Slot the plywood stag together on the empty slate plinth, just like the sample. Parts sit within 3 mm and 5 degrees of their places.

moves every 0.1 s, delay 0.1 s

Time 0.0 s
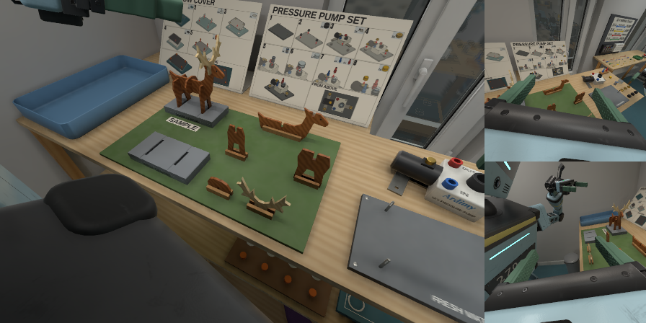C546 R557538278405508531531500595110e597596216 L476513336581530551551508414110e381555315 E539546

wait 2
R500500501500500499500
R500501502499500497500e508493497
R501503502498500495500e515488494
R503504503498500493500e518484492
R506505504497500492500e521479491
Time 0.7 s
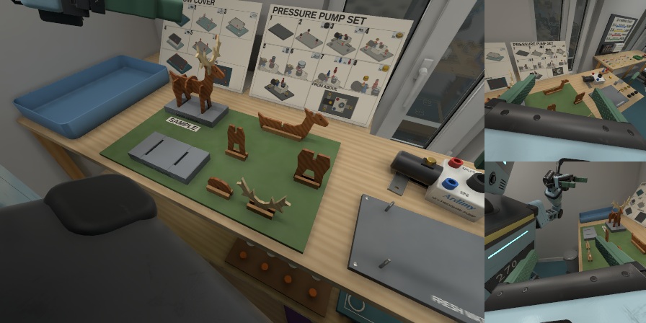C546 R557539279406515531531500595110e602591214 L476513336581530551551508414110e381555315 E539546

R508506505496501491500e525474487
R512509505495503490500e526471484
R518510504495504489500e527467480
R524510503494505489500e526464476
R530511502494507489500e524461473
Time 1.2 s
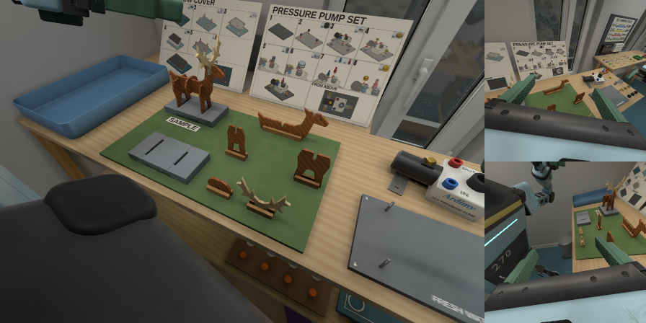C546 R565543282413535534537502593110e616575205 L476513336581530551551508414110e381555315 E539546

R537510500494509489500e522460468
R544510497494511490500e518461465
R549507494494513492500e514462462
R553505489495515493500e510463459
R556504485496516494500e505468458
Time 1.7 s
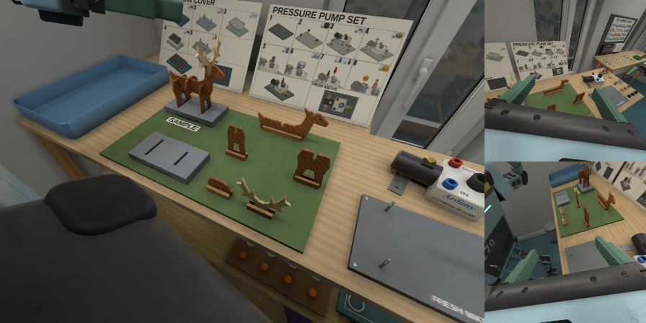C546 R590547279429553547557503582110e625554185 L476513336581530551551508414110e381555315 E539546

R555502481497515495500e501472460
R554501478498515496500e498476461
R552500475499515497500e495481461
R548499474500515498500e493485463
R540500475501513499500e493489470
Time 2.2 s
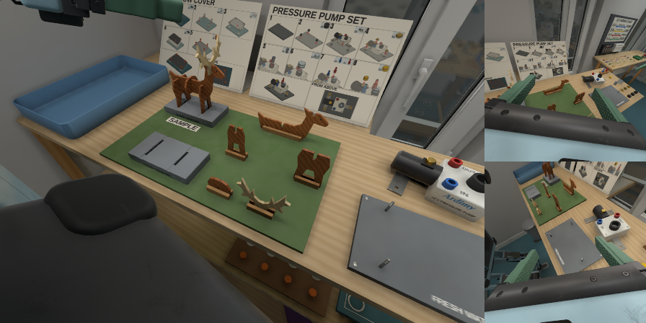C546 R619548267448558563578501563110e624542164 L476513336581530551551508414110e381555315 E539546

R535500476501511499500e492493472
R528499480500509499500e493495479
R520500485500507500500e495497485
R513500490500505500500e496497489
R506501495500502500500
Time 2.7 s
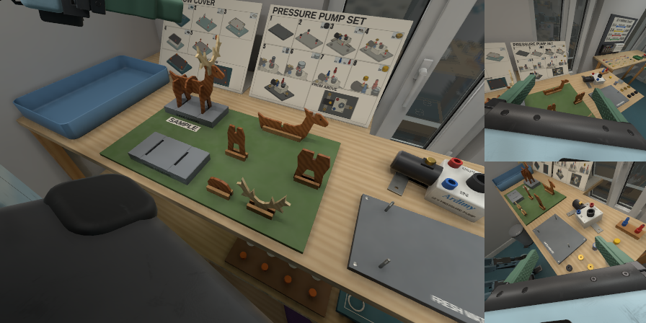C546 R633548257459557571587500550110e621539154 L476513336581530551551508414110e381555315 E539546

hold
hold
hold
B500501503
B499505510
B498512521
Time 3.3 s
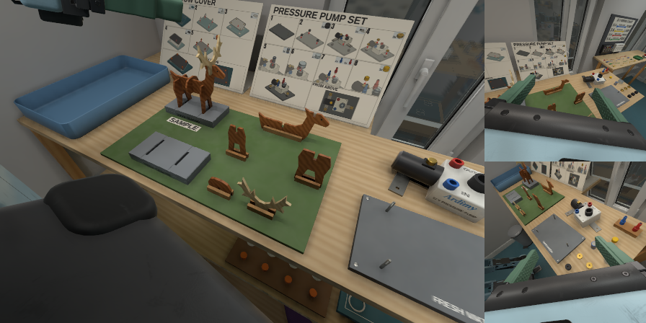C546 R633548257459557571587500549110e620539152 L475513336581530551551509414110e382555315 E539546

B496518532
B495523543
B494527551
B493530557
B493533562
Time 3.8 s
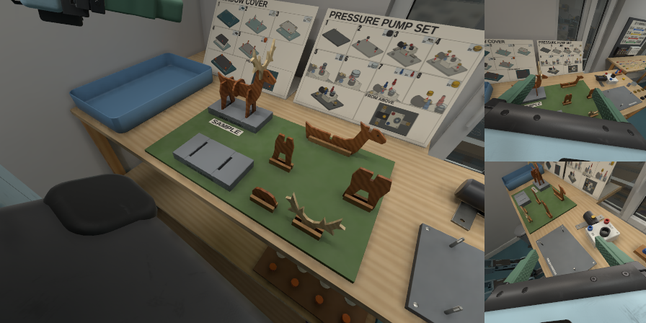C546 R633548257459557571587500550110e620539153 L476513336581530551551508414110e381555315 E539546

B492534566
B492535567
B492534564
B492533562
B493529556
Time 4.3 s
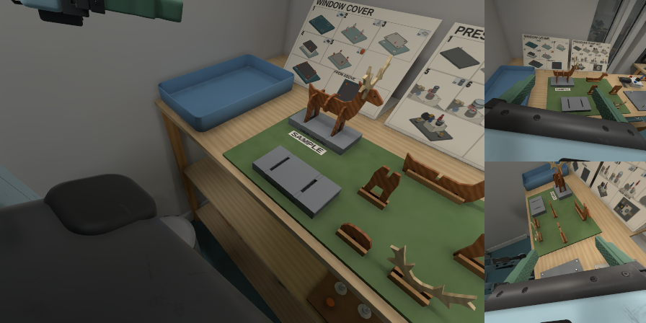C546 R633548257459557571587500550110e621539153 L476513336581530551551508414110e381555315 E539546

B494525548
B496521541
B497516530
B498511520
hold
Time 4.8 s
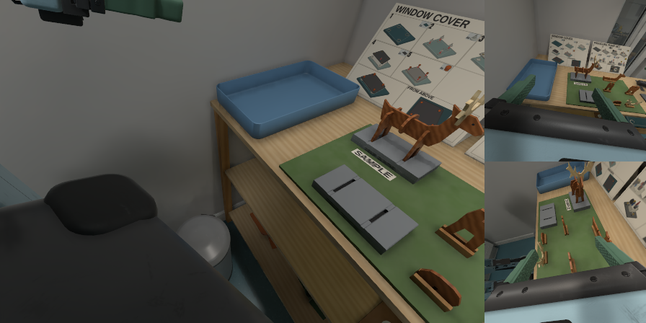C546 R633548257459558571587500549110e621539152 L476513336581530551551508414110e382555315 E539546

hold
hold
hold
hold
hold
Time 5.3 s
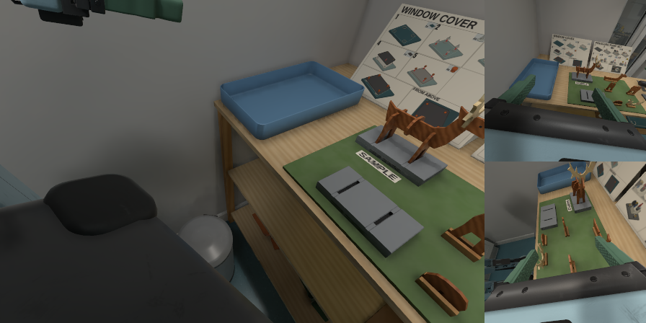C546 R633548257459557571587500549110e621539153 L476513336581530551551508414110e381555315 E539546

hold
hold
E494500
E475499
E445497
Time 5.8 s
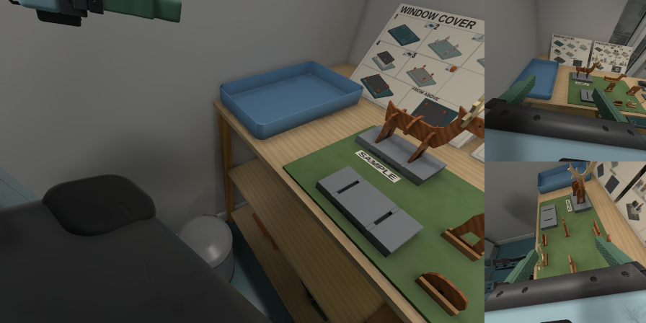C546 R632548261457557570585500552110e623539157 L473513336579530553553508416110e379555311 E537546

E411495
E383493
E363492
E355491
E358491
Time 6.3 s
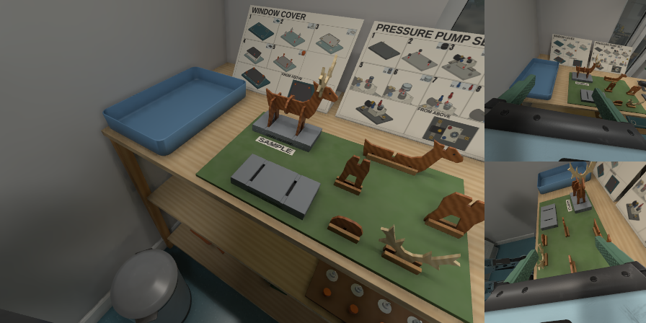C544 R592549330425557533540500592110e644540239 L418514300534530589592508462110e356555227 E503544

E375492
E402494
E437497
hold
hold
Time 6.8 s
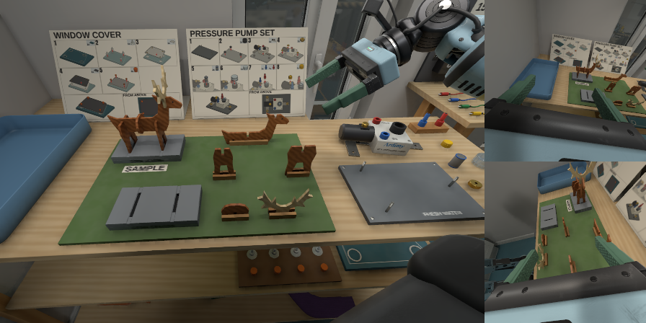C542 R533549362418557493491500600110e622540307 L396514251487530595599508511110e376556157 E474542

hold
hold
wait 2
R500509500500500500460
R501520500500500500460
R501529500500500500460
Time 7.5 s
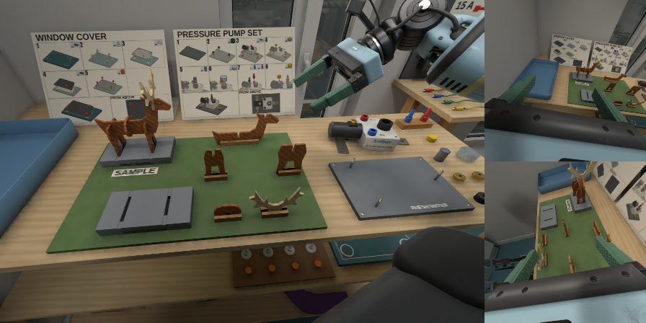C542 R532552362419558492490500599097e622541308 L395514250486530594599508512110e377556155 E473542

R501534500500500500470
R501534500
R501531500
R501525500
R501520500
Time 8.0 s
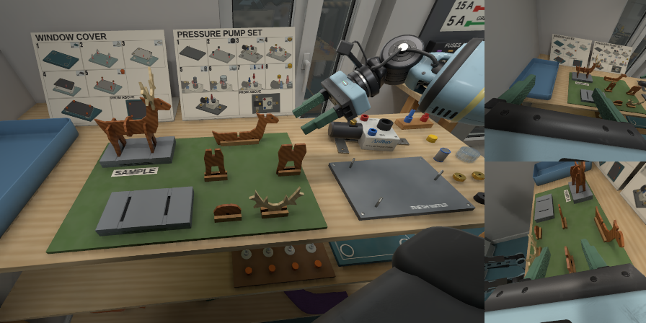C542 R532569362419558492490500599060e624545306 L395514250486530594599508512110e377556155 E473542

R500511500
hold
hold
R498507498500500500464
R495515497501499501500
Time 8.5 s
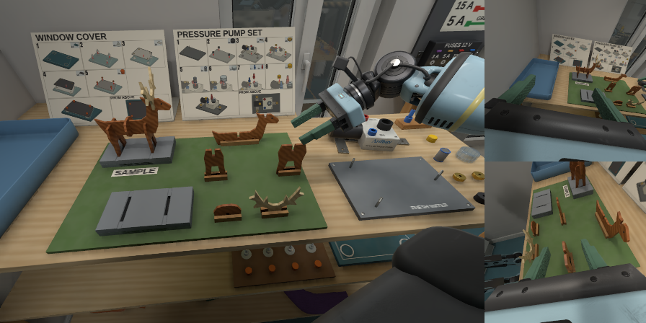C542 R532573362419558492490500599060e624546306 L395514250486530594599508512110e377556155 E473542

R492524496
R491529495501500500474
R490528496
R491522497
R492518498
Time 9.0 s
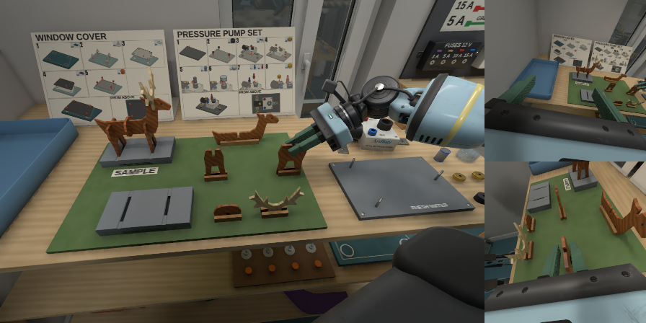C542 R527586360418557492489499599020e622549307 L395514250486530594599508512110e377556155 E473542

R494514499
R496508500
R499502500
hold
R500500500500500500480
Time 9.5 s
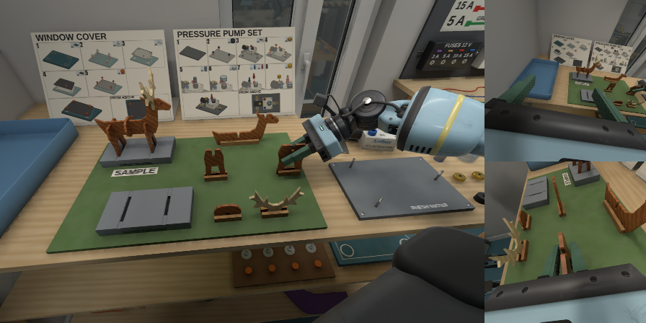C542 R525591360419557492489499599020e622550308 L395514250486530594599508512110e377556155 E473542

R500500500
hold
hold
hold
hold
R500492500
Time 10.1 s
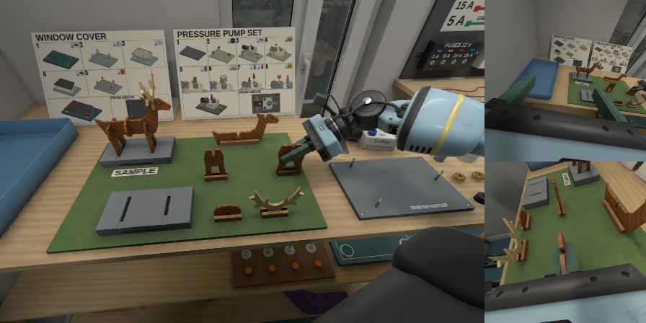C542 R525591360418557492489498599006e622550308 L395514250486530594599508512110e377556155 E473542

R498483499e501492500
R488475495500503500500
R475473490500507500500
R464475487500512500500
R459478485500515500500
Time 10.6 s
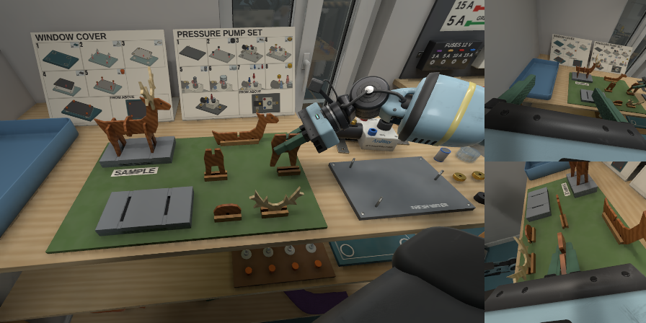C542 R515579356418558500500499600006e621546309 L395514250486530594599508512110e377556155 E473542

R462481486500516501500
R467483488500516501500
R470486489499515500500
R470488490499515500500
R469490491500516500500
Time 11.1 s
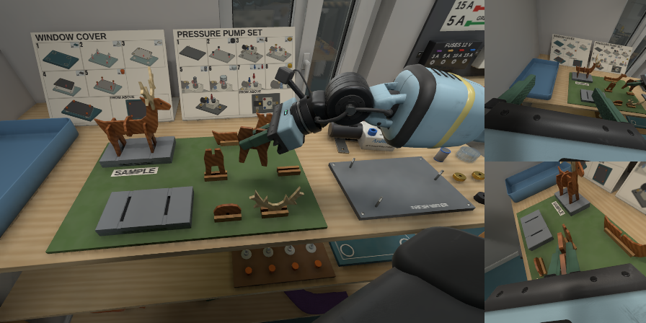C542 R495570348422557526531499595006e614543315 L395514250486530594599508512110e377556155 E473542

R467491491500517500500
R465492490500519501500
R465495491500520501500
R466496492500519500500
R468499493500519500500
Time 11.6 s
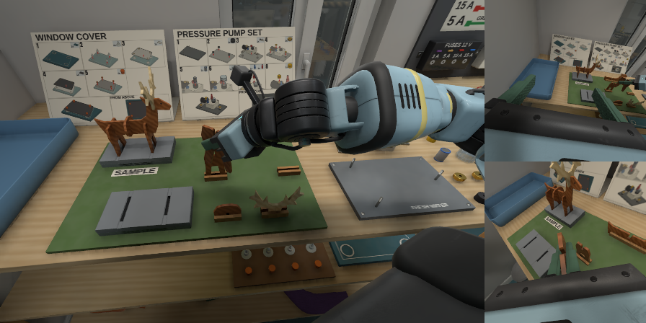C542 R477567343435557550561499579006e591543328 L395514250486530594599508512110e377556155 E473542

R470501493500519501500
R471503493500519500500e440496511
R472504494500519500500e439494506
R472505493500519500500e440498502
R472507493500519500500e440502497
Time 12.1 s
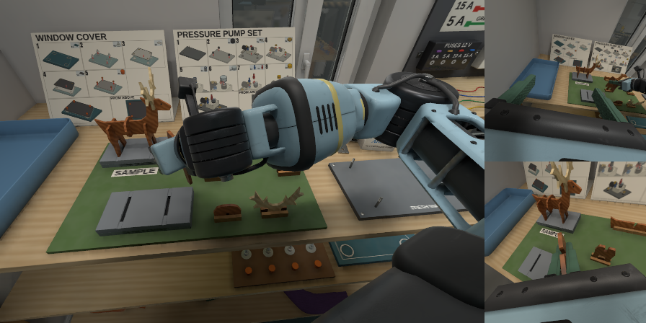C542 R461569339456557570585500553006e558543332 L395514250486530594599508512110e377556155 E473542

R471507494500518500500e441502492
R470508493500518500500e441495487
R469510491500518500500e441486482
R467510490500518500500e440483476
R466510490500516500500e445483472
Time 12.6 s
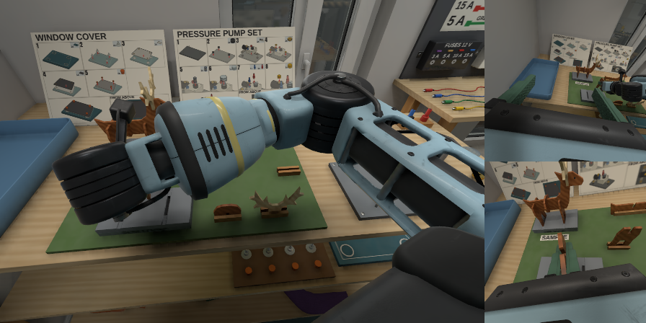C542 R445573335480556580597500524006e526538324 L395514250486530594599508512110e377556155 E473542

R468510490500514500500e451487470
R478512493500508500500e467490477
R490513497499503500500e485492488
R497508500
hold
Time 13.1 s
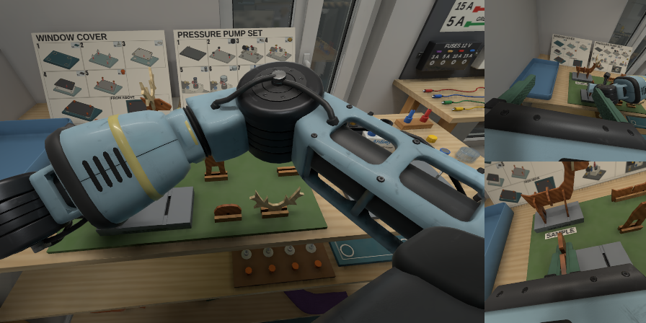C542 R435579333492556582600500510006e511534313 L395514250486530594599508512110e377556155 E473542

hold
R500501500
R500505500
R500510500501500499500
R500512500
R500512500
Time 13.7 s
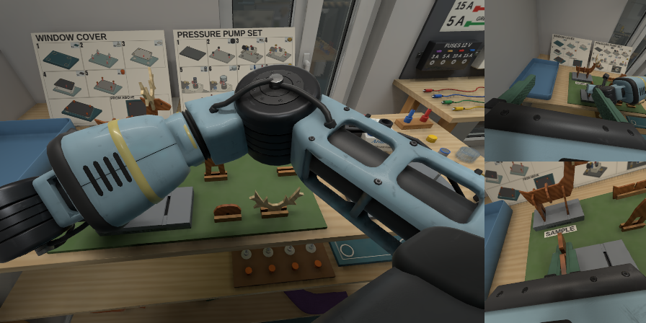C542 R435582332492556582599500510006e510536313 L395514250486530594599508512110e377556155 E473542

R500510500
R500509500
R500508500
R500508500
hold
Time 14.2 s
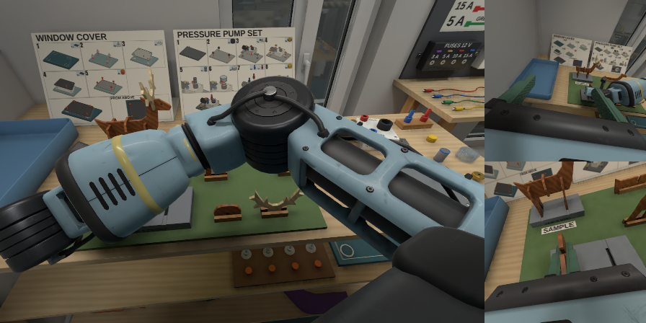C542 R435587333492556582599500510006e510539313 L395515250486530594599508512110e377556155 E473542

hold
hold
R500501500500500500524
hold
hold
hold
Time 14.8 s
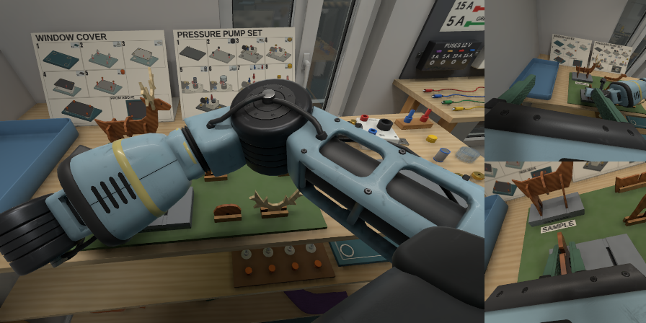C542 R435588333492556582599500510030e510539313 L395514250486530594599508512110e377556155 E473542

hold
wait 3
R501491498
R501481497
R502470497
R504464499500499500500
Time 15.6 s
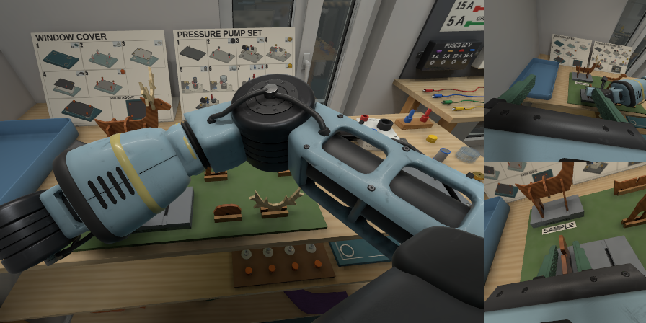C542 R436582332492556582599500510030e510535313 L395514250486530594599508512110e377556155 E473542

R511467510500494500500
R516473521500489500500
R516482523499485500500
R513489518499483500500
R513494513500482500500
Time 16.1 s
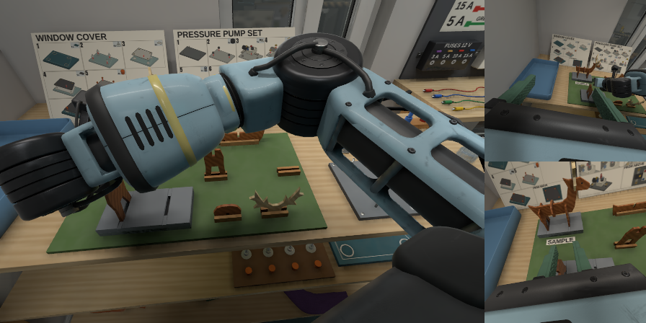C542 R442568339477557579596500528030e528527323 L395514250486530594599508512110e377556155 E473542

R513497511500481500500e543495515
R514499510500481500500e545496513
R515500509500482500500
R516502508500482500500
R517502508500481500500
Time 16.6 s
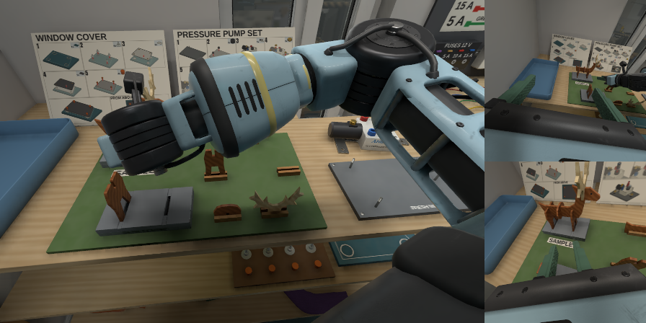C542 R449567345452556567581499559030e551526330 L395514250486530594599508512110e377556155 E473542

R519504508499481499500
R520504508499481500500
R520505508500481500500e543502497
R522506507500481499500
R523505507499482500500
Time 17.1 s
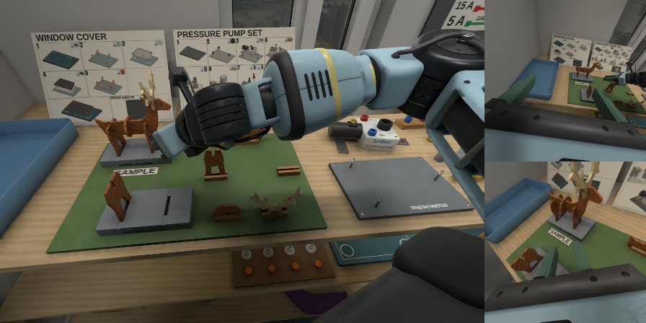C542 R460569349432557546555498584030e575527330 L395514250486530594599508512110e377555155 E473542

R523505507499482500500
R523507507500483500500
R521506506500484500500
R520506506500486499500
R519505505500486500500
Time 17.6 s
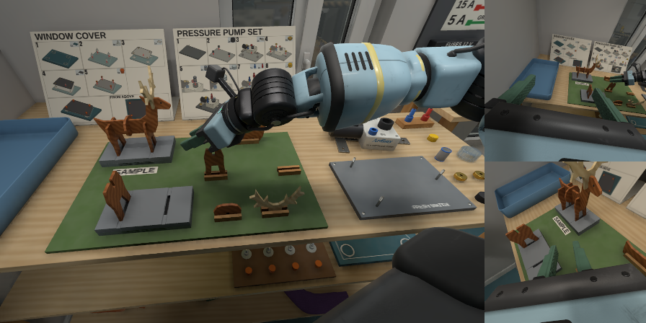C542 R472572353422558522526499597030e591527326 L395513250486530594599508512110e377555155 E473542

R519506504500485500500
R518506504500484500500e515531497
R517505503500483500500e509532499
R515505502500484500500
R511503500500488500500
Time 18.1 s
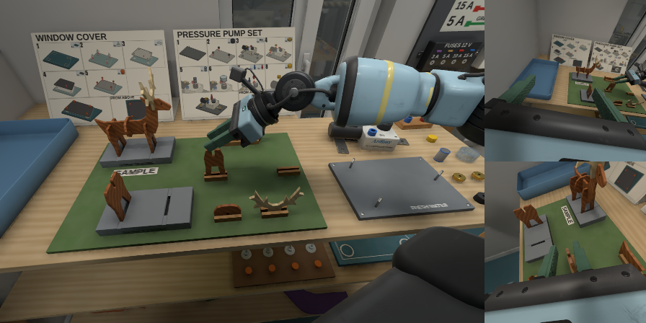C542 R482575355419558499498499600030e597541325 L395514250486530594599508512110e377556155 E473542

R505500500501494500500
R501500500500498500500
hold
hold
R497507500
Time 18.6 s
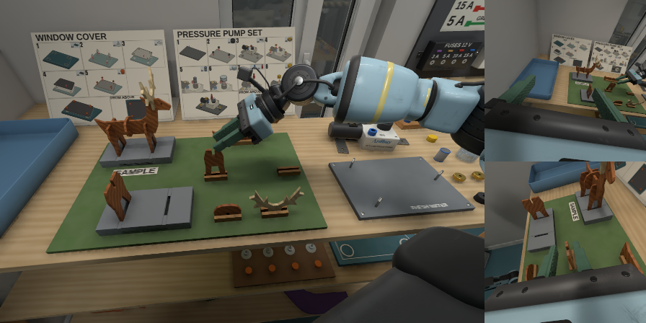C542 R484576355419558492489499599030e597542325 L395514250486530594599508512110e377556155 E473542

R493514500501500499490
R490520500
R488523500
R489523499
R491520499
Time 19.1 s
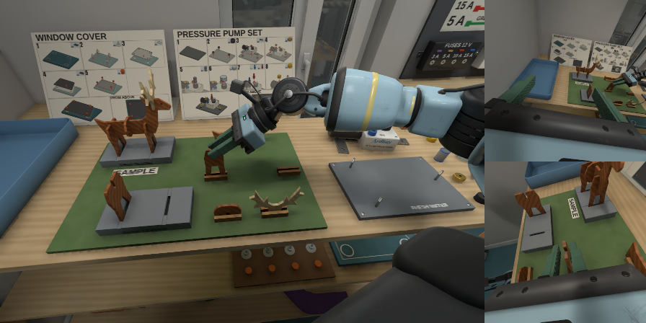C542 R480585355420559492489498599020e593546327 L395514250486530594599508512110e377556155 E473542

R492517499
R494513499
R497507499
hold
R500500500
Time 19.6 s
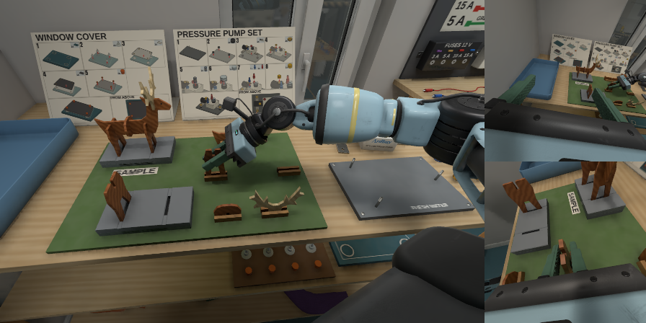C542 R477592355420559492489498599020e590549328 L395514250486530594599508512110e377556155 E473542

R500500500500500500480
hold
hold
hold
hold
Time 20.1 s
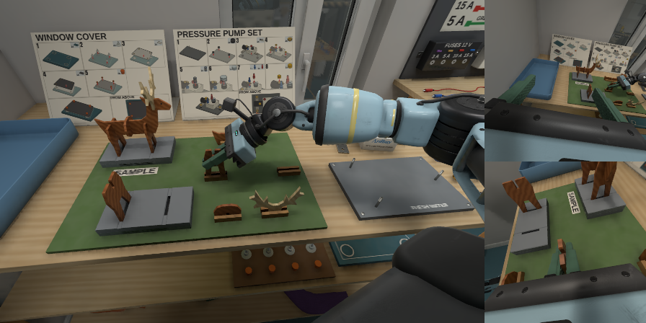C542 R476592355420559492489498599006e590549328 L395514250486530594599508512110e377556155 E473542

hold
hold
R500491500
R499481500500501500500
R494475497500506500500e502479500
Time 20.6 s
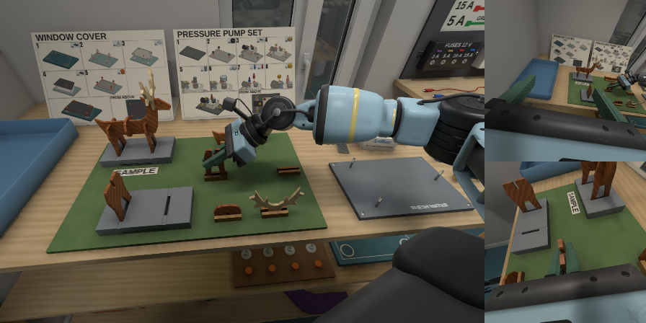C542 R476589355420559492489498599006e590547328 L395514250486530594599508512110e377556155 E473542

R490476494500511500500
R489480494500514500500
R490487495500514499500e493466500
R491491495500514500500e491467499
R493492496499514500500e492482500
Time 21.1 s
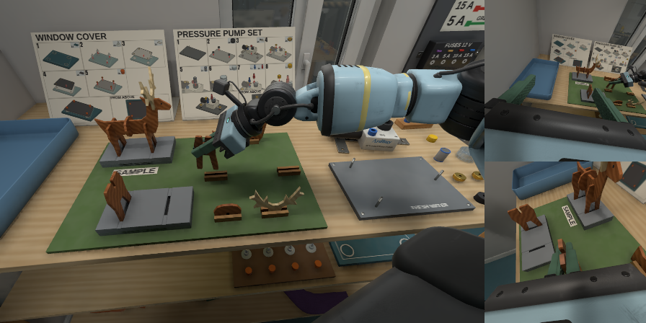C542 R471579352420559510511498599006e588531328 L395514250486530594599508512110e377556155 E473542

R494494496499513500500e496496501
R493493496500515500500e494504503
R491494494500518500500
R491495494500519500500
R492495494500520501500
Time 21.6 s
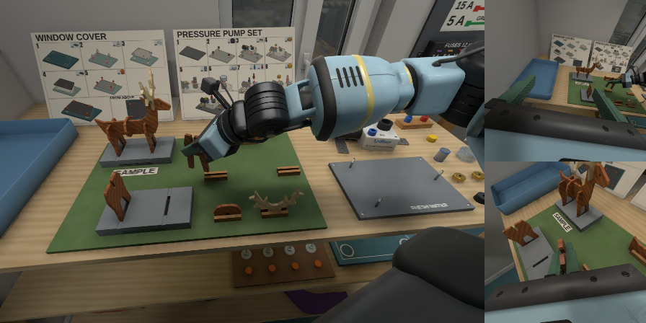C542 R467575349426559533539498592006e583532329 L395514250486530594599508512110e377556155 E473542

R493496494500520501500
R493498494500519500500e472499505
R494499494500519500500e470496504
R494500493500519500500e466498503
R494501493500519500500e463493501
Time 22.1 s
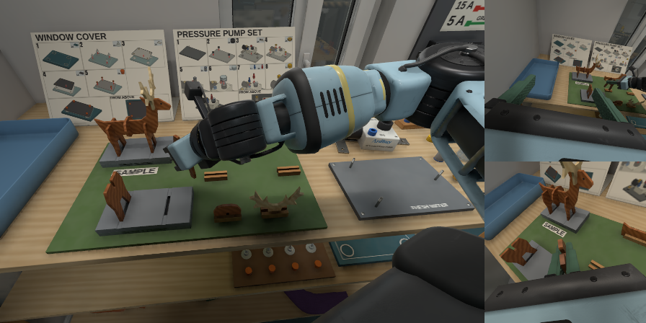C542 R464574346442558557570499572006e568532331 L395514250486530594599508512110e377556155 E473542

R495502493500519500500e461492499
R496503492500520500500e461495498
R496503492500520499500
R495501492500519500500
R495503490500519500500
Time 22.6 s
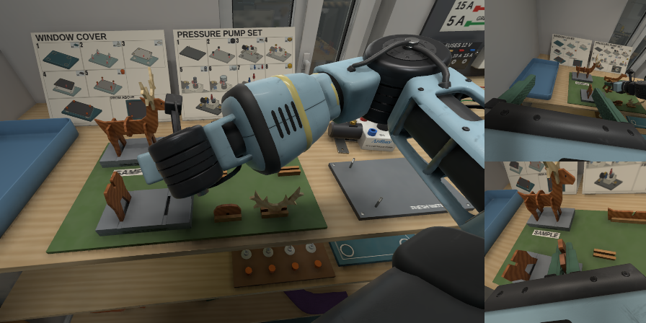C542 R461575341466558574591499542006e548530330 L395514250486530594599508512110e377556155 E473542

R494504489500519500500
R493505487500519499500e459494487
R494507489500515499500e466486486
R496510492501509500500e478491490
R498510496500504500500
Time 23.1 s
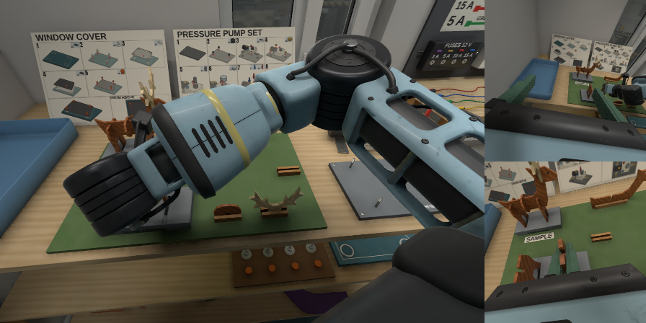C542 R458578336491558581599499512006e529528324 L395515250486530594599508512110e377556155 E473542

hold
hold
hold
R500501500
R500506501
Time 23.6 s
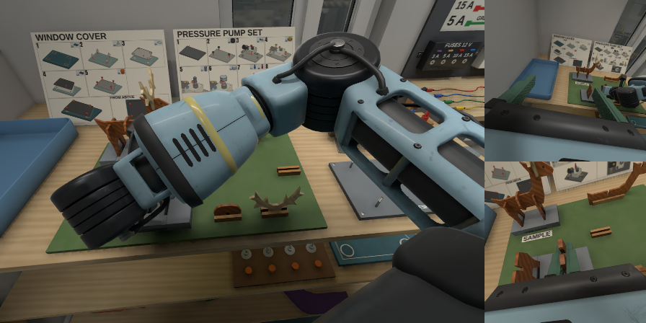C542 R458579335492558581599499510006e528529323 L395514250486530594599508512110e377556155 E473542

R500511501500500501500
R500513500
R500512500
R500511500
R500509500
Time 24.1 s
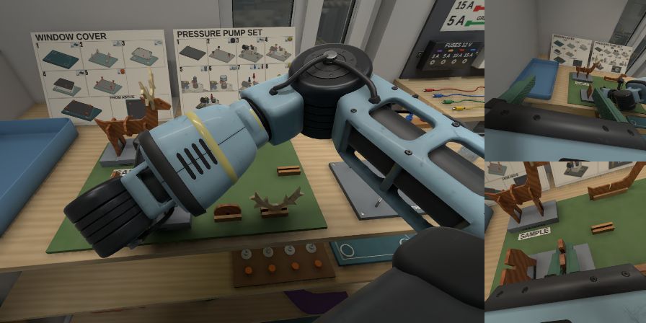C542 R458586335492558581599500510006e528532324 L395514250486530594599508512110e377556155 E473542

R500508500
R500507500
hold
hold
R500501499499500500524
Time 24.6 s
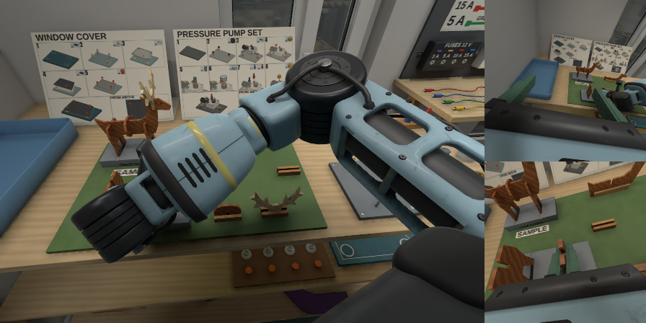C542 R458588335492558581600500510006e527534324 L395514250486530594599508512110e377556155 E473542

hold
R500501500
hold
hold
hold
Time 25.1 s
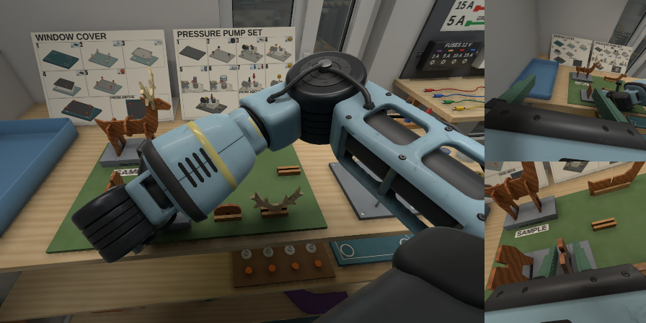C542 R458589335492558581600500510030e527534324 L395514250486530594599508512110e377556155 E473542

R500491498
R501481497
R502471497
R503464501501499500500e507469497 Le500500501
R508465514501496500500e521462500
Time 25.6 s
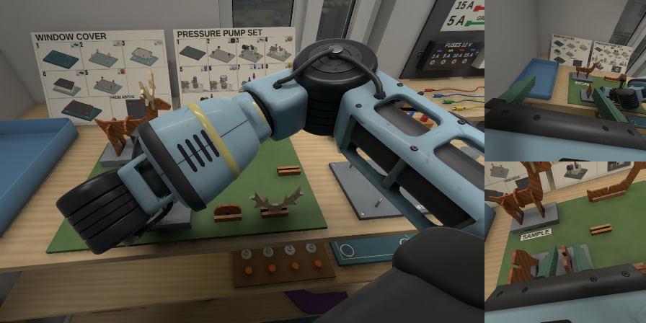C542 R458577334491558581599501511030e529526323 L395514250486530594599508512110e377556155 E473542

R514470530500492500500e537472506
R517476540500489500500e548484510
R518478544501487500500e552496511
R518482542501485500500e555504510
R518485539501483500500e556505506
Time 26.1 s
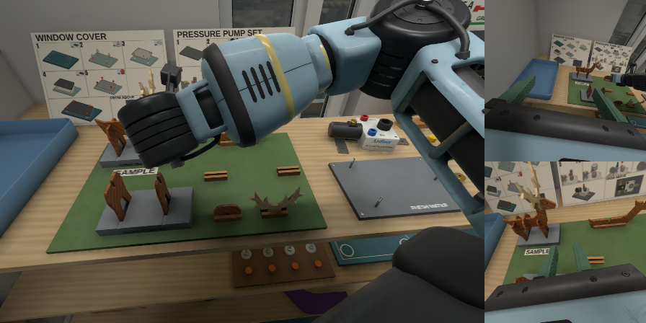C542 R467564354474557578595500531030e554519328 L395514250486530594599508512110e377556155 E473542

R520488538501482500500e557505502
R521492534501483501500e552508499
R521495528501484501500e546507496
R519499522500485500500
R517501519500485500500
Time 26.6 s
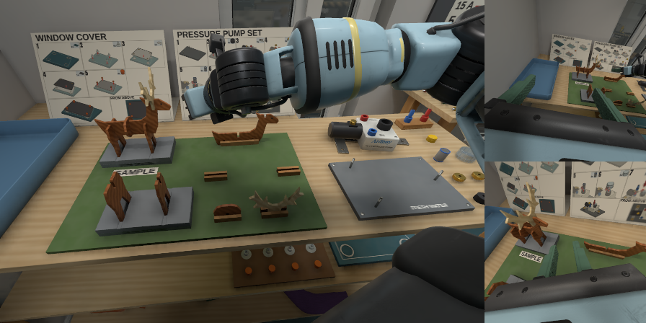C542 R478560371452556567581499559030e580522328 L395514250486530594599508512110e377556155 E473542

R517503517500484500500
R519504516500484501500
R519504516501485501500
R519505515501485500500
R520506514500485500500
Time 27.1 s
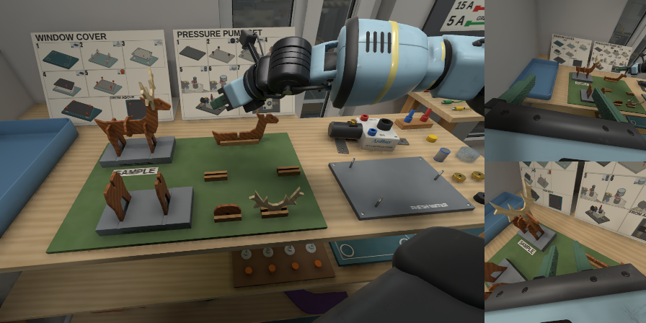C542 R487562380434556551561499580030e595527324 L395514250486530594599508512110e377556155 E473542

R520506514500485501500
R520507514501485501500
R520508513501486500500
R521509512501485500500
R521510510501484501500
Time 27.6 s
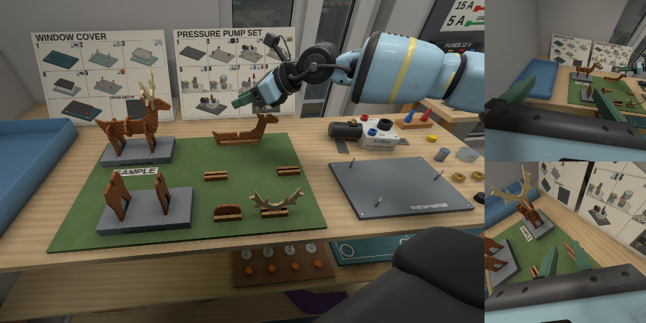C542 R500567388422555529534499594030e601535323 L395514250486530594599508512110e377556155 E473542

R521510510500484501500
R521510510500484500500
R521510510501483500500
R522510510501482501500
R521510509500482501500
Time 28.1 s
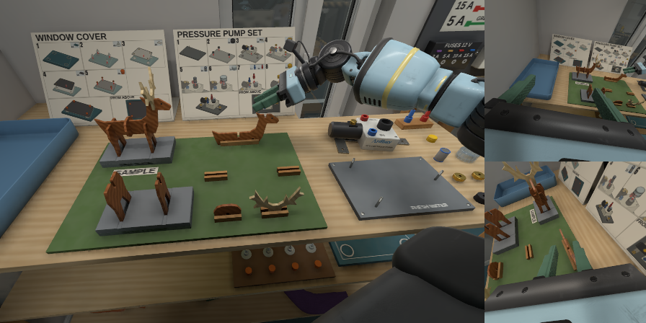C542 R511572393416554506506499600030e598544325 L395514250486530594599508512110e377556155 E473542

R517508508500486501500
R512506505500490500500
R507503502500494500500
R502501501
hold
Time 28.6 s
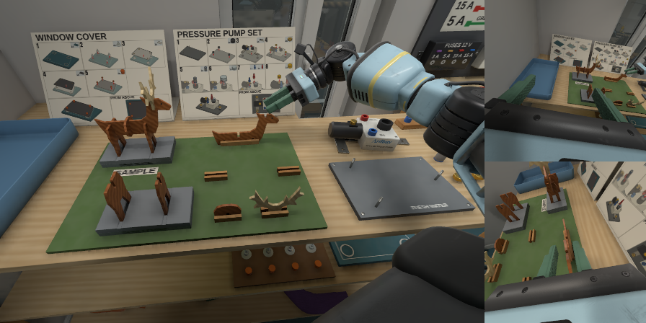C542 R517574395416553492490499599030e590546328 L395514250486530594599508512110e377556155 E473542

hold
R497507499
R493514498500500500490
R489521498
R488524498
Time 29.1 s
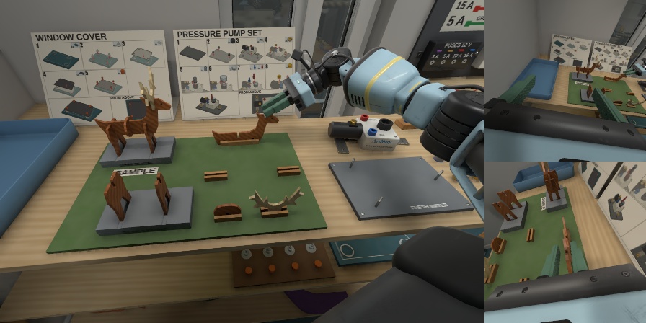C542 R514580395416553492489499599020e589549328 L395514250486530594599508512110e377556155 E473542

R489524498
R490521499
R491517499e494504501
R493514499
R496507500
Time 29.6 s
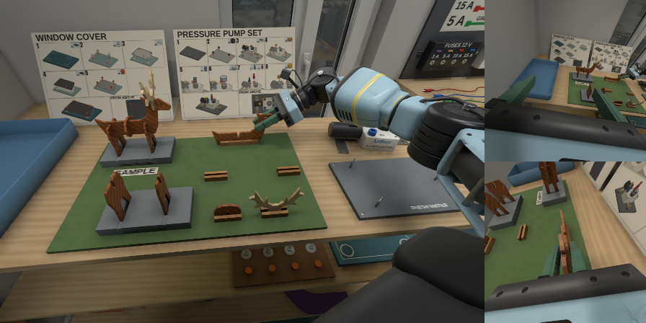C542 R508591394416553492490499599020e586553329 L395514250486530594599508512110e377556155 E473542

hold
R500500500
R500500500500500500480
hold
hold
hold
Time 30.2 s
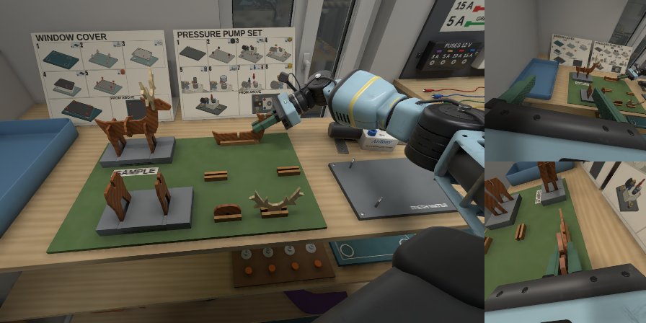C542 R508591394416553492490499599006e585554329 L395515250486530594599508512110e377556155 E473542

hold
hold
R500492500
R499482498
R493474489
R486471478
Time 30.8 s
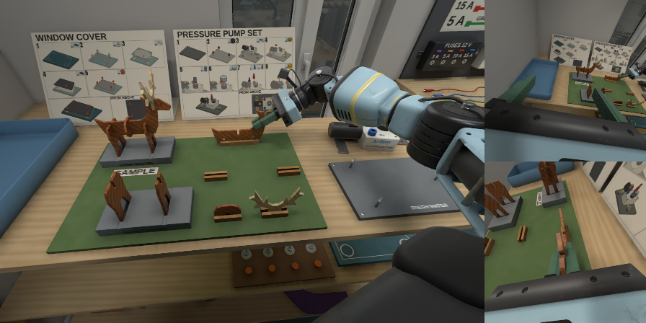C542 R508586393416553492490499599006e588550328 L395514250486530594599508512110e377556155 E473542

R480470470
R476472465
R474473462
R475475461e509484497
R474476461
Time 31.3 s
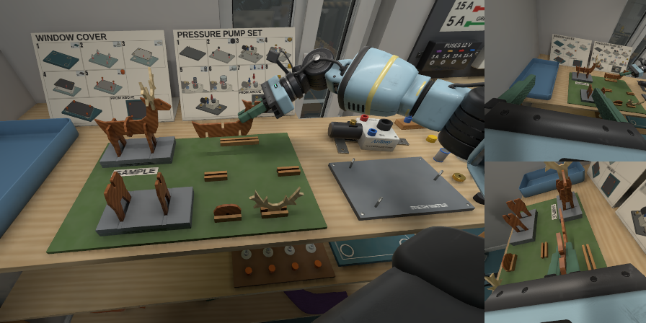C542 R496571376416553492490499599006e597543325 L395514250486530594599508512110e377556155 E473542

R473476461
R472478461
R470480460500499500500
R469484461
R468487460e487482504
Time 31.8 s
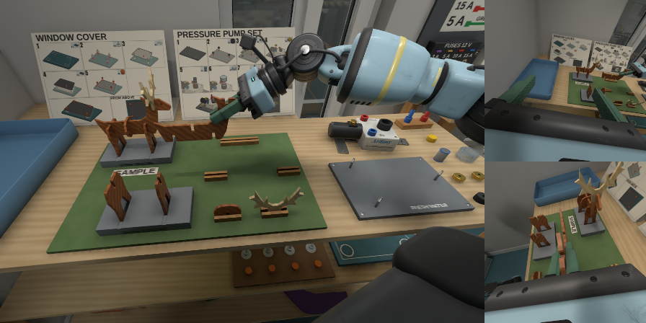C542 R480559354416553492489499599006e595535326 L395514250486530594599508512110e377556155 E473542

R467491460e482480504
R467494461
R468497462
R471498467
R481504478
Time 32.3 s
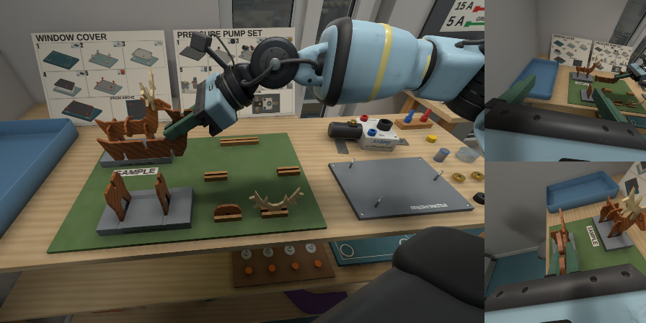C542 R463556333416553492489498599006e584525328 L395515250486530594599508512110e377556155 E473542

R491509489
R497507496
hold
hold
hold
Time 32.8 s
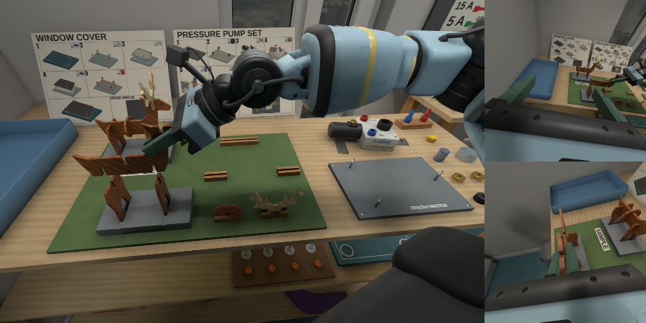C542 R458558328416553492489499599006e581525328 L395515250486530594599508512110e377556155 E473542

R500505501
R500510502
R499512502499499500500
R499512501
R500510500500500500500e499500500
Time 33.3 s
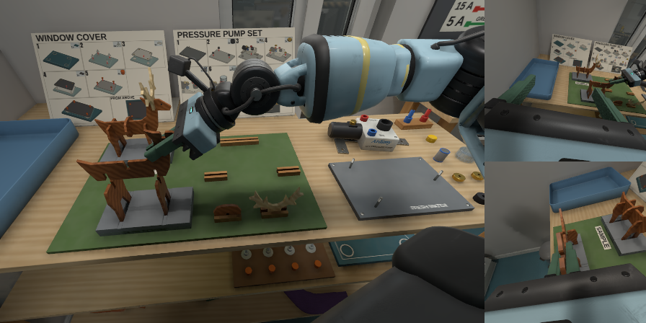C542 R458564329416553491488499599006e581528329 L395515250486530594599508512110e377556155 E473542

R501509500
R500510500
R500513500
R500516500500501500500
R500515500
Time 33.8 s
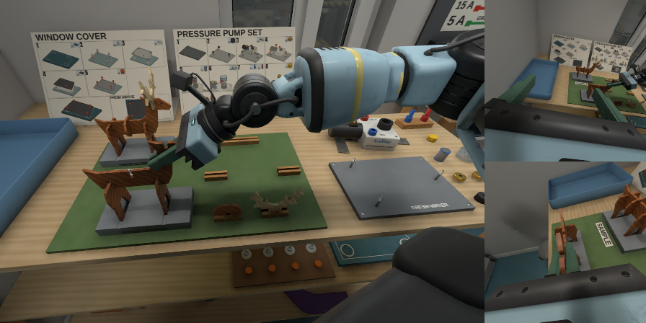C542 R458569329416553491489499599006e580528329 L395514250486530594599508512110e377556155 E473542

R500511500
R500508500
hold
hold
hold
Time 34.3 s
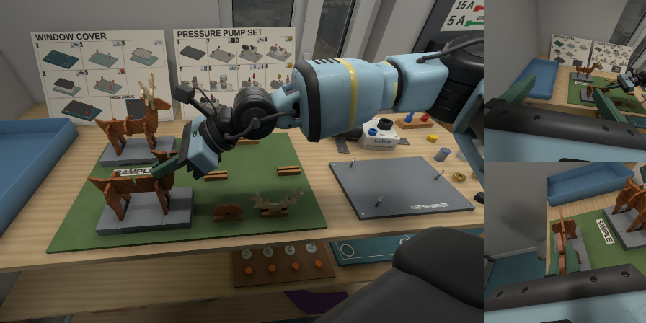C542 R458573329416553492490499599006e580529330 L395514250486530594599508512110e377556155 E473542

R500501500500500500524
hold
hold
R500499500
hold
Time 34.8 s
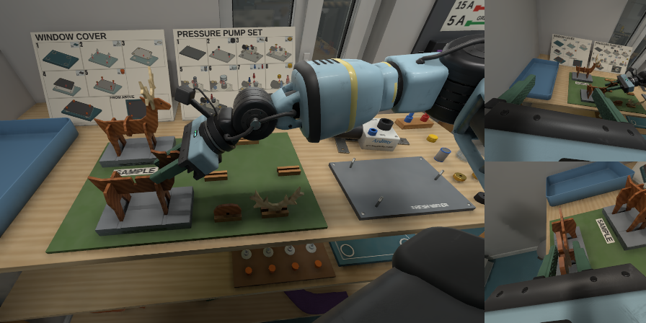C542 R458573329416553492490499599030e580530329 L395514250486530594599508512110e377556155 E473542

hold
hold
R506494501
R513487501
R522480502
R530476503
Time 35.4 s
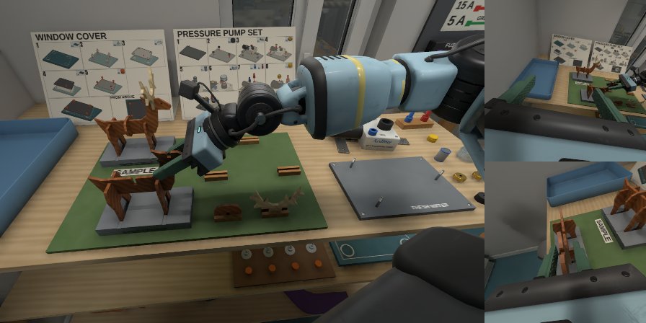C542 R462569329416553492490499599030e586529328 L395514250486530594599508512110e377556155 E473542

R539483504500500499500
R546492504e542505482
R550499504500500498500
R552503504500500497500
R554507504500499497500
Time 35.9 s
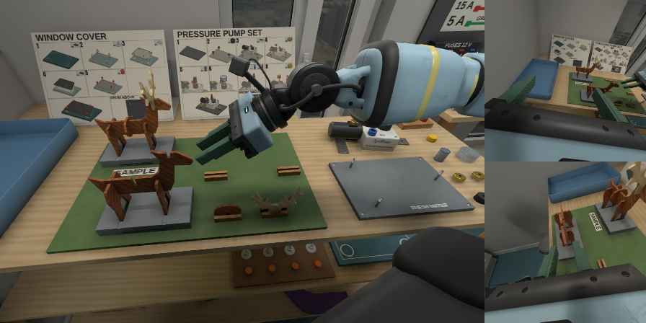C542 R489564332417555492490499600030e609533318 L395514250486530594599508512110e377556155 E473542

R553508503500499498500
R553509503500500498500
R552512501500500497500
R547515499500500497500
R540519496500499497500
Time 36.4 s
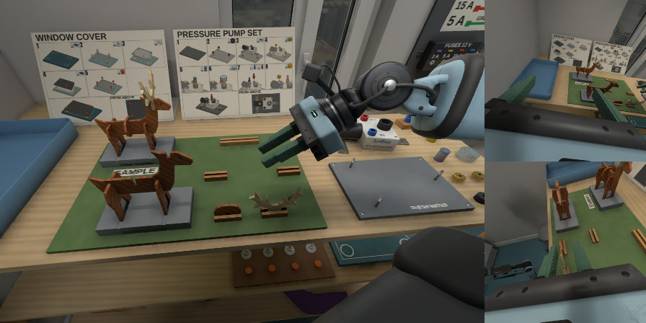C542 R515568333419558493490499599030e629541300 L395514250486530594599508512110e377556155 E473542

R531520494
R523520493500500499500
R515518493
R508515493
R503508496
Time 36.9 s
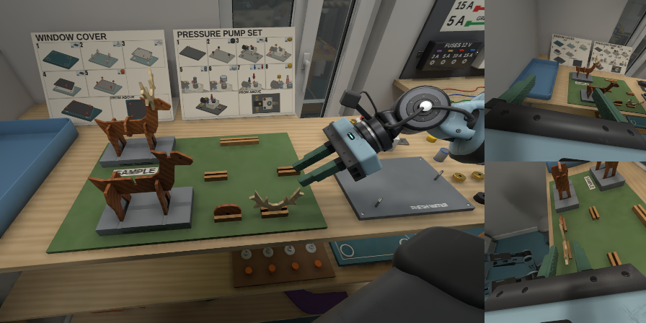C542 R528578330420560492489499599030e636544290 L395514250486530594599508512110e377556155 E473542

R501503499
hold
hold
R497507500
R494514499500500500490
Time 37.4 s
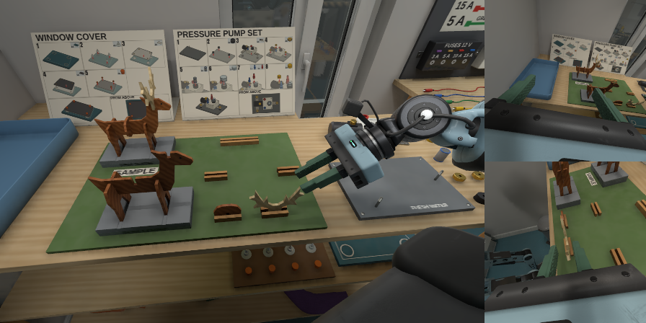C542 R528582329421560492489499599030e636544290 L395514250486530594599508512110e377556155 E473542

R491521498
R490526498
R490525499
R491522499
R493517499
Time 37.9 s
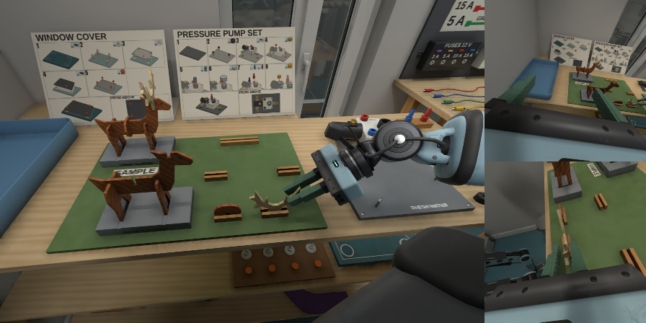C542 R523593328421560492489499599020e632545295 L395514250486530594599508512110e377556155 E473542

R494514499
R497508500
R499503500
hold
R500499500500500500480
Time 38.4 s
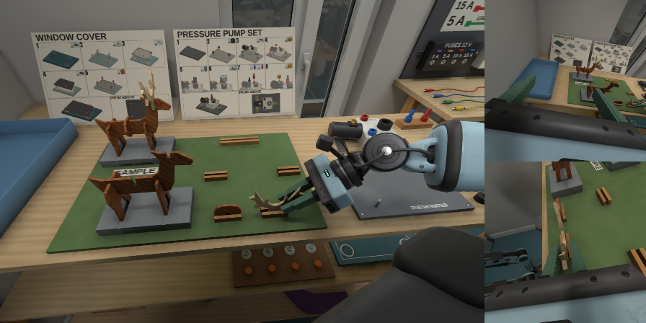C542 R522597328421560492489499599020e631545297 L395514250486530594599508512110e377556155 E473542

hold
R500500500
hold
hold
hold
R500491500
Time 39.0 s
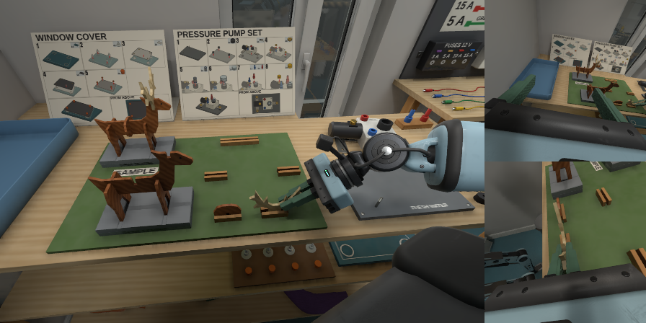C542 R522597328421560492489499599006e631545297 L395514250486530594599508512110e377556155 E473542

R498481500500501500500
R489472503500505500500
R480468507500510500500
R475471509500514499500
R475475510500517500500e488490517
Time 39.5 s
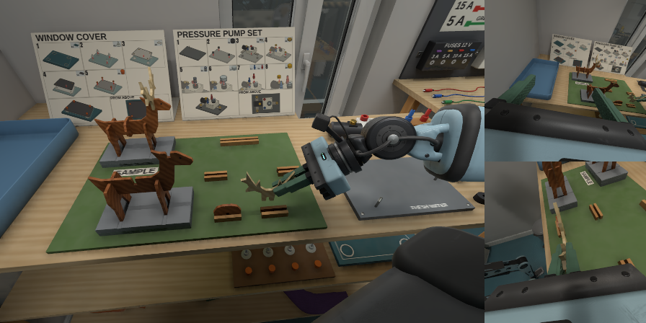C542 R514584331421561503503499600006e629543300 L395514250486530594599508512110e377556155 E473542

R476477509500518501500e486488518
R477478508500518501500
R477479508500518500500
R477477508500519500500
R477478508499520500500
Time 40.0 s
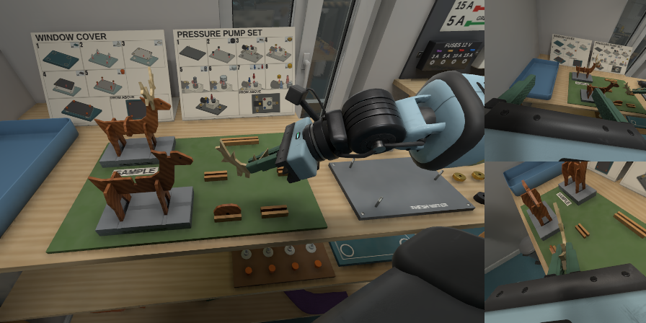C542 R501571335426560529536498593006e619537311 L395514250486530594599508512110e377556155 E473542

R477477507500520501500
R477476506500520501500e463478524
R477476504500520500500
R477476502500520500500
R477476500500519500500
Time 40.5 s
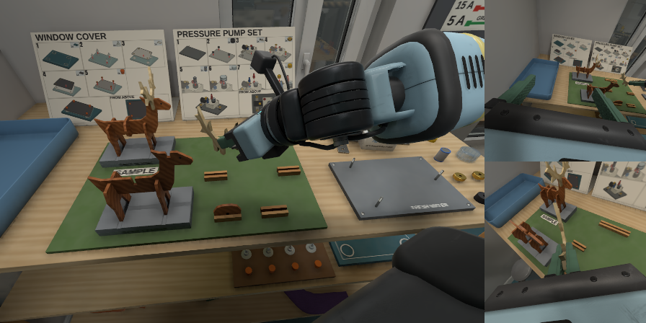C542 R489558337441560554567499574006e596525323 L395514250486530594599508512110e377556155 E473542

R477477498500519500500
R475477495500519500500
R476481492500519500500e442472502
R480486491500519500500e445475497
R484491491501519500500e449481495
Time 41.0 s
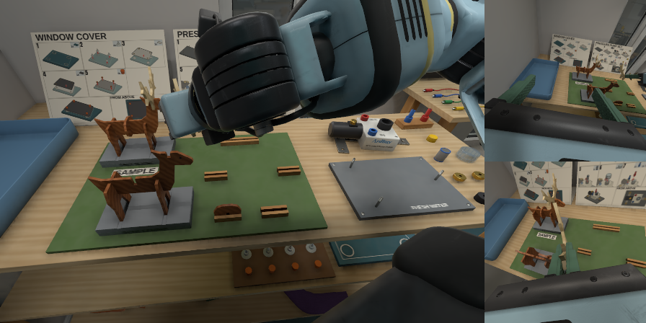C542 R476547334464560571589500545006e566511326 L395514250486530594599508512110e377556155 E473542

R486495491501519500500e452486493
R485496489500519500500
R483497487500519500500e452487486
R485501488500515500500e461484483
R490508492500508500500e476490488
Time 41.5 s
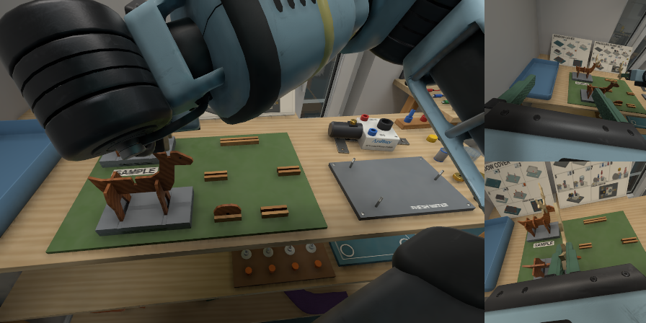C542 R468545328489559580599500513006e542503319 L395514250486530594599508512110e377556155 E473542

R496508496500503500500
hold
R500501500
hold
hold
R500504499
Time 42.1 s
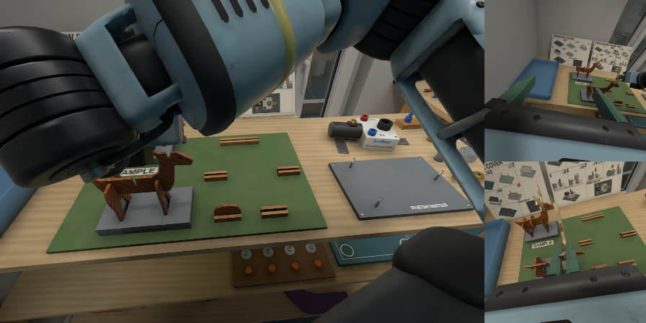C542 R467547327492559580599500510006e539503318 L395514250486530594599508512110e377556155 E473542

R500509499
R499512499
R499511498
R500510498
R501509499
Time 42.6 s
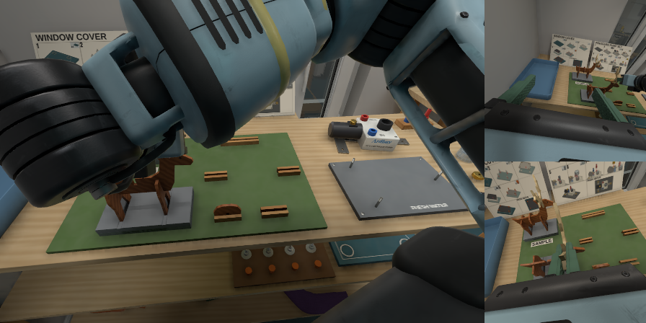C542 R467552326491559580599500511006e537506319 L395514250486530594599508512110e377556155 E473542

R500510500
R500513500e497500499
R500512500e497495496
R500509500e498494496
Re499497498
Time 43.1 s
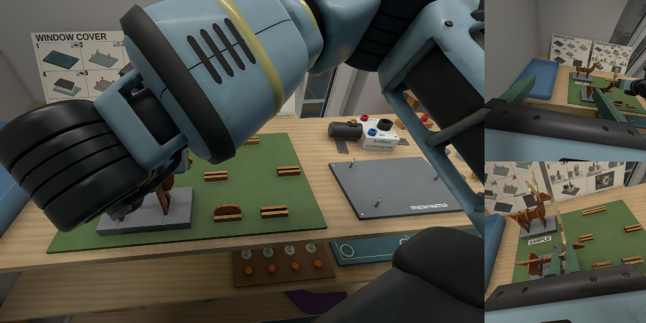C542 R467558326492559580599500510006e536505318 L395514250486530594599508512110e377556155 E473542

R500502500
R500501500499500500500
hold
R500501500500500500524
hold
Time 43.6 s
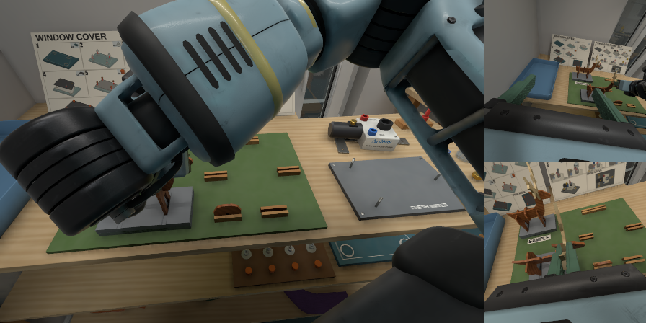C542 R467559326491559580599500510007e535505318 L395514250486530594599508512110e377556155 E473542

hold
hold
hold
hold
hold
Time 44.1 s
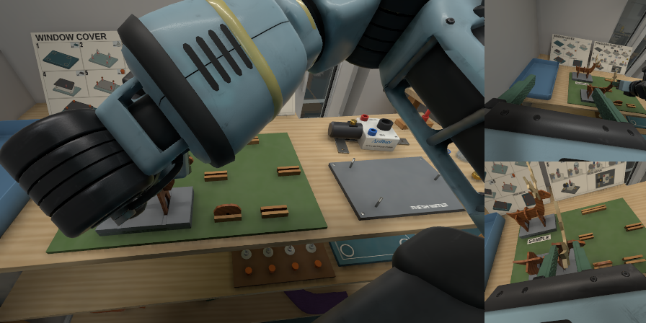C542 R467559326491559580599500510030e535505318 L395514250486530594599508512110e377556155 E473542

R501493495
R501485490
R502476484
R503471481500498500500e505481490
R502472484500491500500
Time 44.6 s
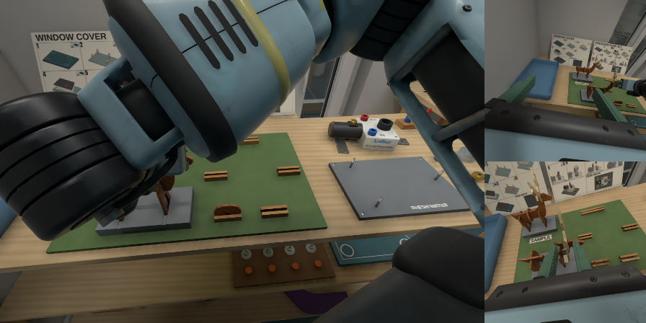C542 R467551320491559580599500511030e536499315 L395514250486530594599508512110e377556155 E473542

R502477489500485500500
R502482493499482500500
R501485494499481500500
R499489495500482500500
R499492496500482500500
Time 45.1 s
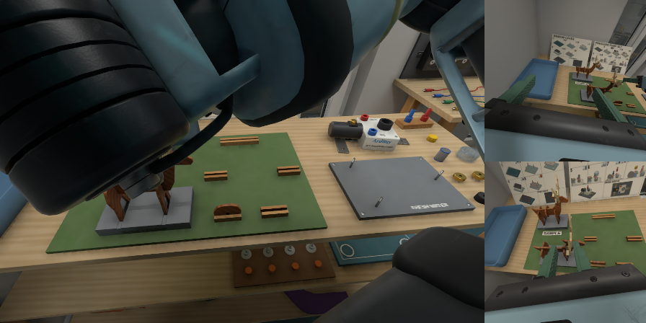C542 R468540315468560574592500540030e550497317 L395514250486530594599508512110e377556155 E473542

R500495497500482499500
R501497497499481499500e529508507
R502498497499481500500
R504499498500482501500
R507503500500482500500
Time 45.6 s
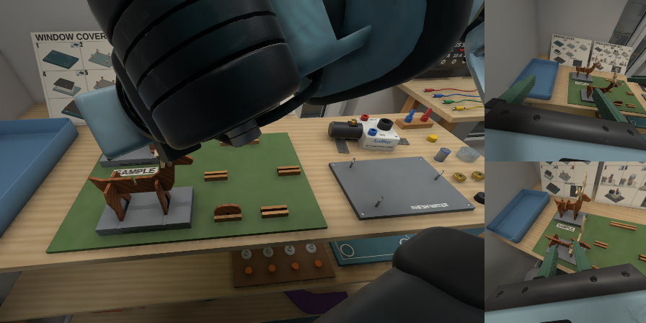C542 R469538313445560558573500569030e566502322 L395514250486530594599508512110e377556155 E473542

R510508502500482500500
R513515505499481500500
R516520507499481500500e544529502
R519526509500482500500e547530498
R522533511500482500500
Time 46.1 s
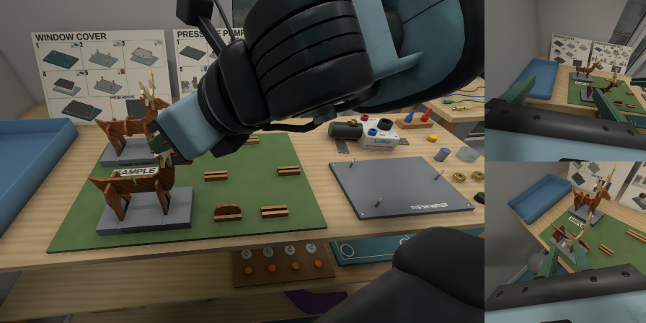C542 R475546316429561536545499589030e588517324 L395514250486530594599508512110e377556155 E473542

R523538513499482499500
R525540514500482500500
R525541514500483500500
R525540512500483500500
R524539510500483500500
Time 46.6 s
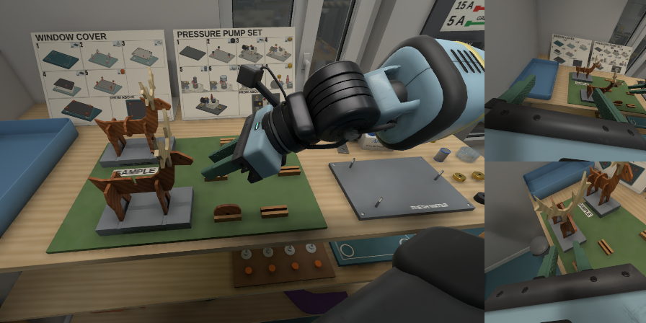C542 R489567323422561511514499599030e610536318 L395514250486530594599508512110e377556155 E473542

R523537507501484500500
R520532504501488500500e513511490
R516526502500492500500
R513520500500495499500
R510516499
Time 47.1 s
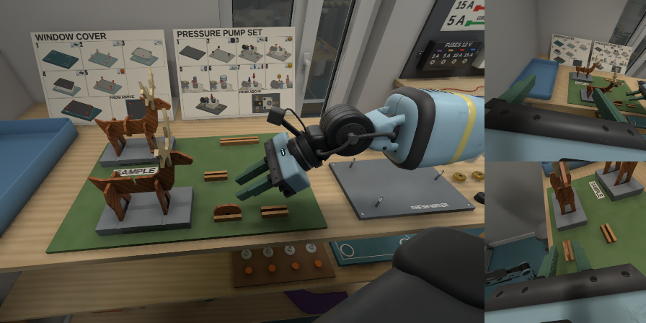C542 R500584326421561494491499600030e617542312 L395514250486530594599508512110e377556155 E473542

R506509499501499500500
R502503499
hold
hold
R496506500
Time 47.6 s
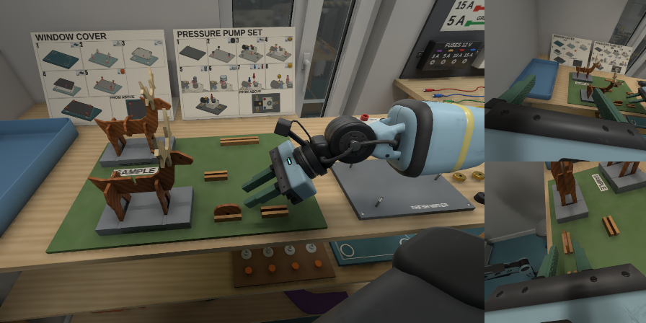C542 R502588326422562493490499599030e619543311 L395514250486530594599508512110e377556155 E473542

R492513499500500499490
R489518499
R488519499
R490517499
R492513499
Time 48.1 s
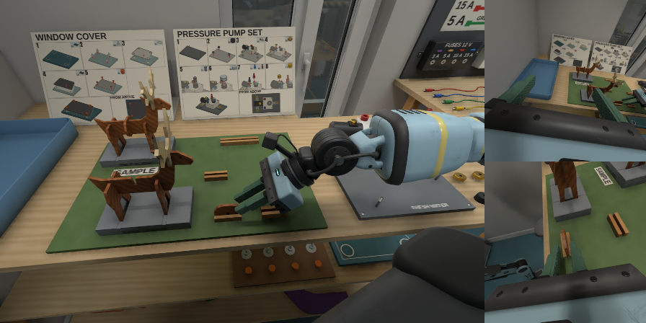C542 R496596326422562493490499599020e613545316 L395514250486530594599508512110e377556155 E473542

R496507499
R499502500
hold
R500500500499500500480
hold
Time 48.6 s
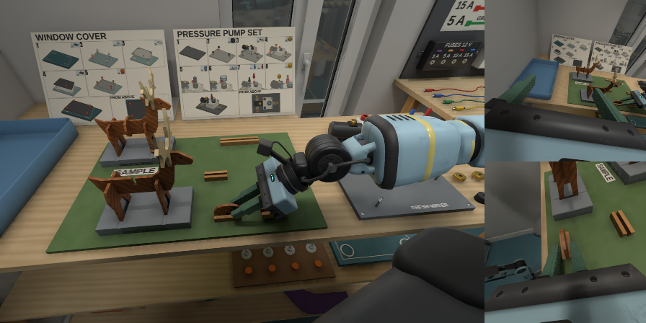C542 R495598325422562493490499599016e612546317 L395514250486530594599508512110e377556155 E473542

hold
hold
hold
hold
R500491500
R500481500
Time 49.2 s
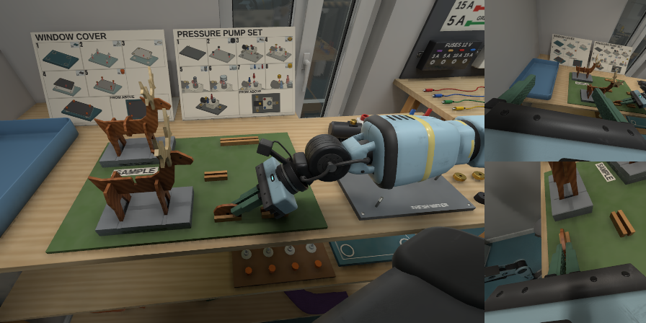C542 R495597325422562492490500599005e612545317 L395514250486530594599508512110e377556155 E473542

R499467500501502500500e505487497
R498457500501506500500e503481497
R498450501500511500500
R498448501500514500500
R497447502500516500500
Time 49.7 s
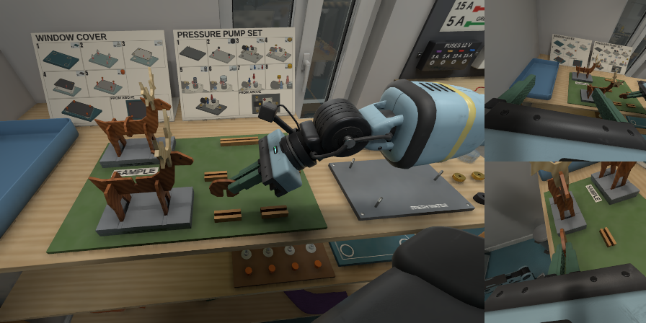C542 R494574326422562504504499600005e614537315 L395515250486530594599508512110e377556155 E473542

R494446502500518500500
R490450502500518500500e484474507
R486454503500519500500e477467509
R481460503500519500500
R476464503500519500500
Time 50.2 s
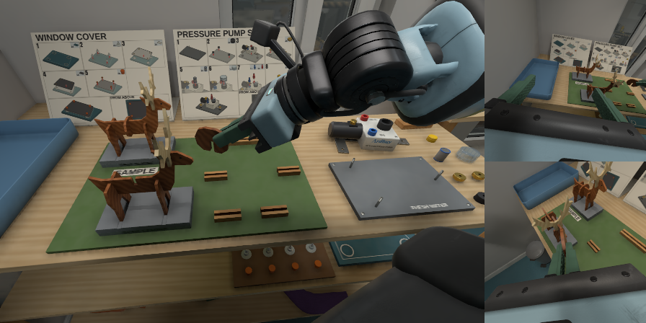C542 R488547327428562531538499592005e604522319 L395514250486530594599508512110e377556155 E473542

R471470504500519500500
R467475504500519500500
R464482503500519500500e444467505
R462487502500519501500e440469500
R464495501501519501500
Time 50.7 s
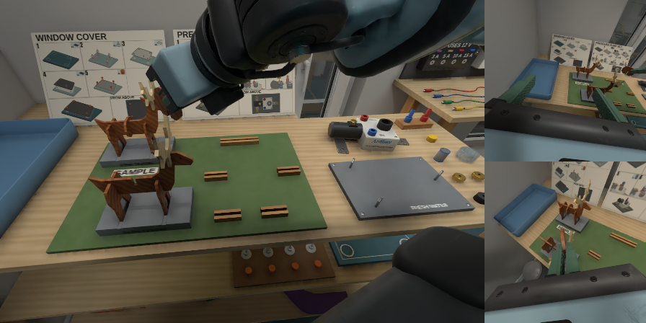C542 R470535328442562554568500573005e575505322 L395514250486530594599508512110e377556155 E473542

R468503500501519500500
R474510500500519500500
R478515499500519500500
R482521498500518500500
R485525496500518500500e455501489
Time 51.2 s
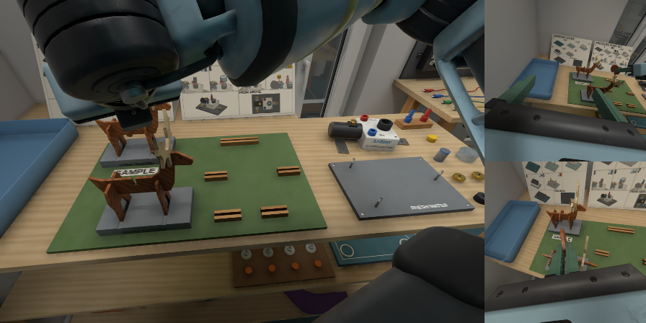C542 R456541327465562571590500545005e546500318 L395514250486530594599508512110e377556155 E473542

R486530495500519500500
R486533494500519500500
R485536494500517500500
R486536494501514501500
R491529495500508501500
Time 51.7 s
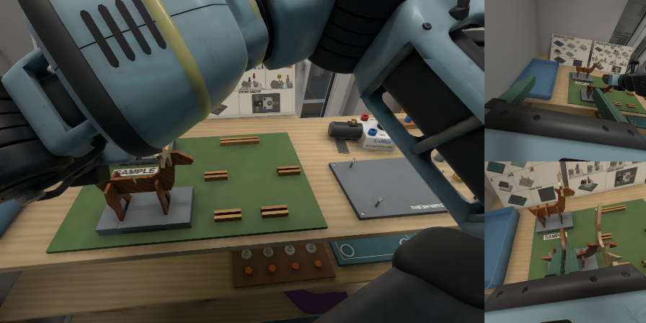C542 R448560324490561579599501512005e522507312 L395514250486530594599508512110e377556155 E473542

R496520498500503500500
R499511500
hold
hold
hold
R501506500
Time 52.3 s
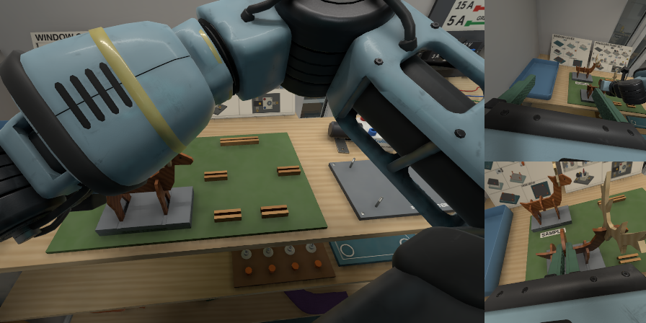C542 R447564324492561579599500510005e519510312 L395514250486530594599508512110e377556155 E473542

R502511500
R501512500
R500511500
R500513500
R500515500e498505501
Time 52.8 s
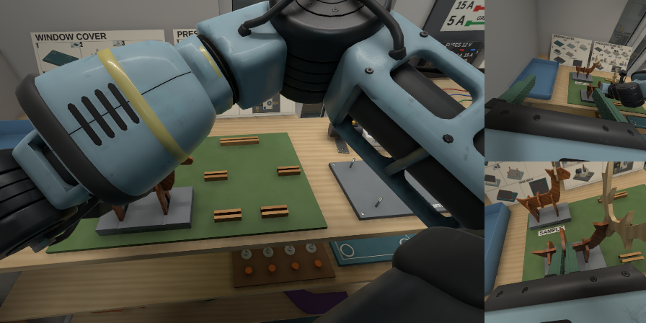C542 R447569324492561579599500510005e518514312 L395514250486530594599508512110e377556155 E473542

R500516500499500500500e496506500
R500517500e497507501
R500514500
R500509500
R500505500
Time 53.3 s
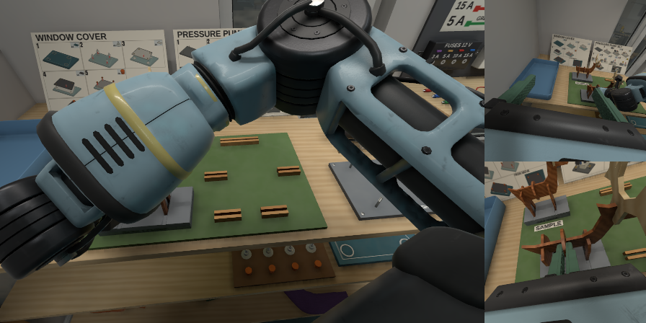C542 R447578324492562578599500510005e516517313 L395514250486530594599508512110e377556155 E473542

hold
hold
hold
R500501500500500500525
hold
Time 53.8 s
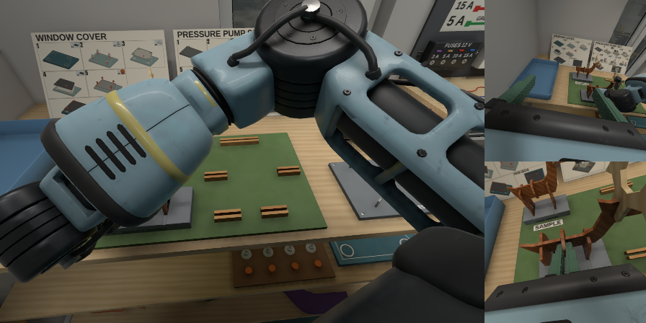C542 R447578324492561579599500510005e516517313 L395514250486530594599508512110e377556155 E473542

hold
hold
hold
hold
R501494493
R502487485
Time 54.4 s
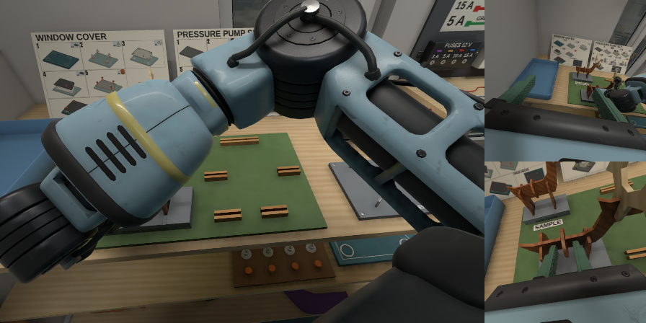C542 R447578324492561579599500510030e516517312 L395514250486530594599508512110e377556155 E473542

R502479474
R502473466500500500530
R501470463e492479483
R499471466e491472476
R497478474e492477478
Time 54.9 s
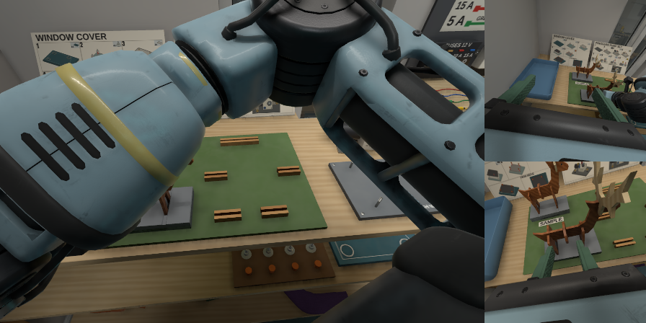C542 R448565308491561578599501511057e513506304 L395514250486530594599508512110e377556155 E473542

R497486483e494488486
R498493492
hold
hold
hold
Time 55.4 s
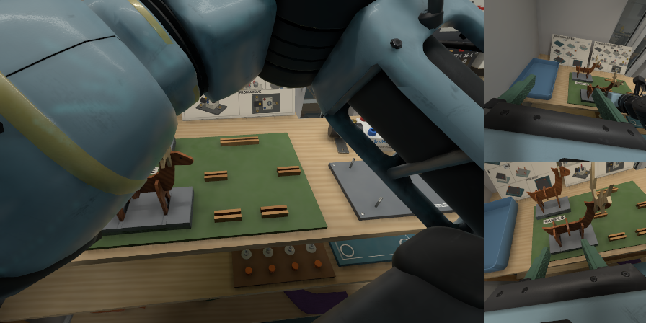C542 R447560301491561578599501511060e511503301 L395514250486530594599508512110e377556155 E473542

hold
hold
hold
hold
hold
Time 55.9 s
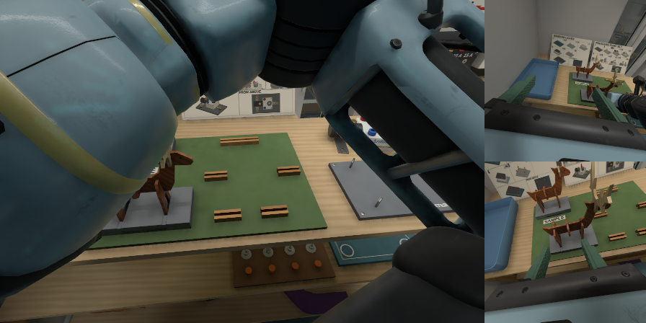C542 R447560301491561578599501511060e511503301 L395514250486530594599508512110e377556155 E473542

hold
hold
hold
hold
hold
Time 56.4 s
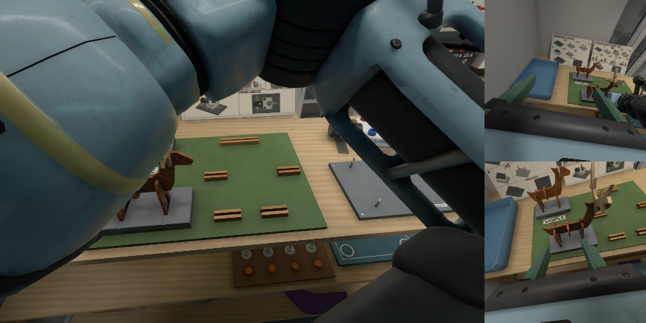C542 R447560301491561578599501511060e511503301 L395514250486530594599508512110e377556155 E473542

done
